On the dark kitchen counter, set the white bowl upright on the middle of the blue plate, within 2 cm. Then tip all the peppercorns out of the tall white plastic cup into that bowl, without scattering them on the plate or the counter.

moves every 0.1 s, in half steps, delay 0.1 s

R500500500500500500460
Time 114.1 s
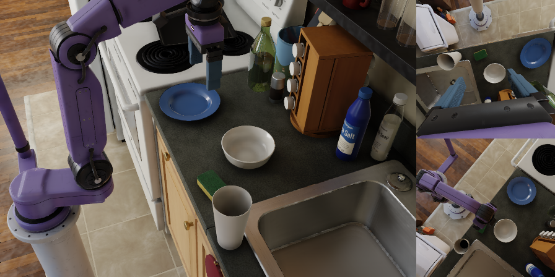C543 R500633448500600500464500593094e443595417

R504508500500500500460
R512520497500500500460
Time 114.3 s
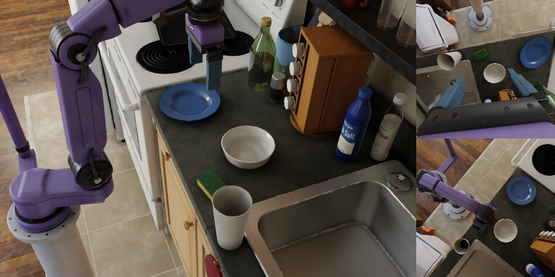C543 R500633448500600500464500593094e443595417

R525540495503502501500
R538560493508506502460
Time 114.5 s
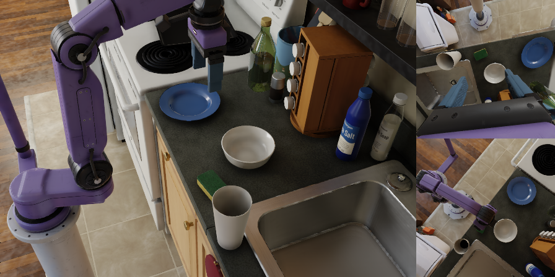C543 R502636448500600500464500593068e444595417

R546574491514510503486
R550582491515512502500
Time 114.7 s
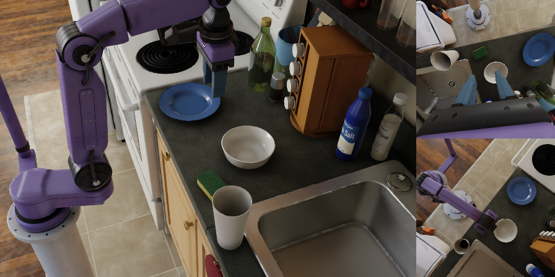C543 R507644447499600504467496594040e446596417

R553586491515512502500
R553588491516512504500
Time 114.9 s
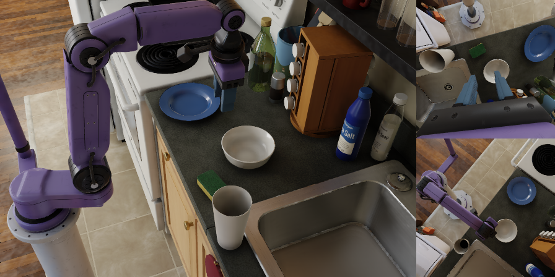C543 R512653446498599510472490595040e450596416

R553586491518512503500
R554586493517512501500
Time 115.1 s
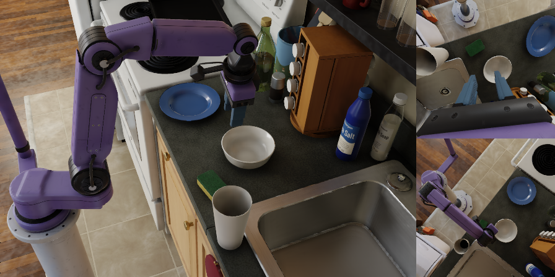C543 R518663445496599517476483596040e455597416

R550588498515512502500
R547590500516514504500
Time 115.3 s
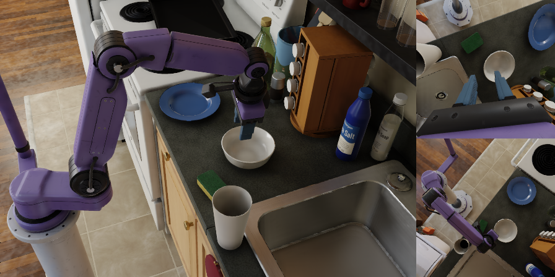C543 R523670445496598522480478595040e461599415

R538588505515512502500
R525586511513510502500
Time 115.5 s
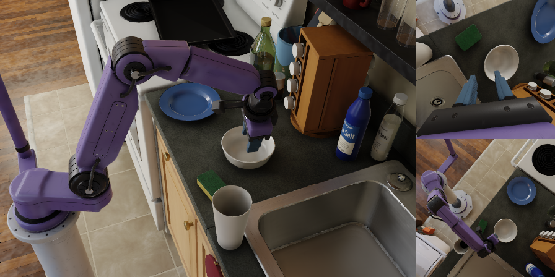C543 R529683445496595529487470595040e469602415

R514570515508506502500
R505546513504502500500
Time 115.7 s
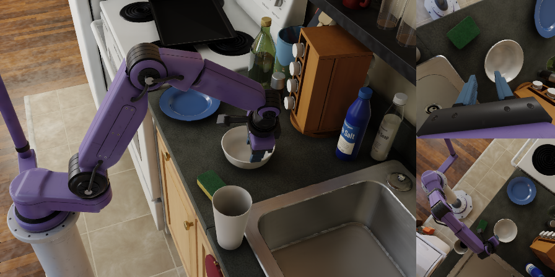C543 R531692446496594534490466594040e475605415

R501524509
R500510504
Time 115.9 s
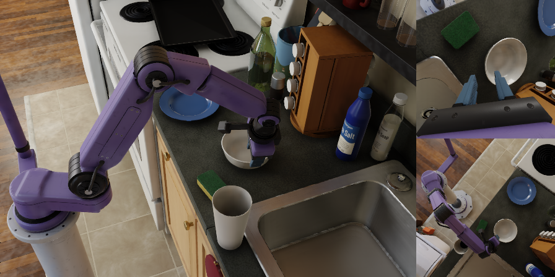C543 R532696448496594535490465593040e478607416

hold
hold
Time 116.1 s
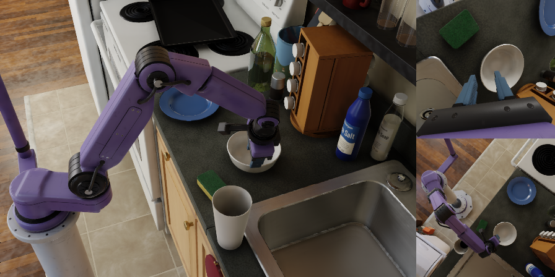C543 R532697448496594535490465593040e478608416

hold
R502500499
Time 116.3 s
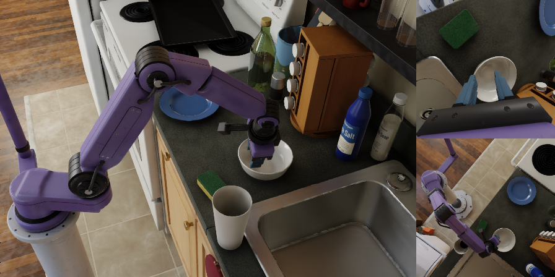C543 R532697448496594535490465593040e478608416

R509500492
R522504482
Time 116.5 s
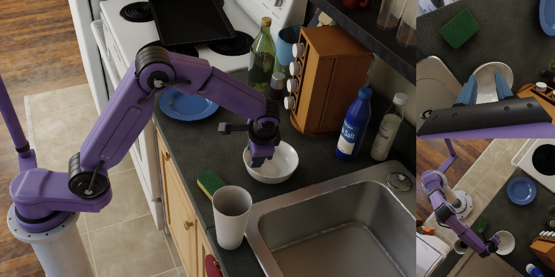C543 R532697448496594535490465593040e478608416

R538508470
R547510465
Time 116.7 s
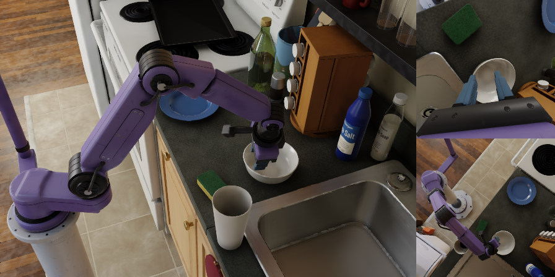C543 R535698445496594535490465593040e480609415

R541508468
R529506478
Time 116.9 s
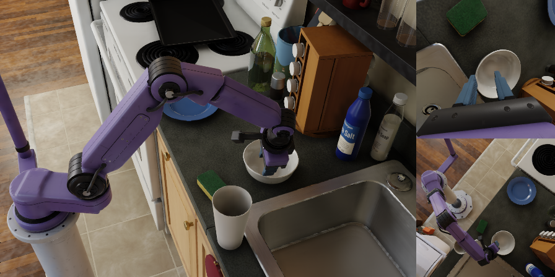C543 R540699441496594535490465593040e484611414

R514504489
hold
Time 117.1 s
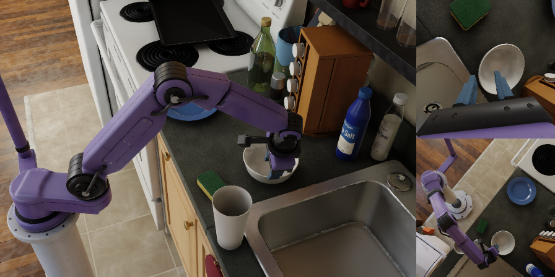C543 R543699439496594535490465593040e486613413

R500500500
hold
R502500499
R511502491
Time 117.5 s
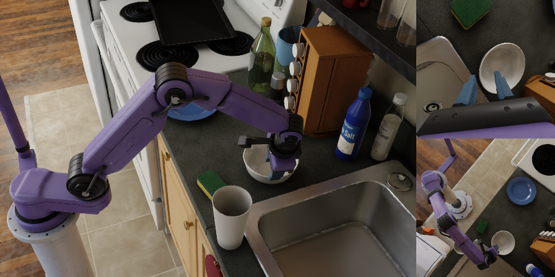C543 R543699439496594535490465593040e486614412

R519510484500500500491
R516534495
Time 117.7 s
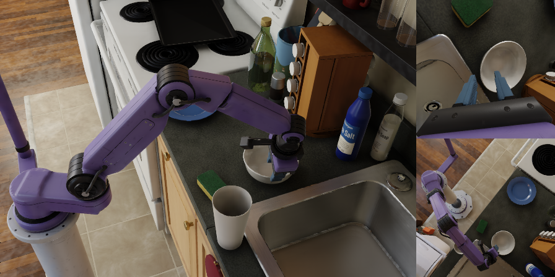C543 R544700439496594535490465593040e487614412

R509556511500500500483
R501556518
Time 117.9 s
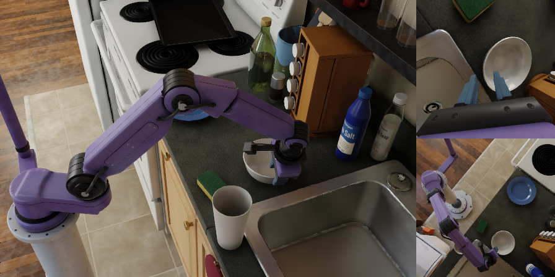C543 R546705438496594535490465593023e489617412

R499542517500500500494
R500528512
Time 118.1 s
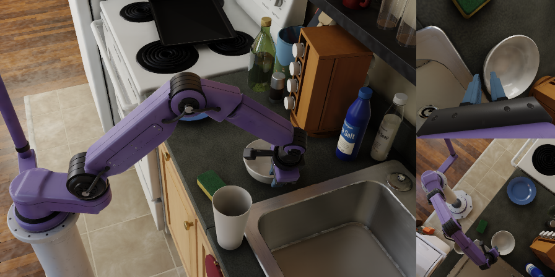C543 R546709439496594535490465593023e492619413

R499516505
R499506503
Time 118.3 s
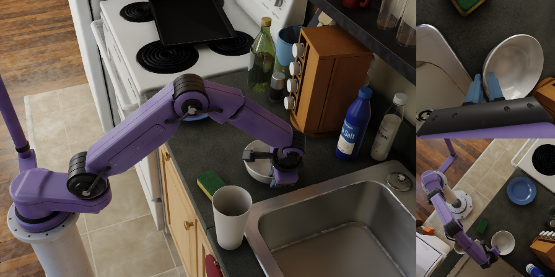C543 R546713441496594535490465593017e493621414

hold
hold
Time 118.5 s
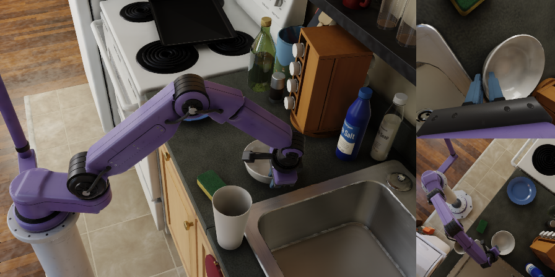C543 R546714441496594535490465593017e494621414

R502500499500500500483
hold
R499500498
hold
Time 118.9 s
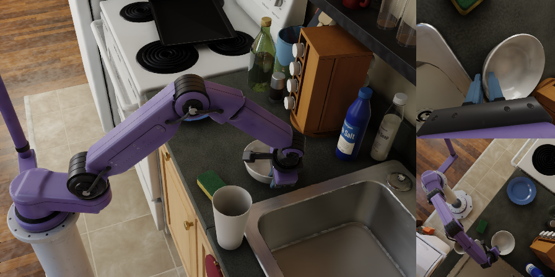C543 R546714441496594535490465593017e494621414

hold
hold
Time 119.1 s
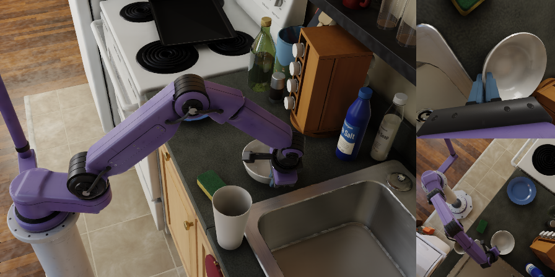C543 R546714441496594535490465593009e494621414

hold
hold
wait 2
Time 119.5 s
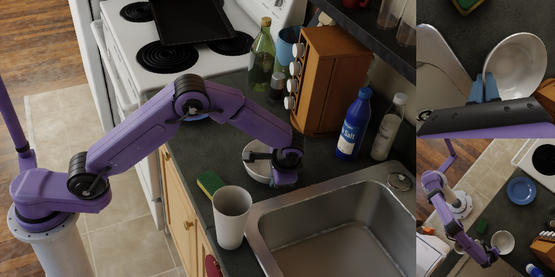C543 R546714441496594534490466593009e494621414

hold
R501496502
hold
R500498500
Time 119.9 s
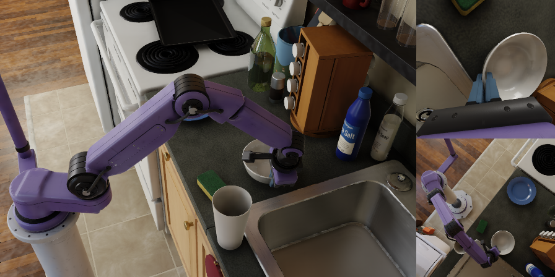C543 R546714441496594534490466593009e494621414

hold
R500498500
R500490500
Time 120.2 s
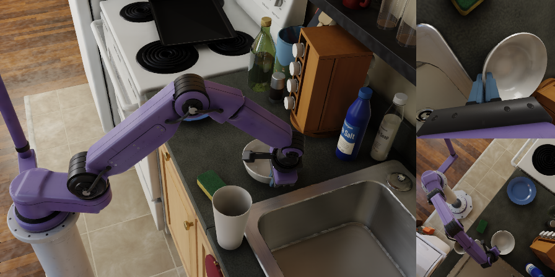C543 R546714441496594534490466593009e494621414

R500480500
R496460505
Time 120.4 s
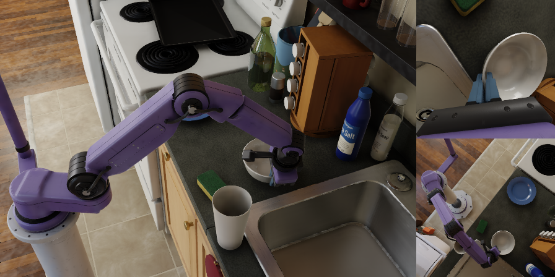C543 R546712441496594534490466593009e493621414

R490442515
R470444539
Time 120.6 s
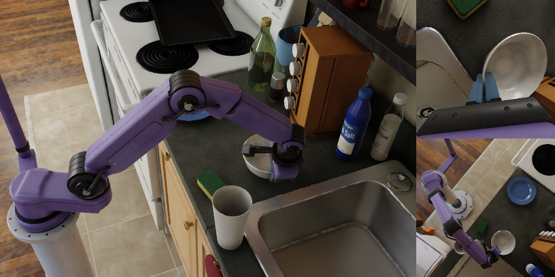C543 R546707442496594534490466593009e492619414

R450460565
R441478580
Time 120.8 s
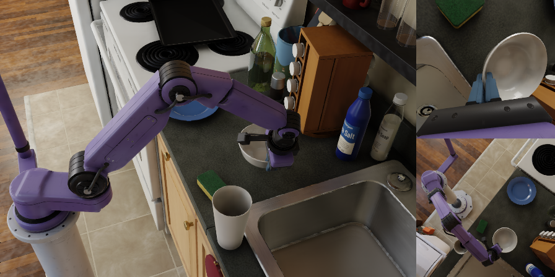C543 R541702447496594534490466593009e488615416

R437492582
R436498583503500501500
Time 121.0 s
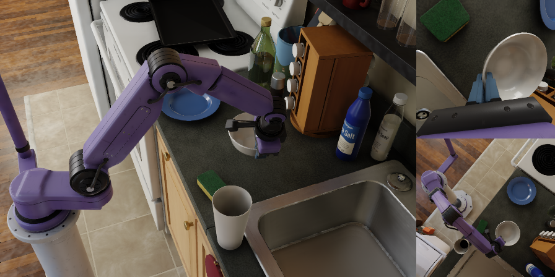C543 R535700456497594534490466593009e483611421

R437496585
R437496585
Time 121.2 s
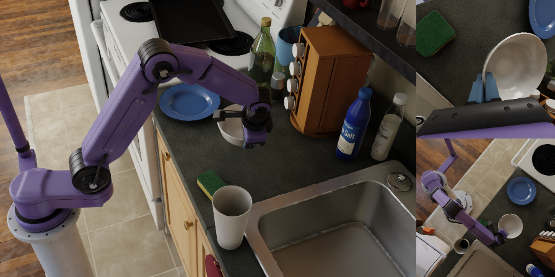C543 R528700465497594534490465593009e478609425

R437498585
R436498583
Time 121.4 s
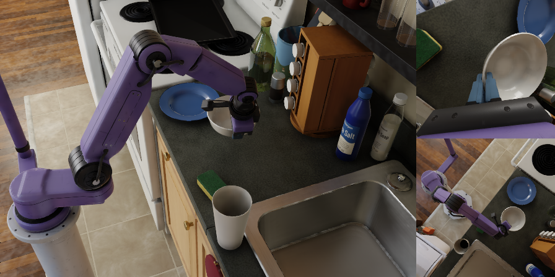C543 R520700475497594534490465593009e474607430

R436496583
R438496584
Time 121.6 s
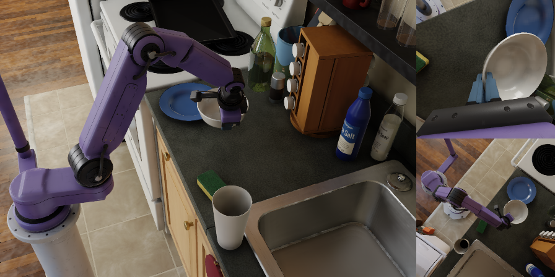C543 R513700484497594534490465593009e471606435

R437496585
R436496583e472500538
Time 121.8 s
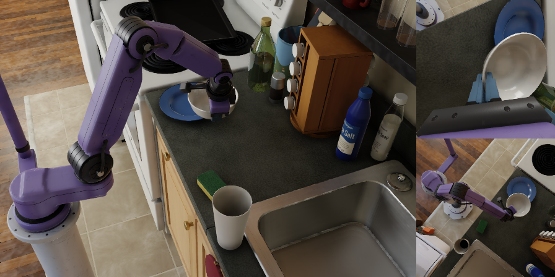C543 R506700493497594534490465593009e467605440

R436498583
R441504577
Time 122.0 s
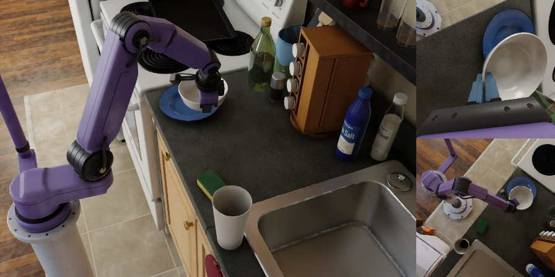C543 R499700503497594534490466593009e464605445

R448510569
R467518546
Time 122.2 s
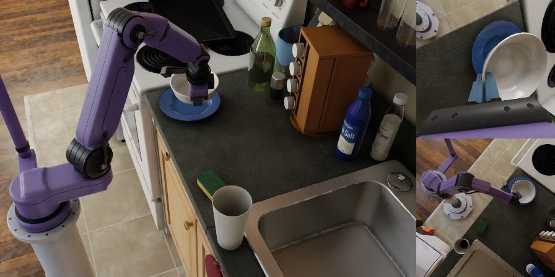C543 R493701511496594534490466593009e461605450

R484522524
R495514508
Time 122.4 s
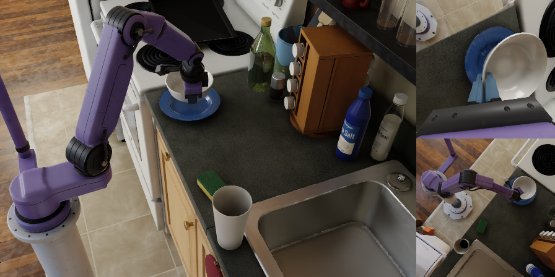C543 R490703515496594534490465593009e460606454

hold
hold
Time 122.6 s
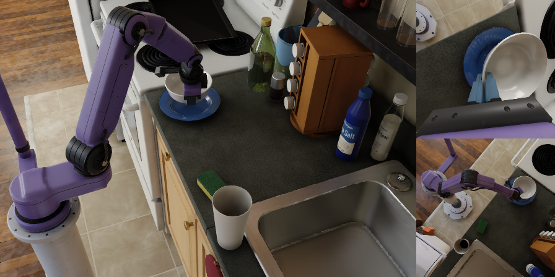C543 R489705516496594534490465593009e460607455

hold
R499504498
R501512497499500503500
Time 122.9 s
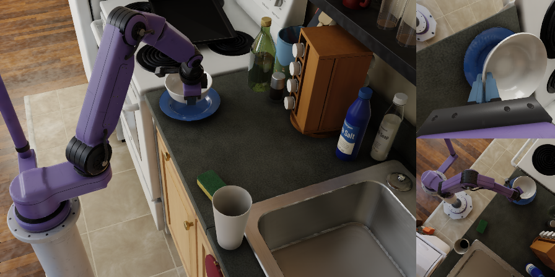C543 R489705516496594535490465593009e460607455

R500520496497500502500
R501526495497500502500
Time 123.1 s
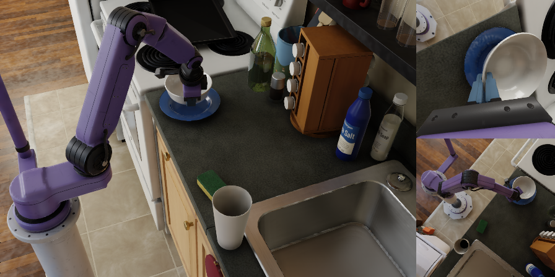C543 R489706515496594534490466593009e461608456

R499524498
R502516499
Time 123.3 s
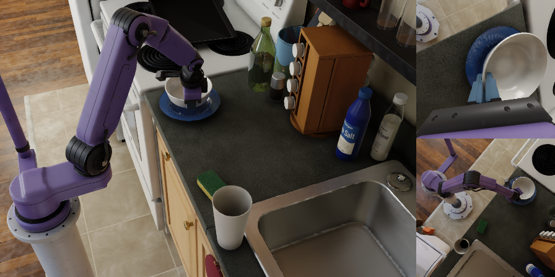C543 R489709515495595532490468594009e462609457

R500510500500500500500
R500506500498500501523
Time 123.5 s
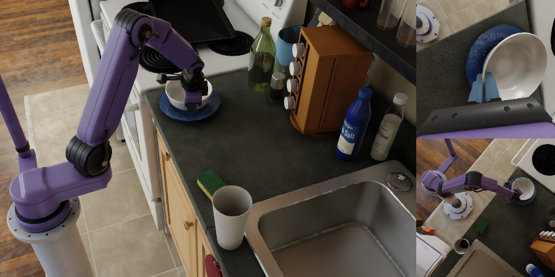C543 R489711515495595532491468594009e463610458

hold
R500500500
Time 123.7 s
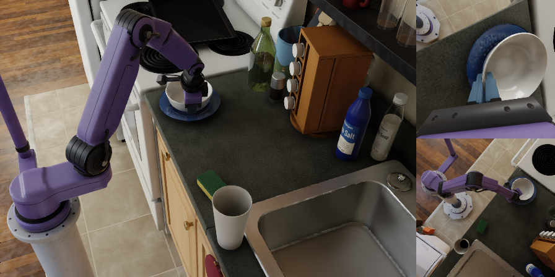C543 R489712515495595531491469594009e463611459

hold
hold
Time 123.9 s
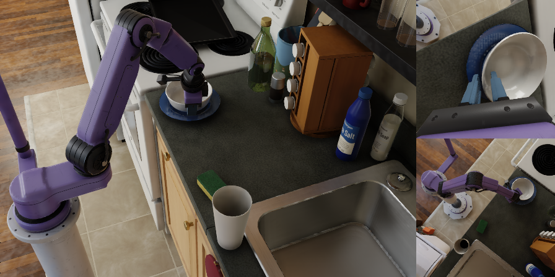C543 R489712515494595531491469594032e463611459

hold
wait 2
R499502498
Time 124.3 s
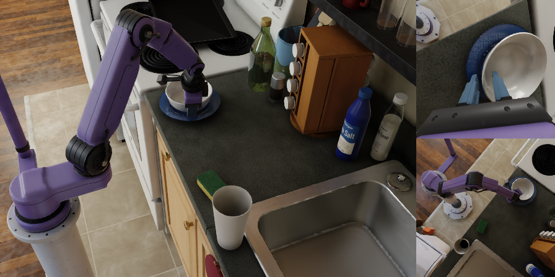C543 R489712515494595531491468594032e463611459

hold
hold
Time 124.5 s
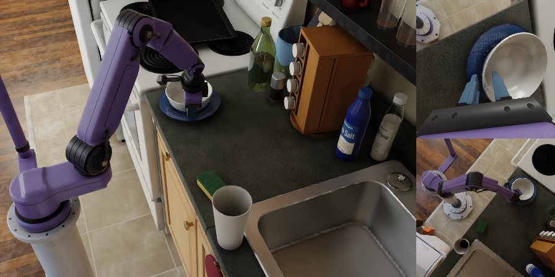C543 R489712514494595531491468594032e463611459

hold
R501480495
R503456486502502499500
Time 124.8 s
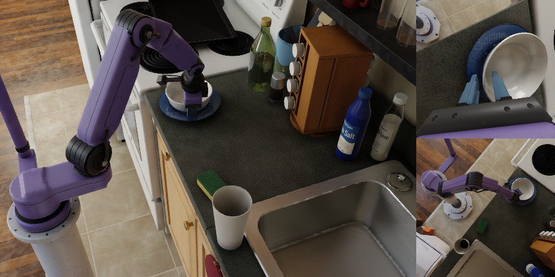C543 R489712514494595531491468594032e463611459

R505442474506508499500
R506442464511514496500
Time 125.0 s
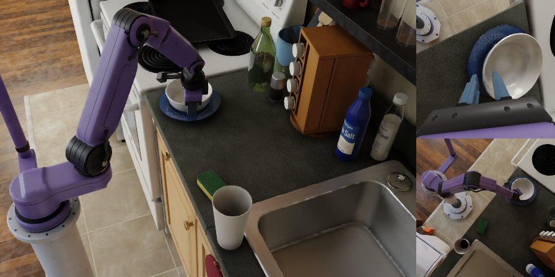C543 R490708513495595532491468594032e461608456

R510460459515520491500
R517480455516528488540
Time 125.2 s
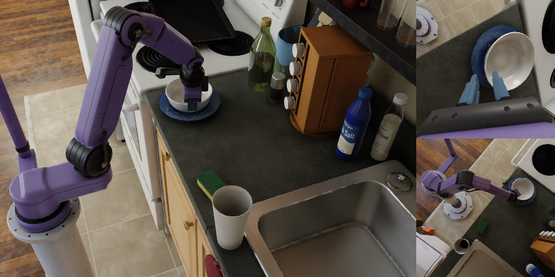C543 R490701509498593536496464593032e458604449

R520492448515530486540
R520494444513530483540
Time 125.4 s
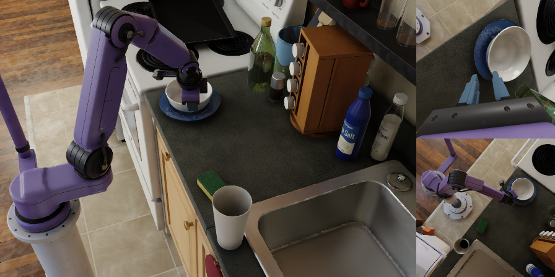C543 R492699504506591542503458591032e456601443

R522494440508532479540
R523494437505532478539
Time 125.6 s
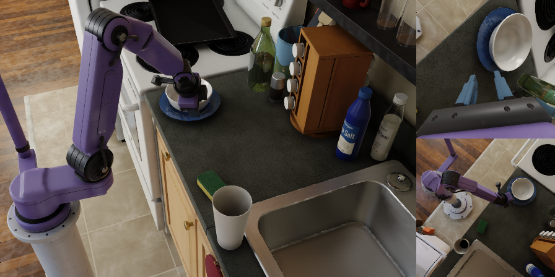C543 R494698498517588545511453588055e453599437

R522494436500530477500
R523496433496528477500
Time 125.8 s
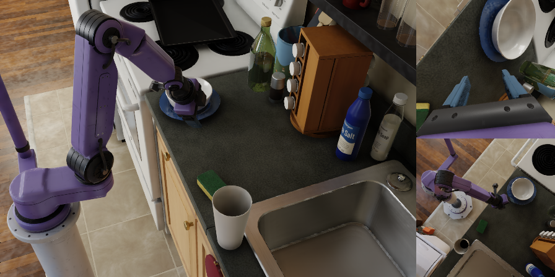C543 R496697493527585544516450585072e451598432

R522496436494526478500
R521496438491524477500e477494497
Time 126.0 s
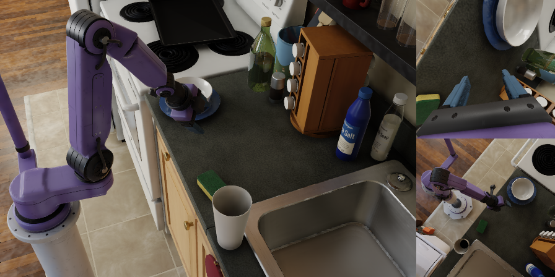C543 R499696484542582539522449583073e447597430

R518496440488524479500e493498488
R516498441484524481500e507502480
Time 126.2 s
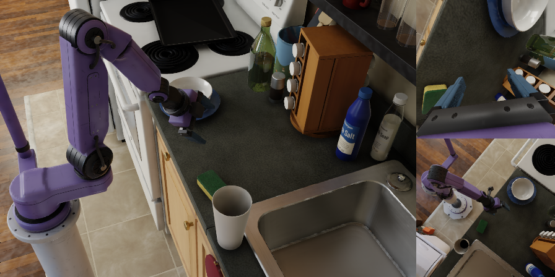C543 R502696477552579532525449582094e445596430

R516498437481524484500e510502485
R517494436481524484500e506502494
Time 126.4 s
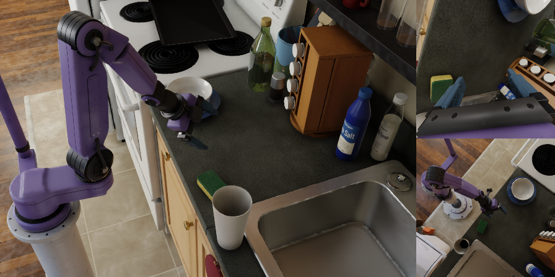C543 R504695470561576523529452583094e445596427

R516494434479526485500e507502503
R515494435476526487500e511504510
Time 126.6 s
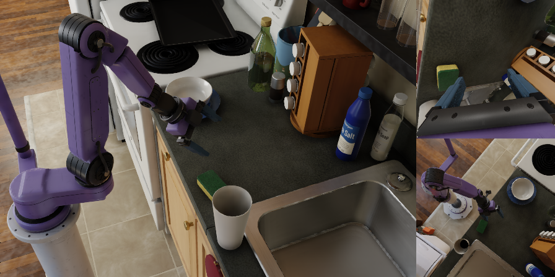C543 R505695463567573511534456583094e446596426

R514494438474526488500e514506515
R513494441475528489500e518508517
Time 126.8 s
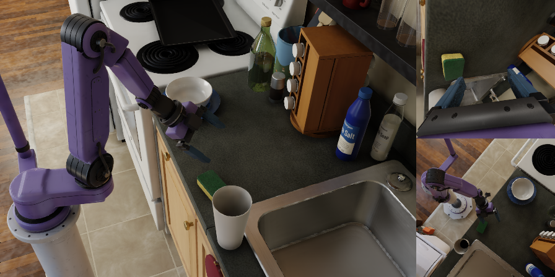C543 R507694455571570498540462583094e447597427

R513492443476528491500e519510519
R512492446477530493500e520512518
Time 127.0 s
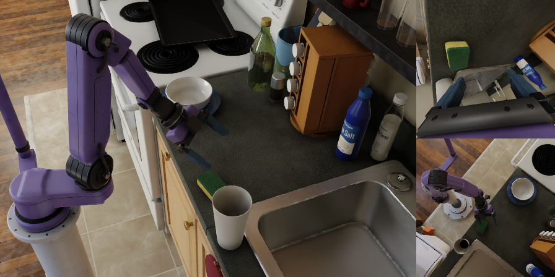C543 R509693449573566484547468582094e448598429

R510492447478532495500e523514519
R509492448479532496500e522514522
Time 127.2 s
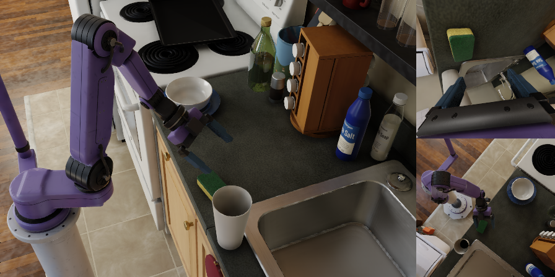C543 R510693443572562470556474579094e451599431

R506492452479532496500e524514525
R503492454478532499500
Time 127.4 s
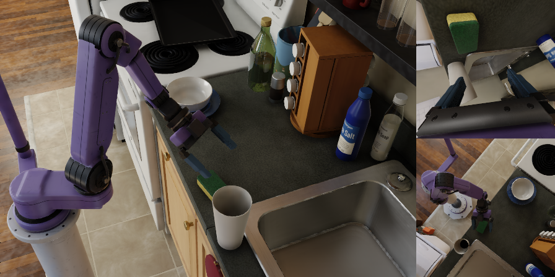C543 R511692437569558456565479573094e453600433

R500494453480532502500
R497494455481532504500
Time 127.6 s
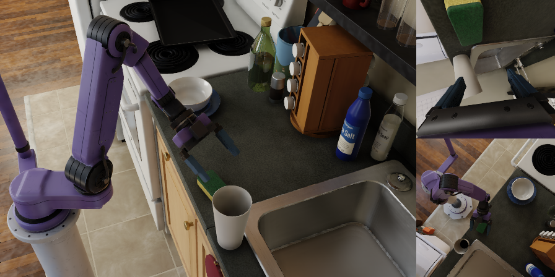C543 R511691432563554443573484566094e456602436

R494496459481532504500
R490498464483532503500
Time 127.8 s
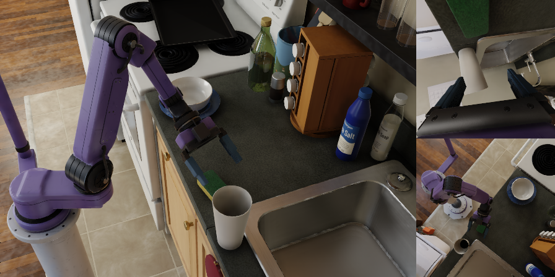C543 R511690427554550432581490557094e459604438

R489498469486530504500
R490498476490524506500
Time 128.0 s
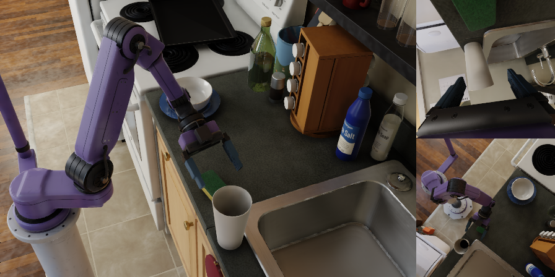C543 R510690423544546423588495547094e462606440

R492498484491516505500
hold
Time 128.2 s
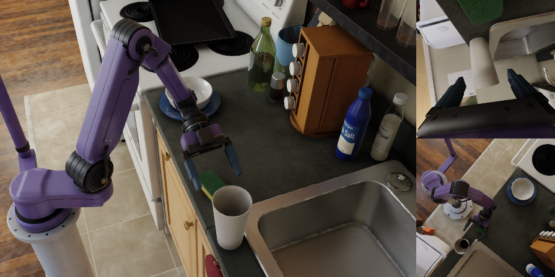C543 R509690420536544417592498539094e465607441

hold
R500500500500500500500
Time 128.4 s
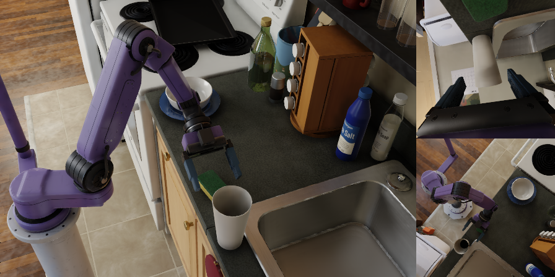C543 R508689419532542415593500536094e466608442

hold
R502502496
R506506487
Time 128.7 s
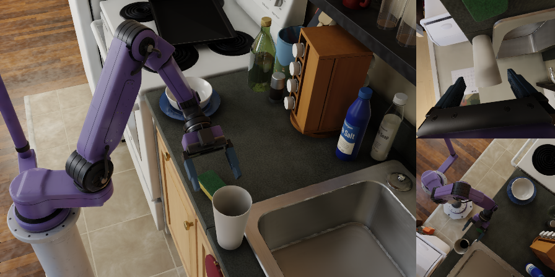C543 R508690419532542415593500536094e466608442

R510514470
R518524452
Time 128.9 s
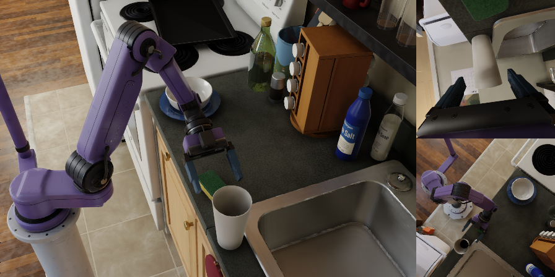C543 R509690417533542415593500536094e467608441

R522530440
R523532437
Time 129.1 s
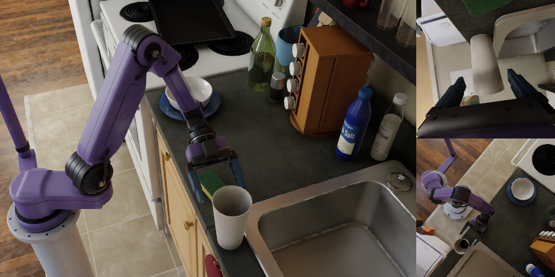C543 R512693411532542415593500536094e469609439

R521528445
R516522457
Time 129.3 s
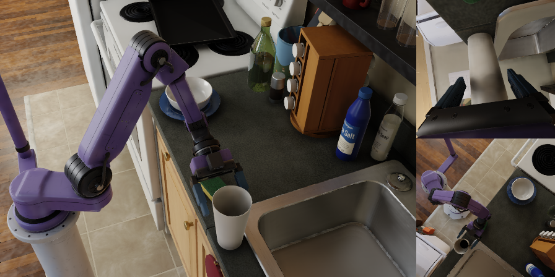C543 R514697404532542415593500536094e473611436

R512514469
R507510480
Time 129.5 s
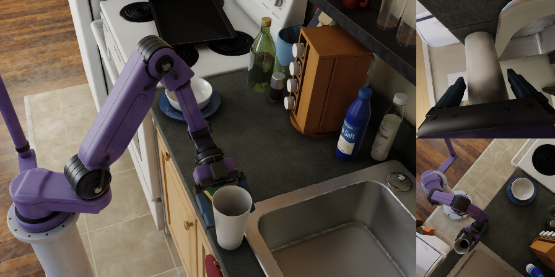C543 R516699400532542415593500536094e476612434

R503506489
R502502496
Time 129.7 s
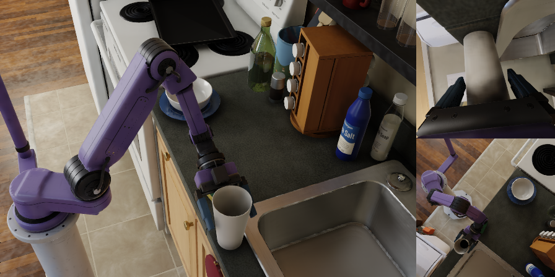C543 R516700398532542415593500536094e478613433

hold
hold
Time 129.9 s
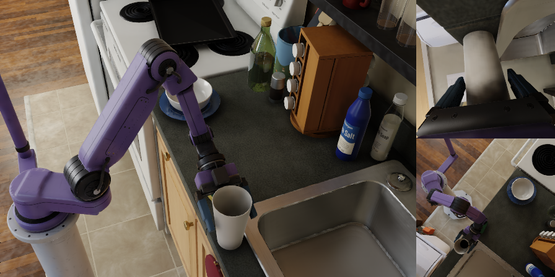C543 R516700398532542415593500536094e478613433

R500500500500500500460
R500500500500500500460
R500500500500500500460
hold
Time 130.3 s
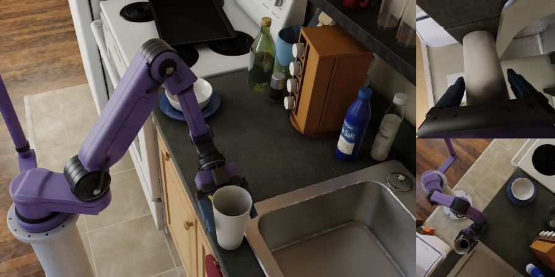C543 R517700398532542415593500536094e478613433

R500500500500500500460
R500500500500500500490
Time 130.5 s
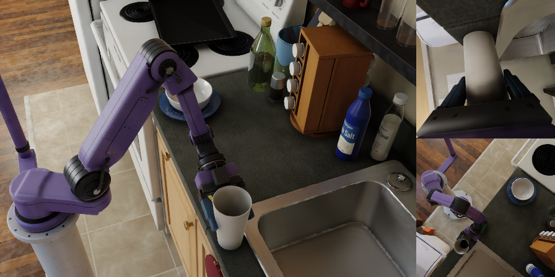C543 R517700398532542415593500536078e478613433

R500500500500500500490
R500500500500500500490
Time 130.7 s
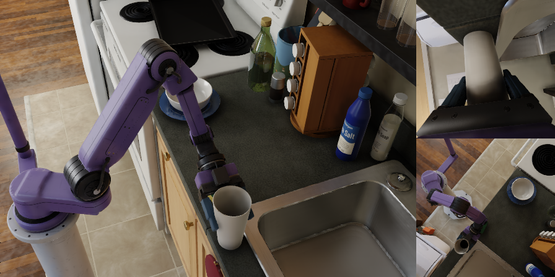C543 R517700398532542415593500536077e478613433

R500500500500500500490
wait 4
R500492500
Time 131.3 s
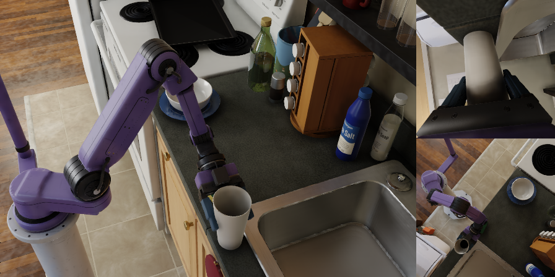C543 R517700398532542415593500536077e478613433

R499482503
R497464514
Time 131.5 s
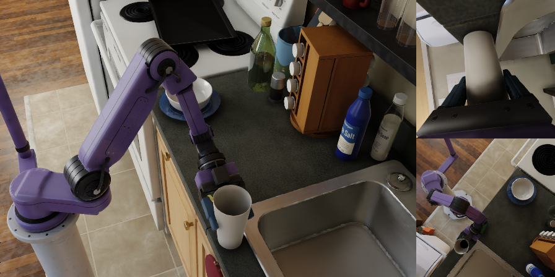C543 R517699398532542415593500536077e477613432

R491452528498498501500
R485458556494490506500
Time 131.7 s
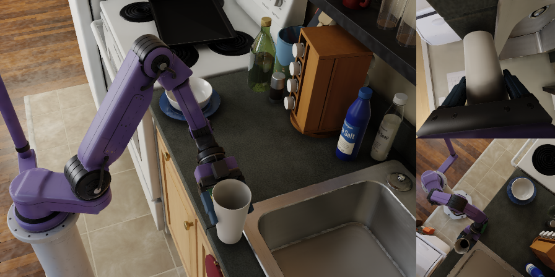C543 R516696399532542415593500536077e475610432

R481470577488484512500
R481478577483478515500
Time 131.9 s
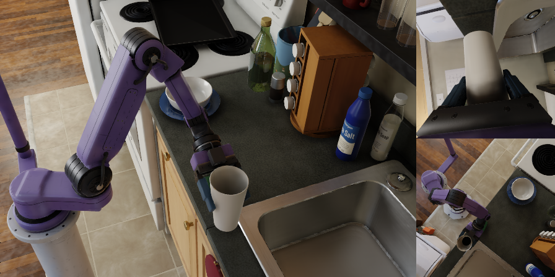C543 R514690407536541416591504541077e470607433

R486484567481476516500
R487486559481474519500
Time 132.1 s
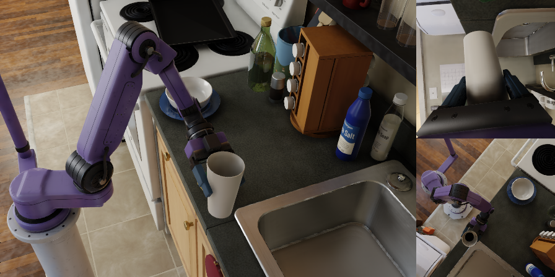C543 R512688415541538417587513548077e467607439

R488486558481474519500
R488488558483474518500
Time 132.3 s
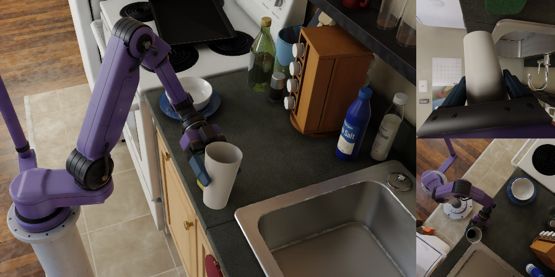C543 R511687421546535418580523555077e465607443

R488488558483474518500
R487488559483474518500
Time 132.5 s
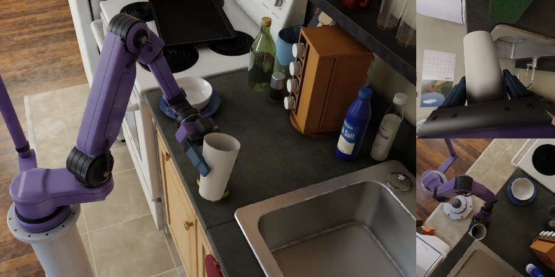C543 R509685428552533421573532561077e462607447

R487490559480476517500
R487492559480476517500
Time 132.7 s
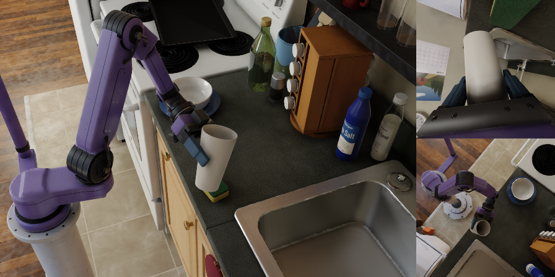C543 R508684435558531424564541565076e459607450

R488494561483474518500
R488496561483474518500
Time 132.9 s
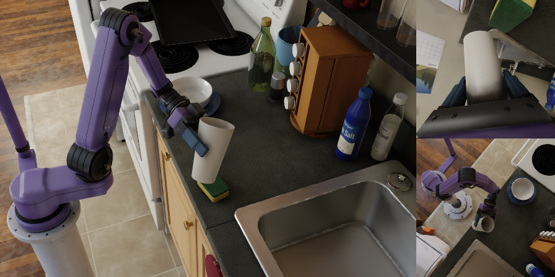C543 R506683441563529428555550567076e456607454

R488496561483474518500
R488498561483474518500
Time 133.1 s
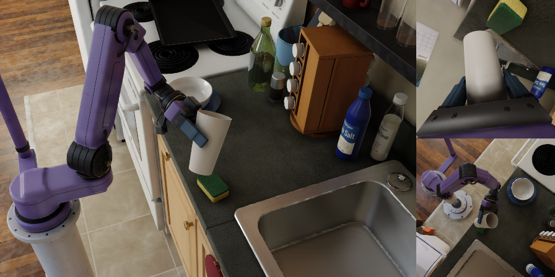C543 R505683448568529432544558569076e453607457

R488500561483474518500e479504515
R486500562481474519500
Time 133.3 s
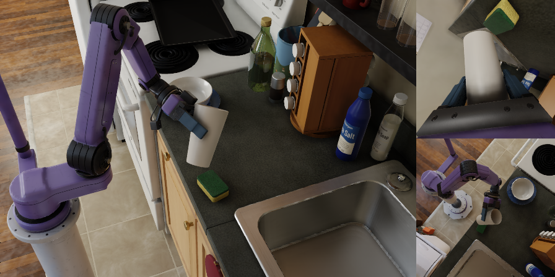C543 R504683453571529436536563569076e451607459

R485502560481474519500
R486504562483474518500
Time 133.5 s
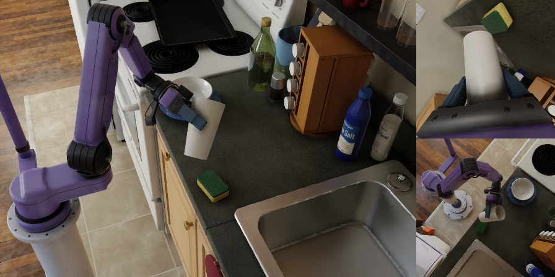C543 R502683462576530443521572566076e449608461

R488504561483474518500
R486506562483474518500
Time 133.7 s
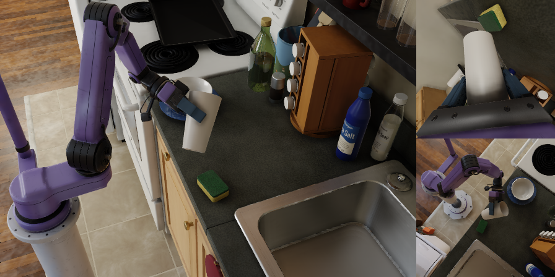C543 R500683469580531448510578562076e446608463

R485506560483474518500
R485508560483474518500
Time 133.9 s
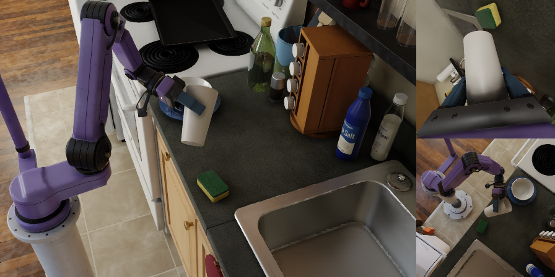C543 R498684476582534454498582557076e444608465

R485510560483474518500
R484508563481474516500
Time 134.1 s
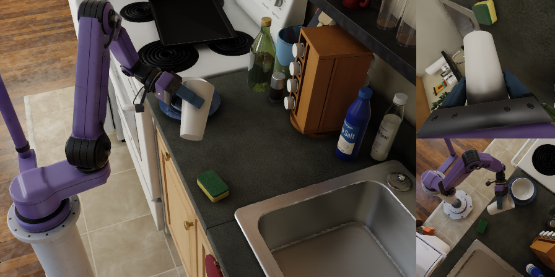C543 R497684481584536459490585552076e442608467

R483508564481476516500
R480510572484478516500
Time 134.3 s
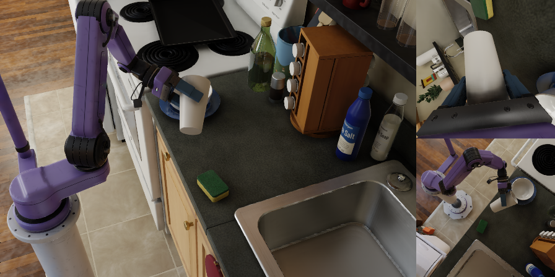C543 R495686489585539466477588543076e440609469

R482512574488480514500
R485510560492488507500
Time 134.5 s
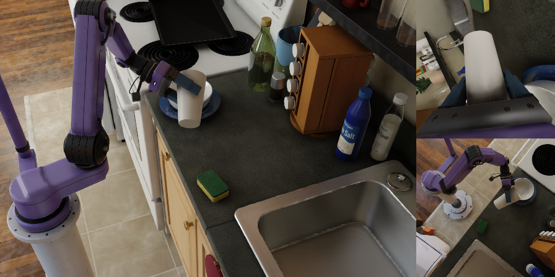C543 R493687497585542470469588535076e439610472

R487506540497496502500
R493502520498498501500
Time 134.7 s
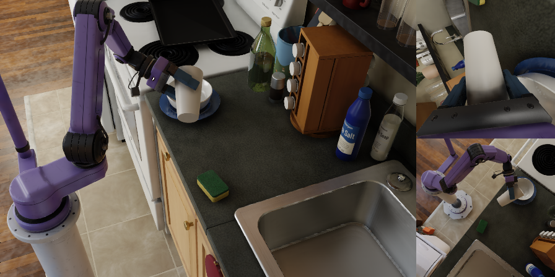C543 R491688502586543472466588532076e437611475

hold
hold
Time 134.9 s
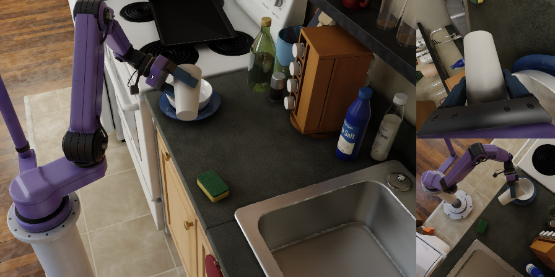C543 R491688505586544472465588531076e437612477

hold
hold
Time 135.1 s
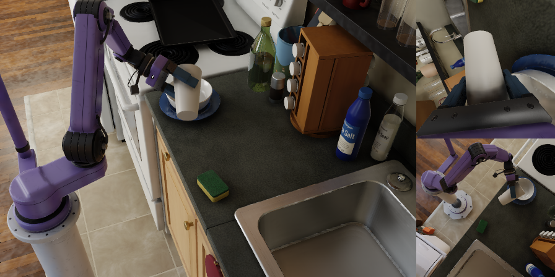C543 R491688505586544472465588531076e437612477

hold
hold
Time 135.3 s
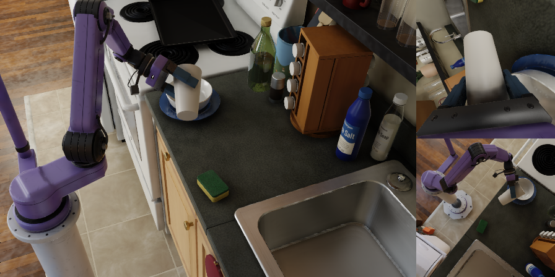C543 R491688505586544472465588531076e437612477

hold
hold
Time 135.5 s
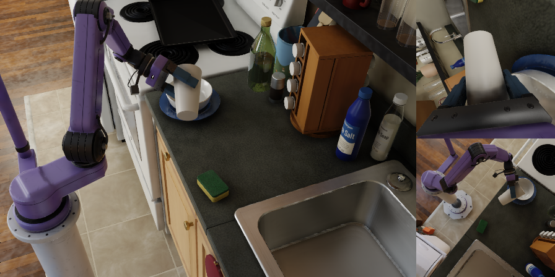C543 R491688505586544472465588531076e437612477

R498500501496500500500
R499500503488500500500
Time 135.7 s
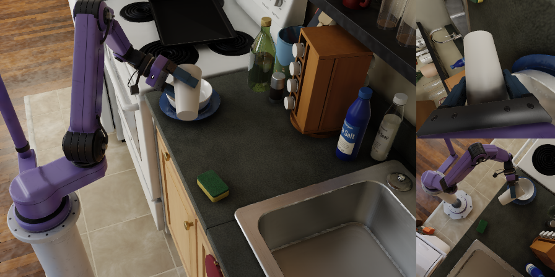C543 R491688505586544472465588531076e437612477

R500502507478500499500
R501506509469500500500
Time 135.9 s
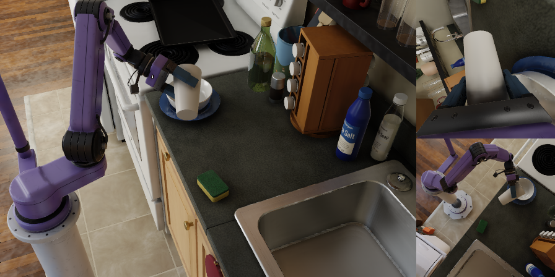C543 R491688505586542470465590526076e437613478

R500508512465500500500
R498508513465500500500
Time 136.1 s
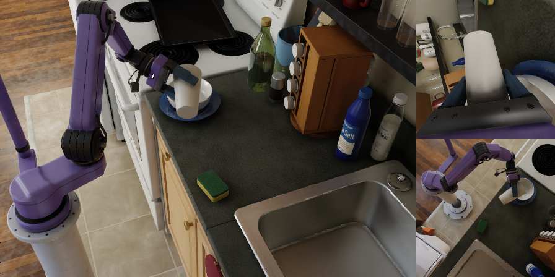C543 R491689507586538465465593514076e437616482

R500506512468500498500
R499504510471500499500
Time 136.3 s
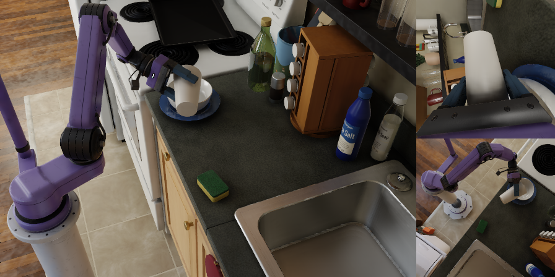C543 R490690508586532460465594502076e436619486

R499502510477500500500
R500500507481500500500
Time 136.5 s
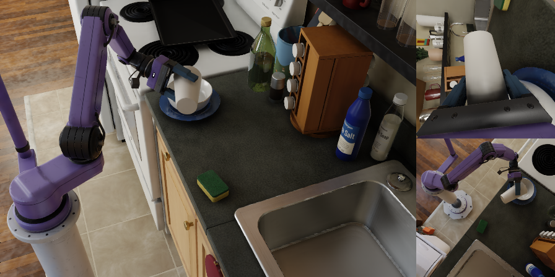C543 R490690509586528457466594492076e436622490

R501498506484500500500
R501498506486500499500
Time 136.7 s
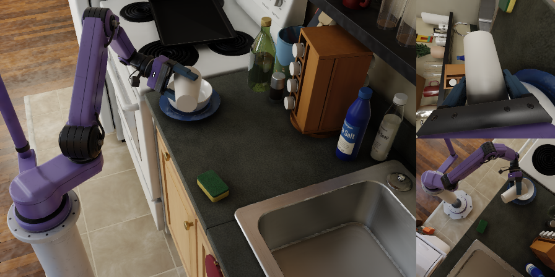C543 R490690510586525455466593486076e436624492

R500500507486500499500
R500500507486500499500
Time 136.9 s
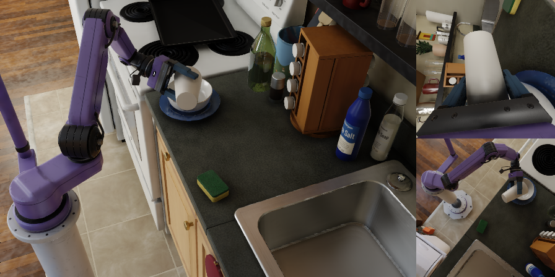C543 R491690511586522454466592481076e436626493

R500498507486500499500
R500500507486498499500
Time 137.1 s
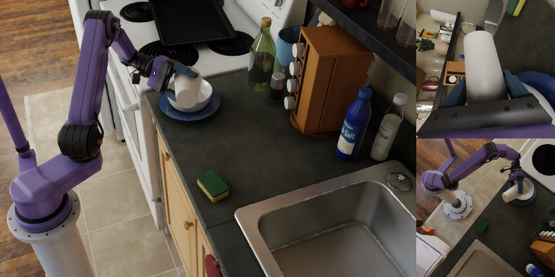C543 R491690511586519452466591476076e436628494

R500498507486498499500
R500496507486500499500
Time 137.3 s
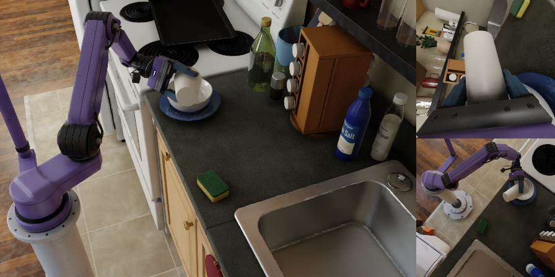C543 R490690512586516452467589470076e436629496

R500494507484500500500
R500494507484500500500
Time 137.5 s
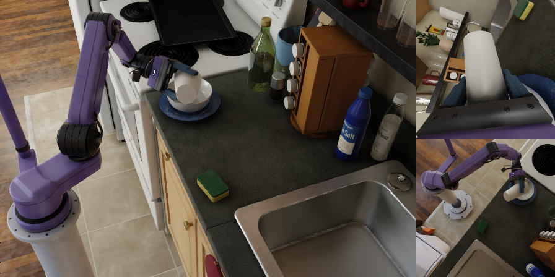C543 R490689513586513451467588465076e435630497

R500494507486500499500
R499494510486500499500
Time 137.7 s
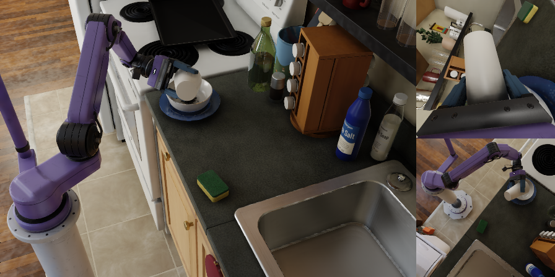C543 R490689514586510450466585460076e435632498

R500494512483500499500
R502496511481500500500e503520505
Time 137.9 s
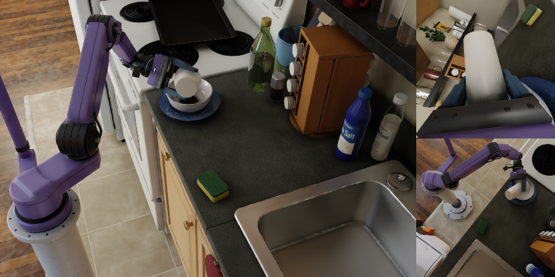C543 R490688515586507450467583455076e435633499

R500496507484500500500
R500496504491500501500
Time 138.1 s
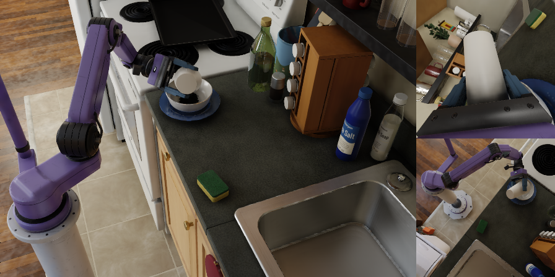C543 R490688516586504449467580449076e435635500

R499498503496500500500
R501500502
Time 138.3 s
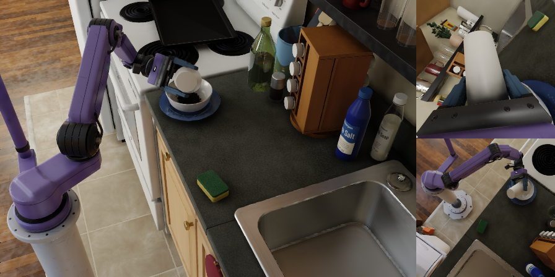C543 R490687516586502449466578447076e435636500

hold
R500500500
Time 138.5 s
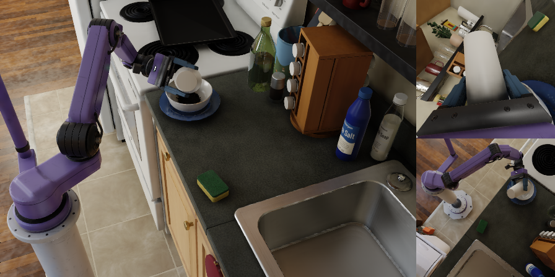C543 R490687517586502449466578447076e435636500

hold
hold
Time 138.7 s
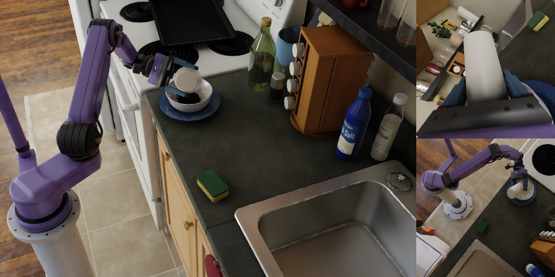C543 R490687517586502449466578447076e435636500

hold
hold
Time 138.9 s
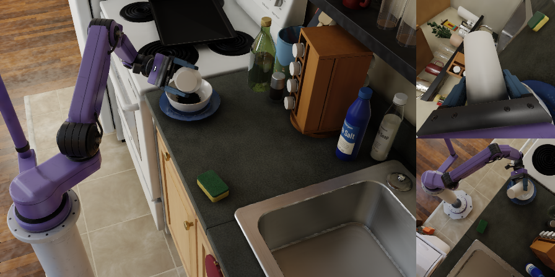C543 R490687517586502449466578447076e435636500

hold
R500484493502500499500
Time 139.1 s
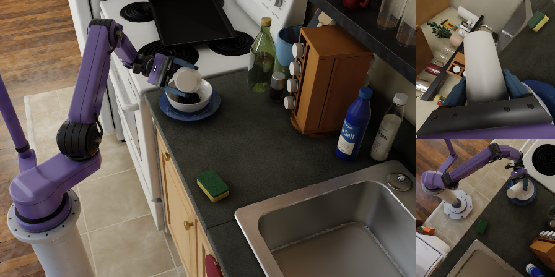C543 R490687517586502449466578447076e435636500

R501470483502502496500
R508466458508506490500
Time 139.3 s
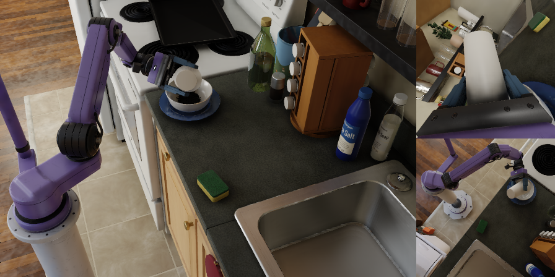C543 R490685515586502449467579448076e435635499

R515470435516510484500
R516480430523512479500
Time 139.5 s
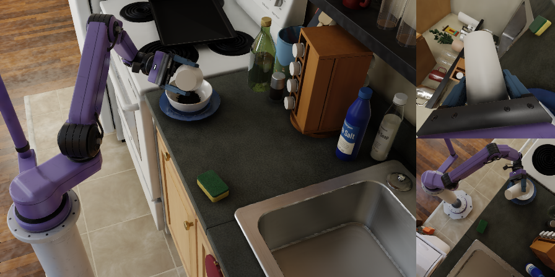C543 R492681510585501447469582452076e436631497

R513490436525512476500
R512494442524514474500
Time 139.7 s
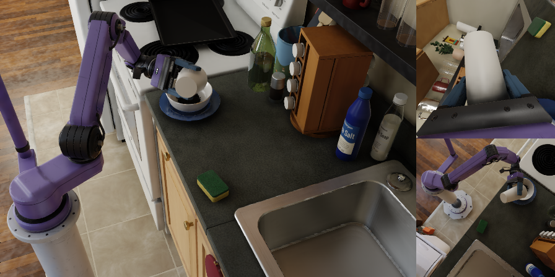C543 R493679502582499443474589461076e439628494

R511494444525514476500
R511494444525514476500
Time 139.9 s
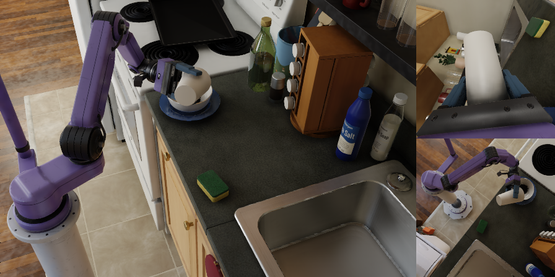C543 R495679496579496439482594471076e441627492

R513496443525514476500
R511496444525514476500
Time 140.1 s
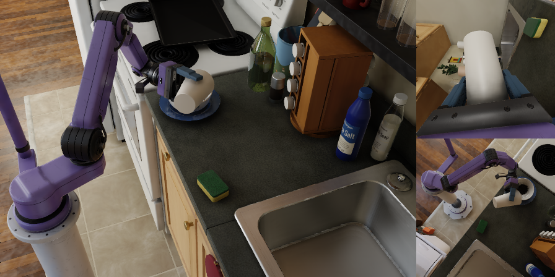C543 R496678490575495434490598481076e443626490

R510496443525514476500
R511496444525514476500
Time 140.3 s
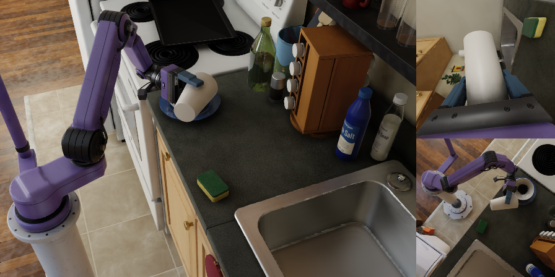C543 R497678484571495430498600491076e446625488

R511498444525514476500
R511500444525514476500
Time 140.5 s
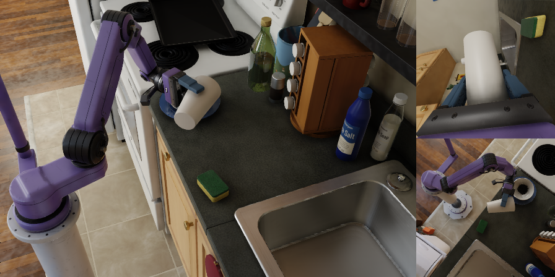C543 R498677477567495426507600501076e448624485

R511500444525514476500
R511500444525512476500
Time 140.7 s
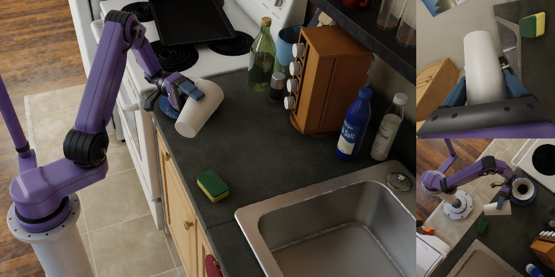C543 R500677471563497422517598510076e451622483

R510502447523512477500
R510504447526514477500e523490465
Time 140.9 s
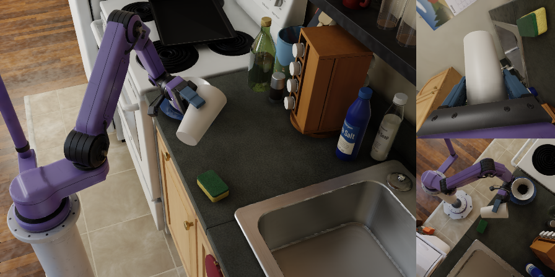C543 R501678465559498419527595518076e453621480

R511506444526514477500
R511506444525514476500
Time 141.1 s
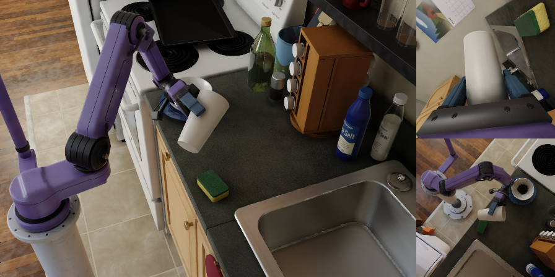C543 R502678459554502416536590525076e456620476

R510506447525514476500
R512506446525512476500
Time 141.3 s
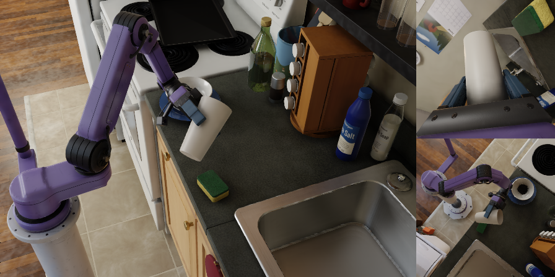C543 R503679453550505414546583532076e458618472

R512508446525512476500
R510510447525514476500
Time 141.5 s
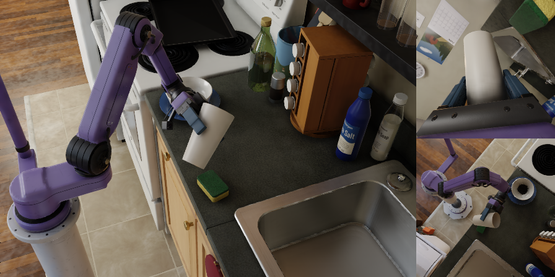C543 R505680447547509412555575537076e461617468

R510510447525514476500
R510510447523514477500
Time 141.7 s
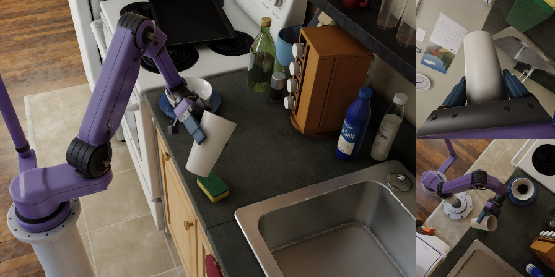C543 R506681441543513411564565540076e463615464

R513512448525512476500
R513514448525512476500
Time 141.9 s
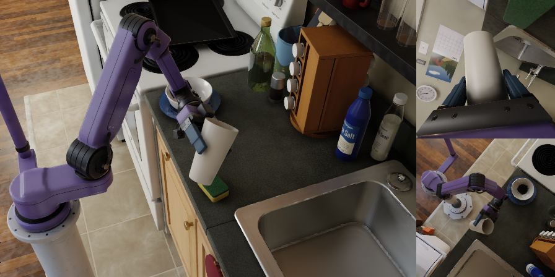C543 R507682435540518410572555543076e464614460

R511514449526514477500
R511514449526514477500
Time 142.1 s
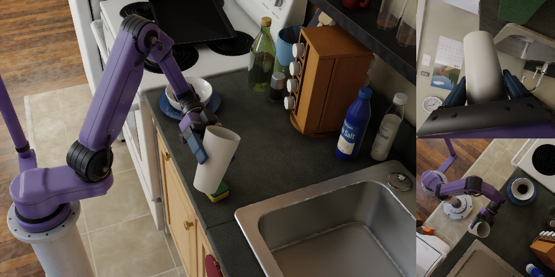C543 R508684429537523410578544544076e466612456

R511514449525512476500
R511514449525512476500
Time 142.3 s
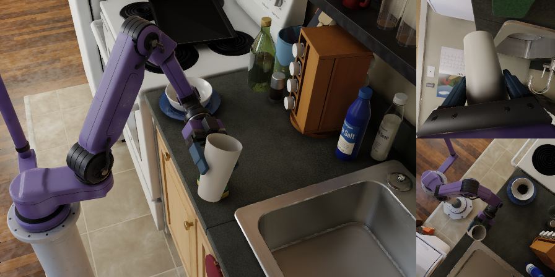C543 R510685423535529411584532543076e467610451

R515516447525514476500
R518518438523514477500
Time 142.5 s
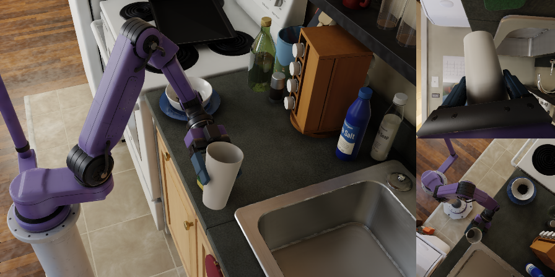C543 R511687418534534412589520542076e468609446

R518522426522512478500
R519530423516508484500
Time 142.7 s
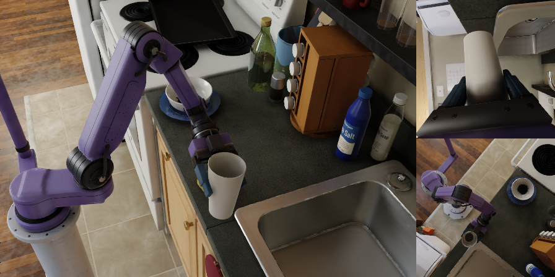C543 R513689410532539414592508538076e469608440

R516536430509504492500
R511538456e529520475
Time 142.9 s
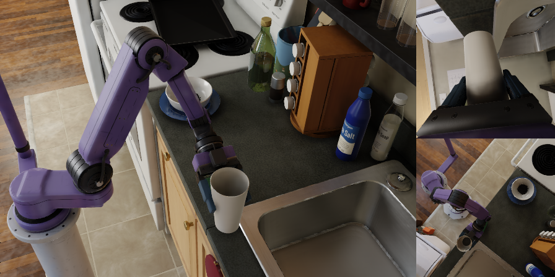C543 R515693402532542415593501536076e472608435

R505536481
R502528496
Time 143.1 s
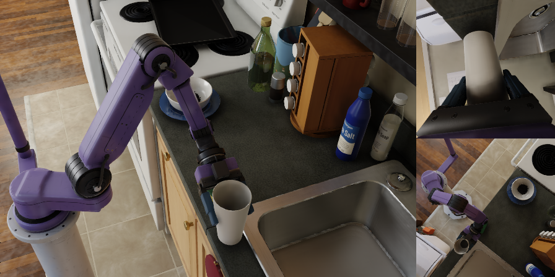C543 R516697398532542415593500535076e475610432

R500516500500500500518
hold
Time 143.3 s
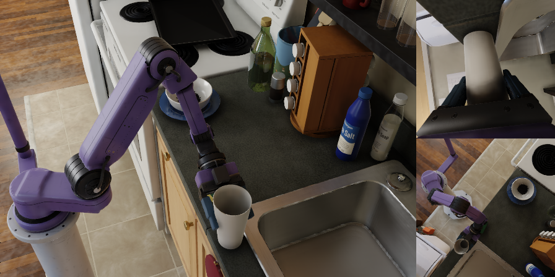C543 R517699397532542415593500536076e478612433

R500502500
hold
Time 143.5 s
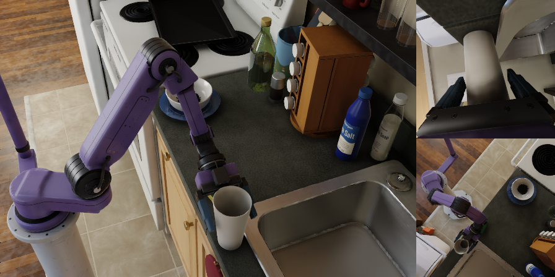C543 R516700397532542415594500535094e478613433

hold
hold
R496494512
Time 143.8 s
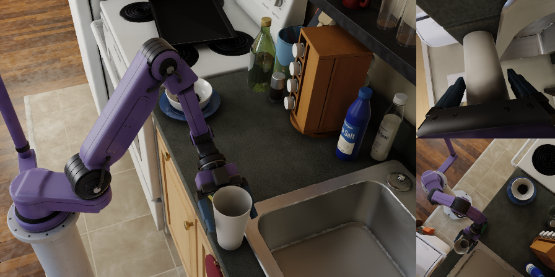C543 R517700397532542415594500535094e478613433

R489486528
R482476548
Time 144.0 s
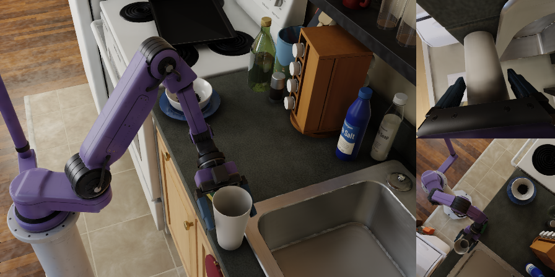C543 R516699399532542415594500535094e478613433

R476466566
R471452576
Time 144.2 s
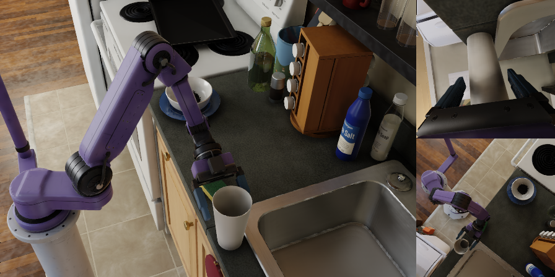C543 R514696405532542415593500536094e475611436

R471444576
R474440569500500500500
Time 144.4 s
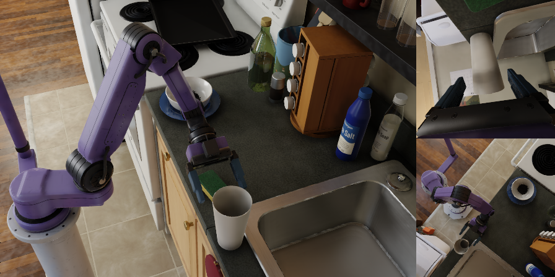C543 R510690414532542415593500536094e469608439

R478442557
R485456542
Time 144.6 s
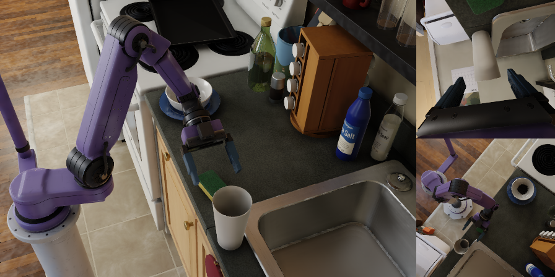C543 R507684421532543416593500536094e463605441

R489472525
R496486512
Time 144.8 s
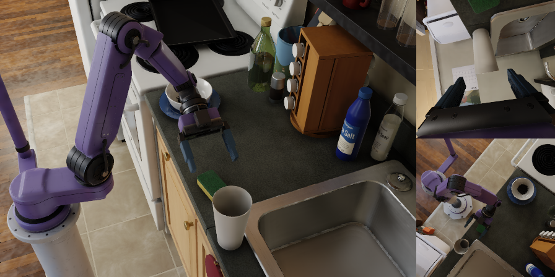C543 R506679425532543416593500536094e460603441

hold
hold
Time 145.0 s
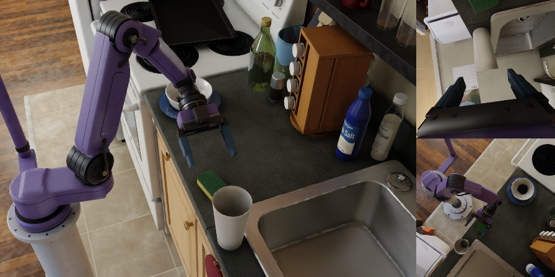C543 R505678426532543415593500536094e459603441

hold
hold
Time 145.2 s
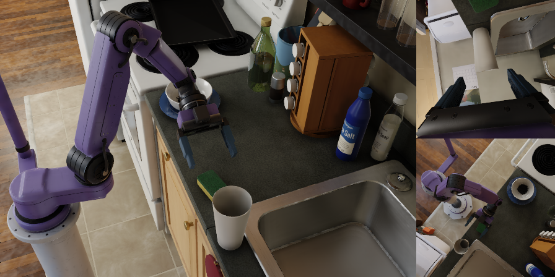C543 R506678426532542415593500536094e459603441

hold
hold
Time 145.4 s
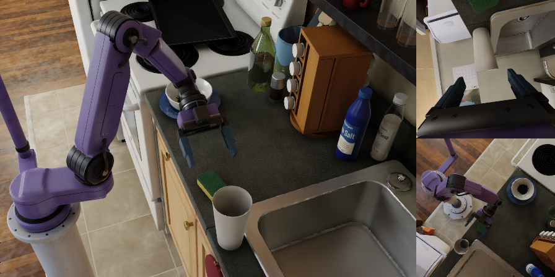C543 R506678426532542415593500536094e459603441

hold
hold
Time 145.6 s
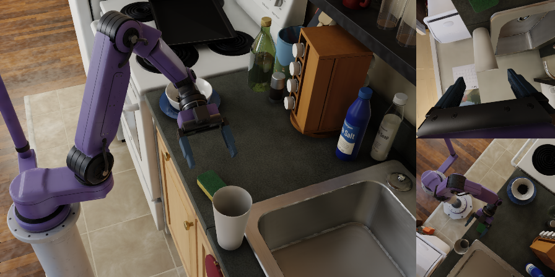C543 R506678426532542415593500536094e459603441

hold
hold
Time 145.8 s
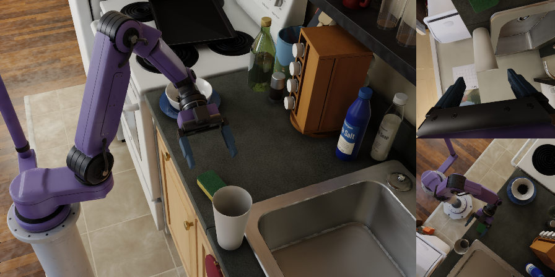C543 R506678426532542415593500536094e459603441

done
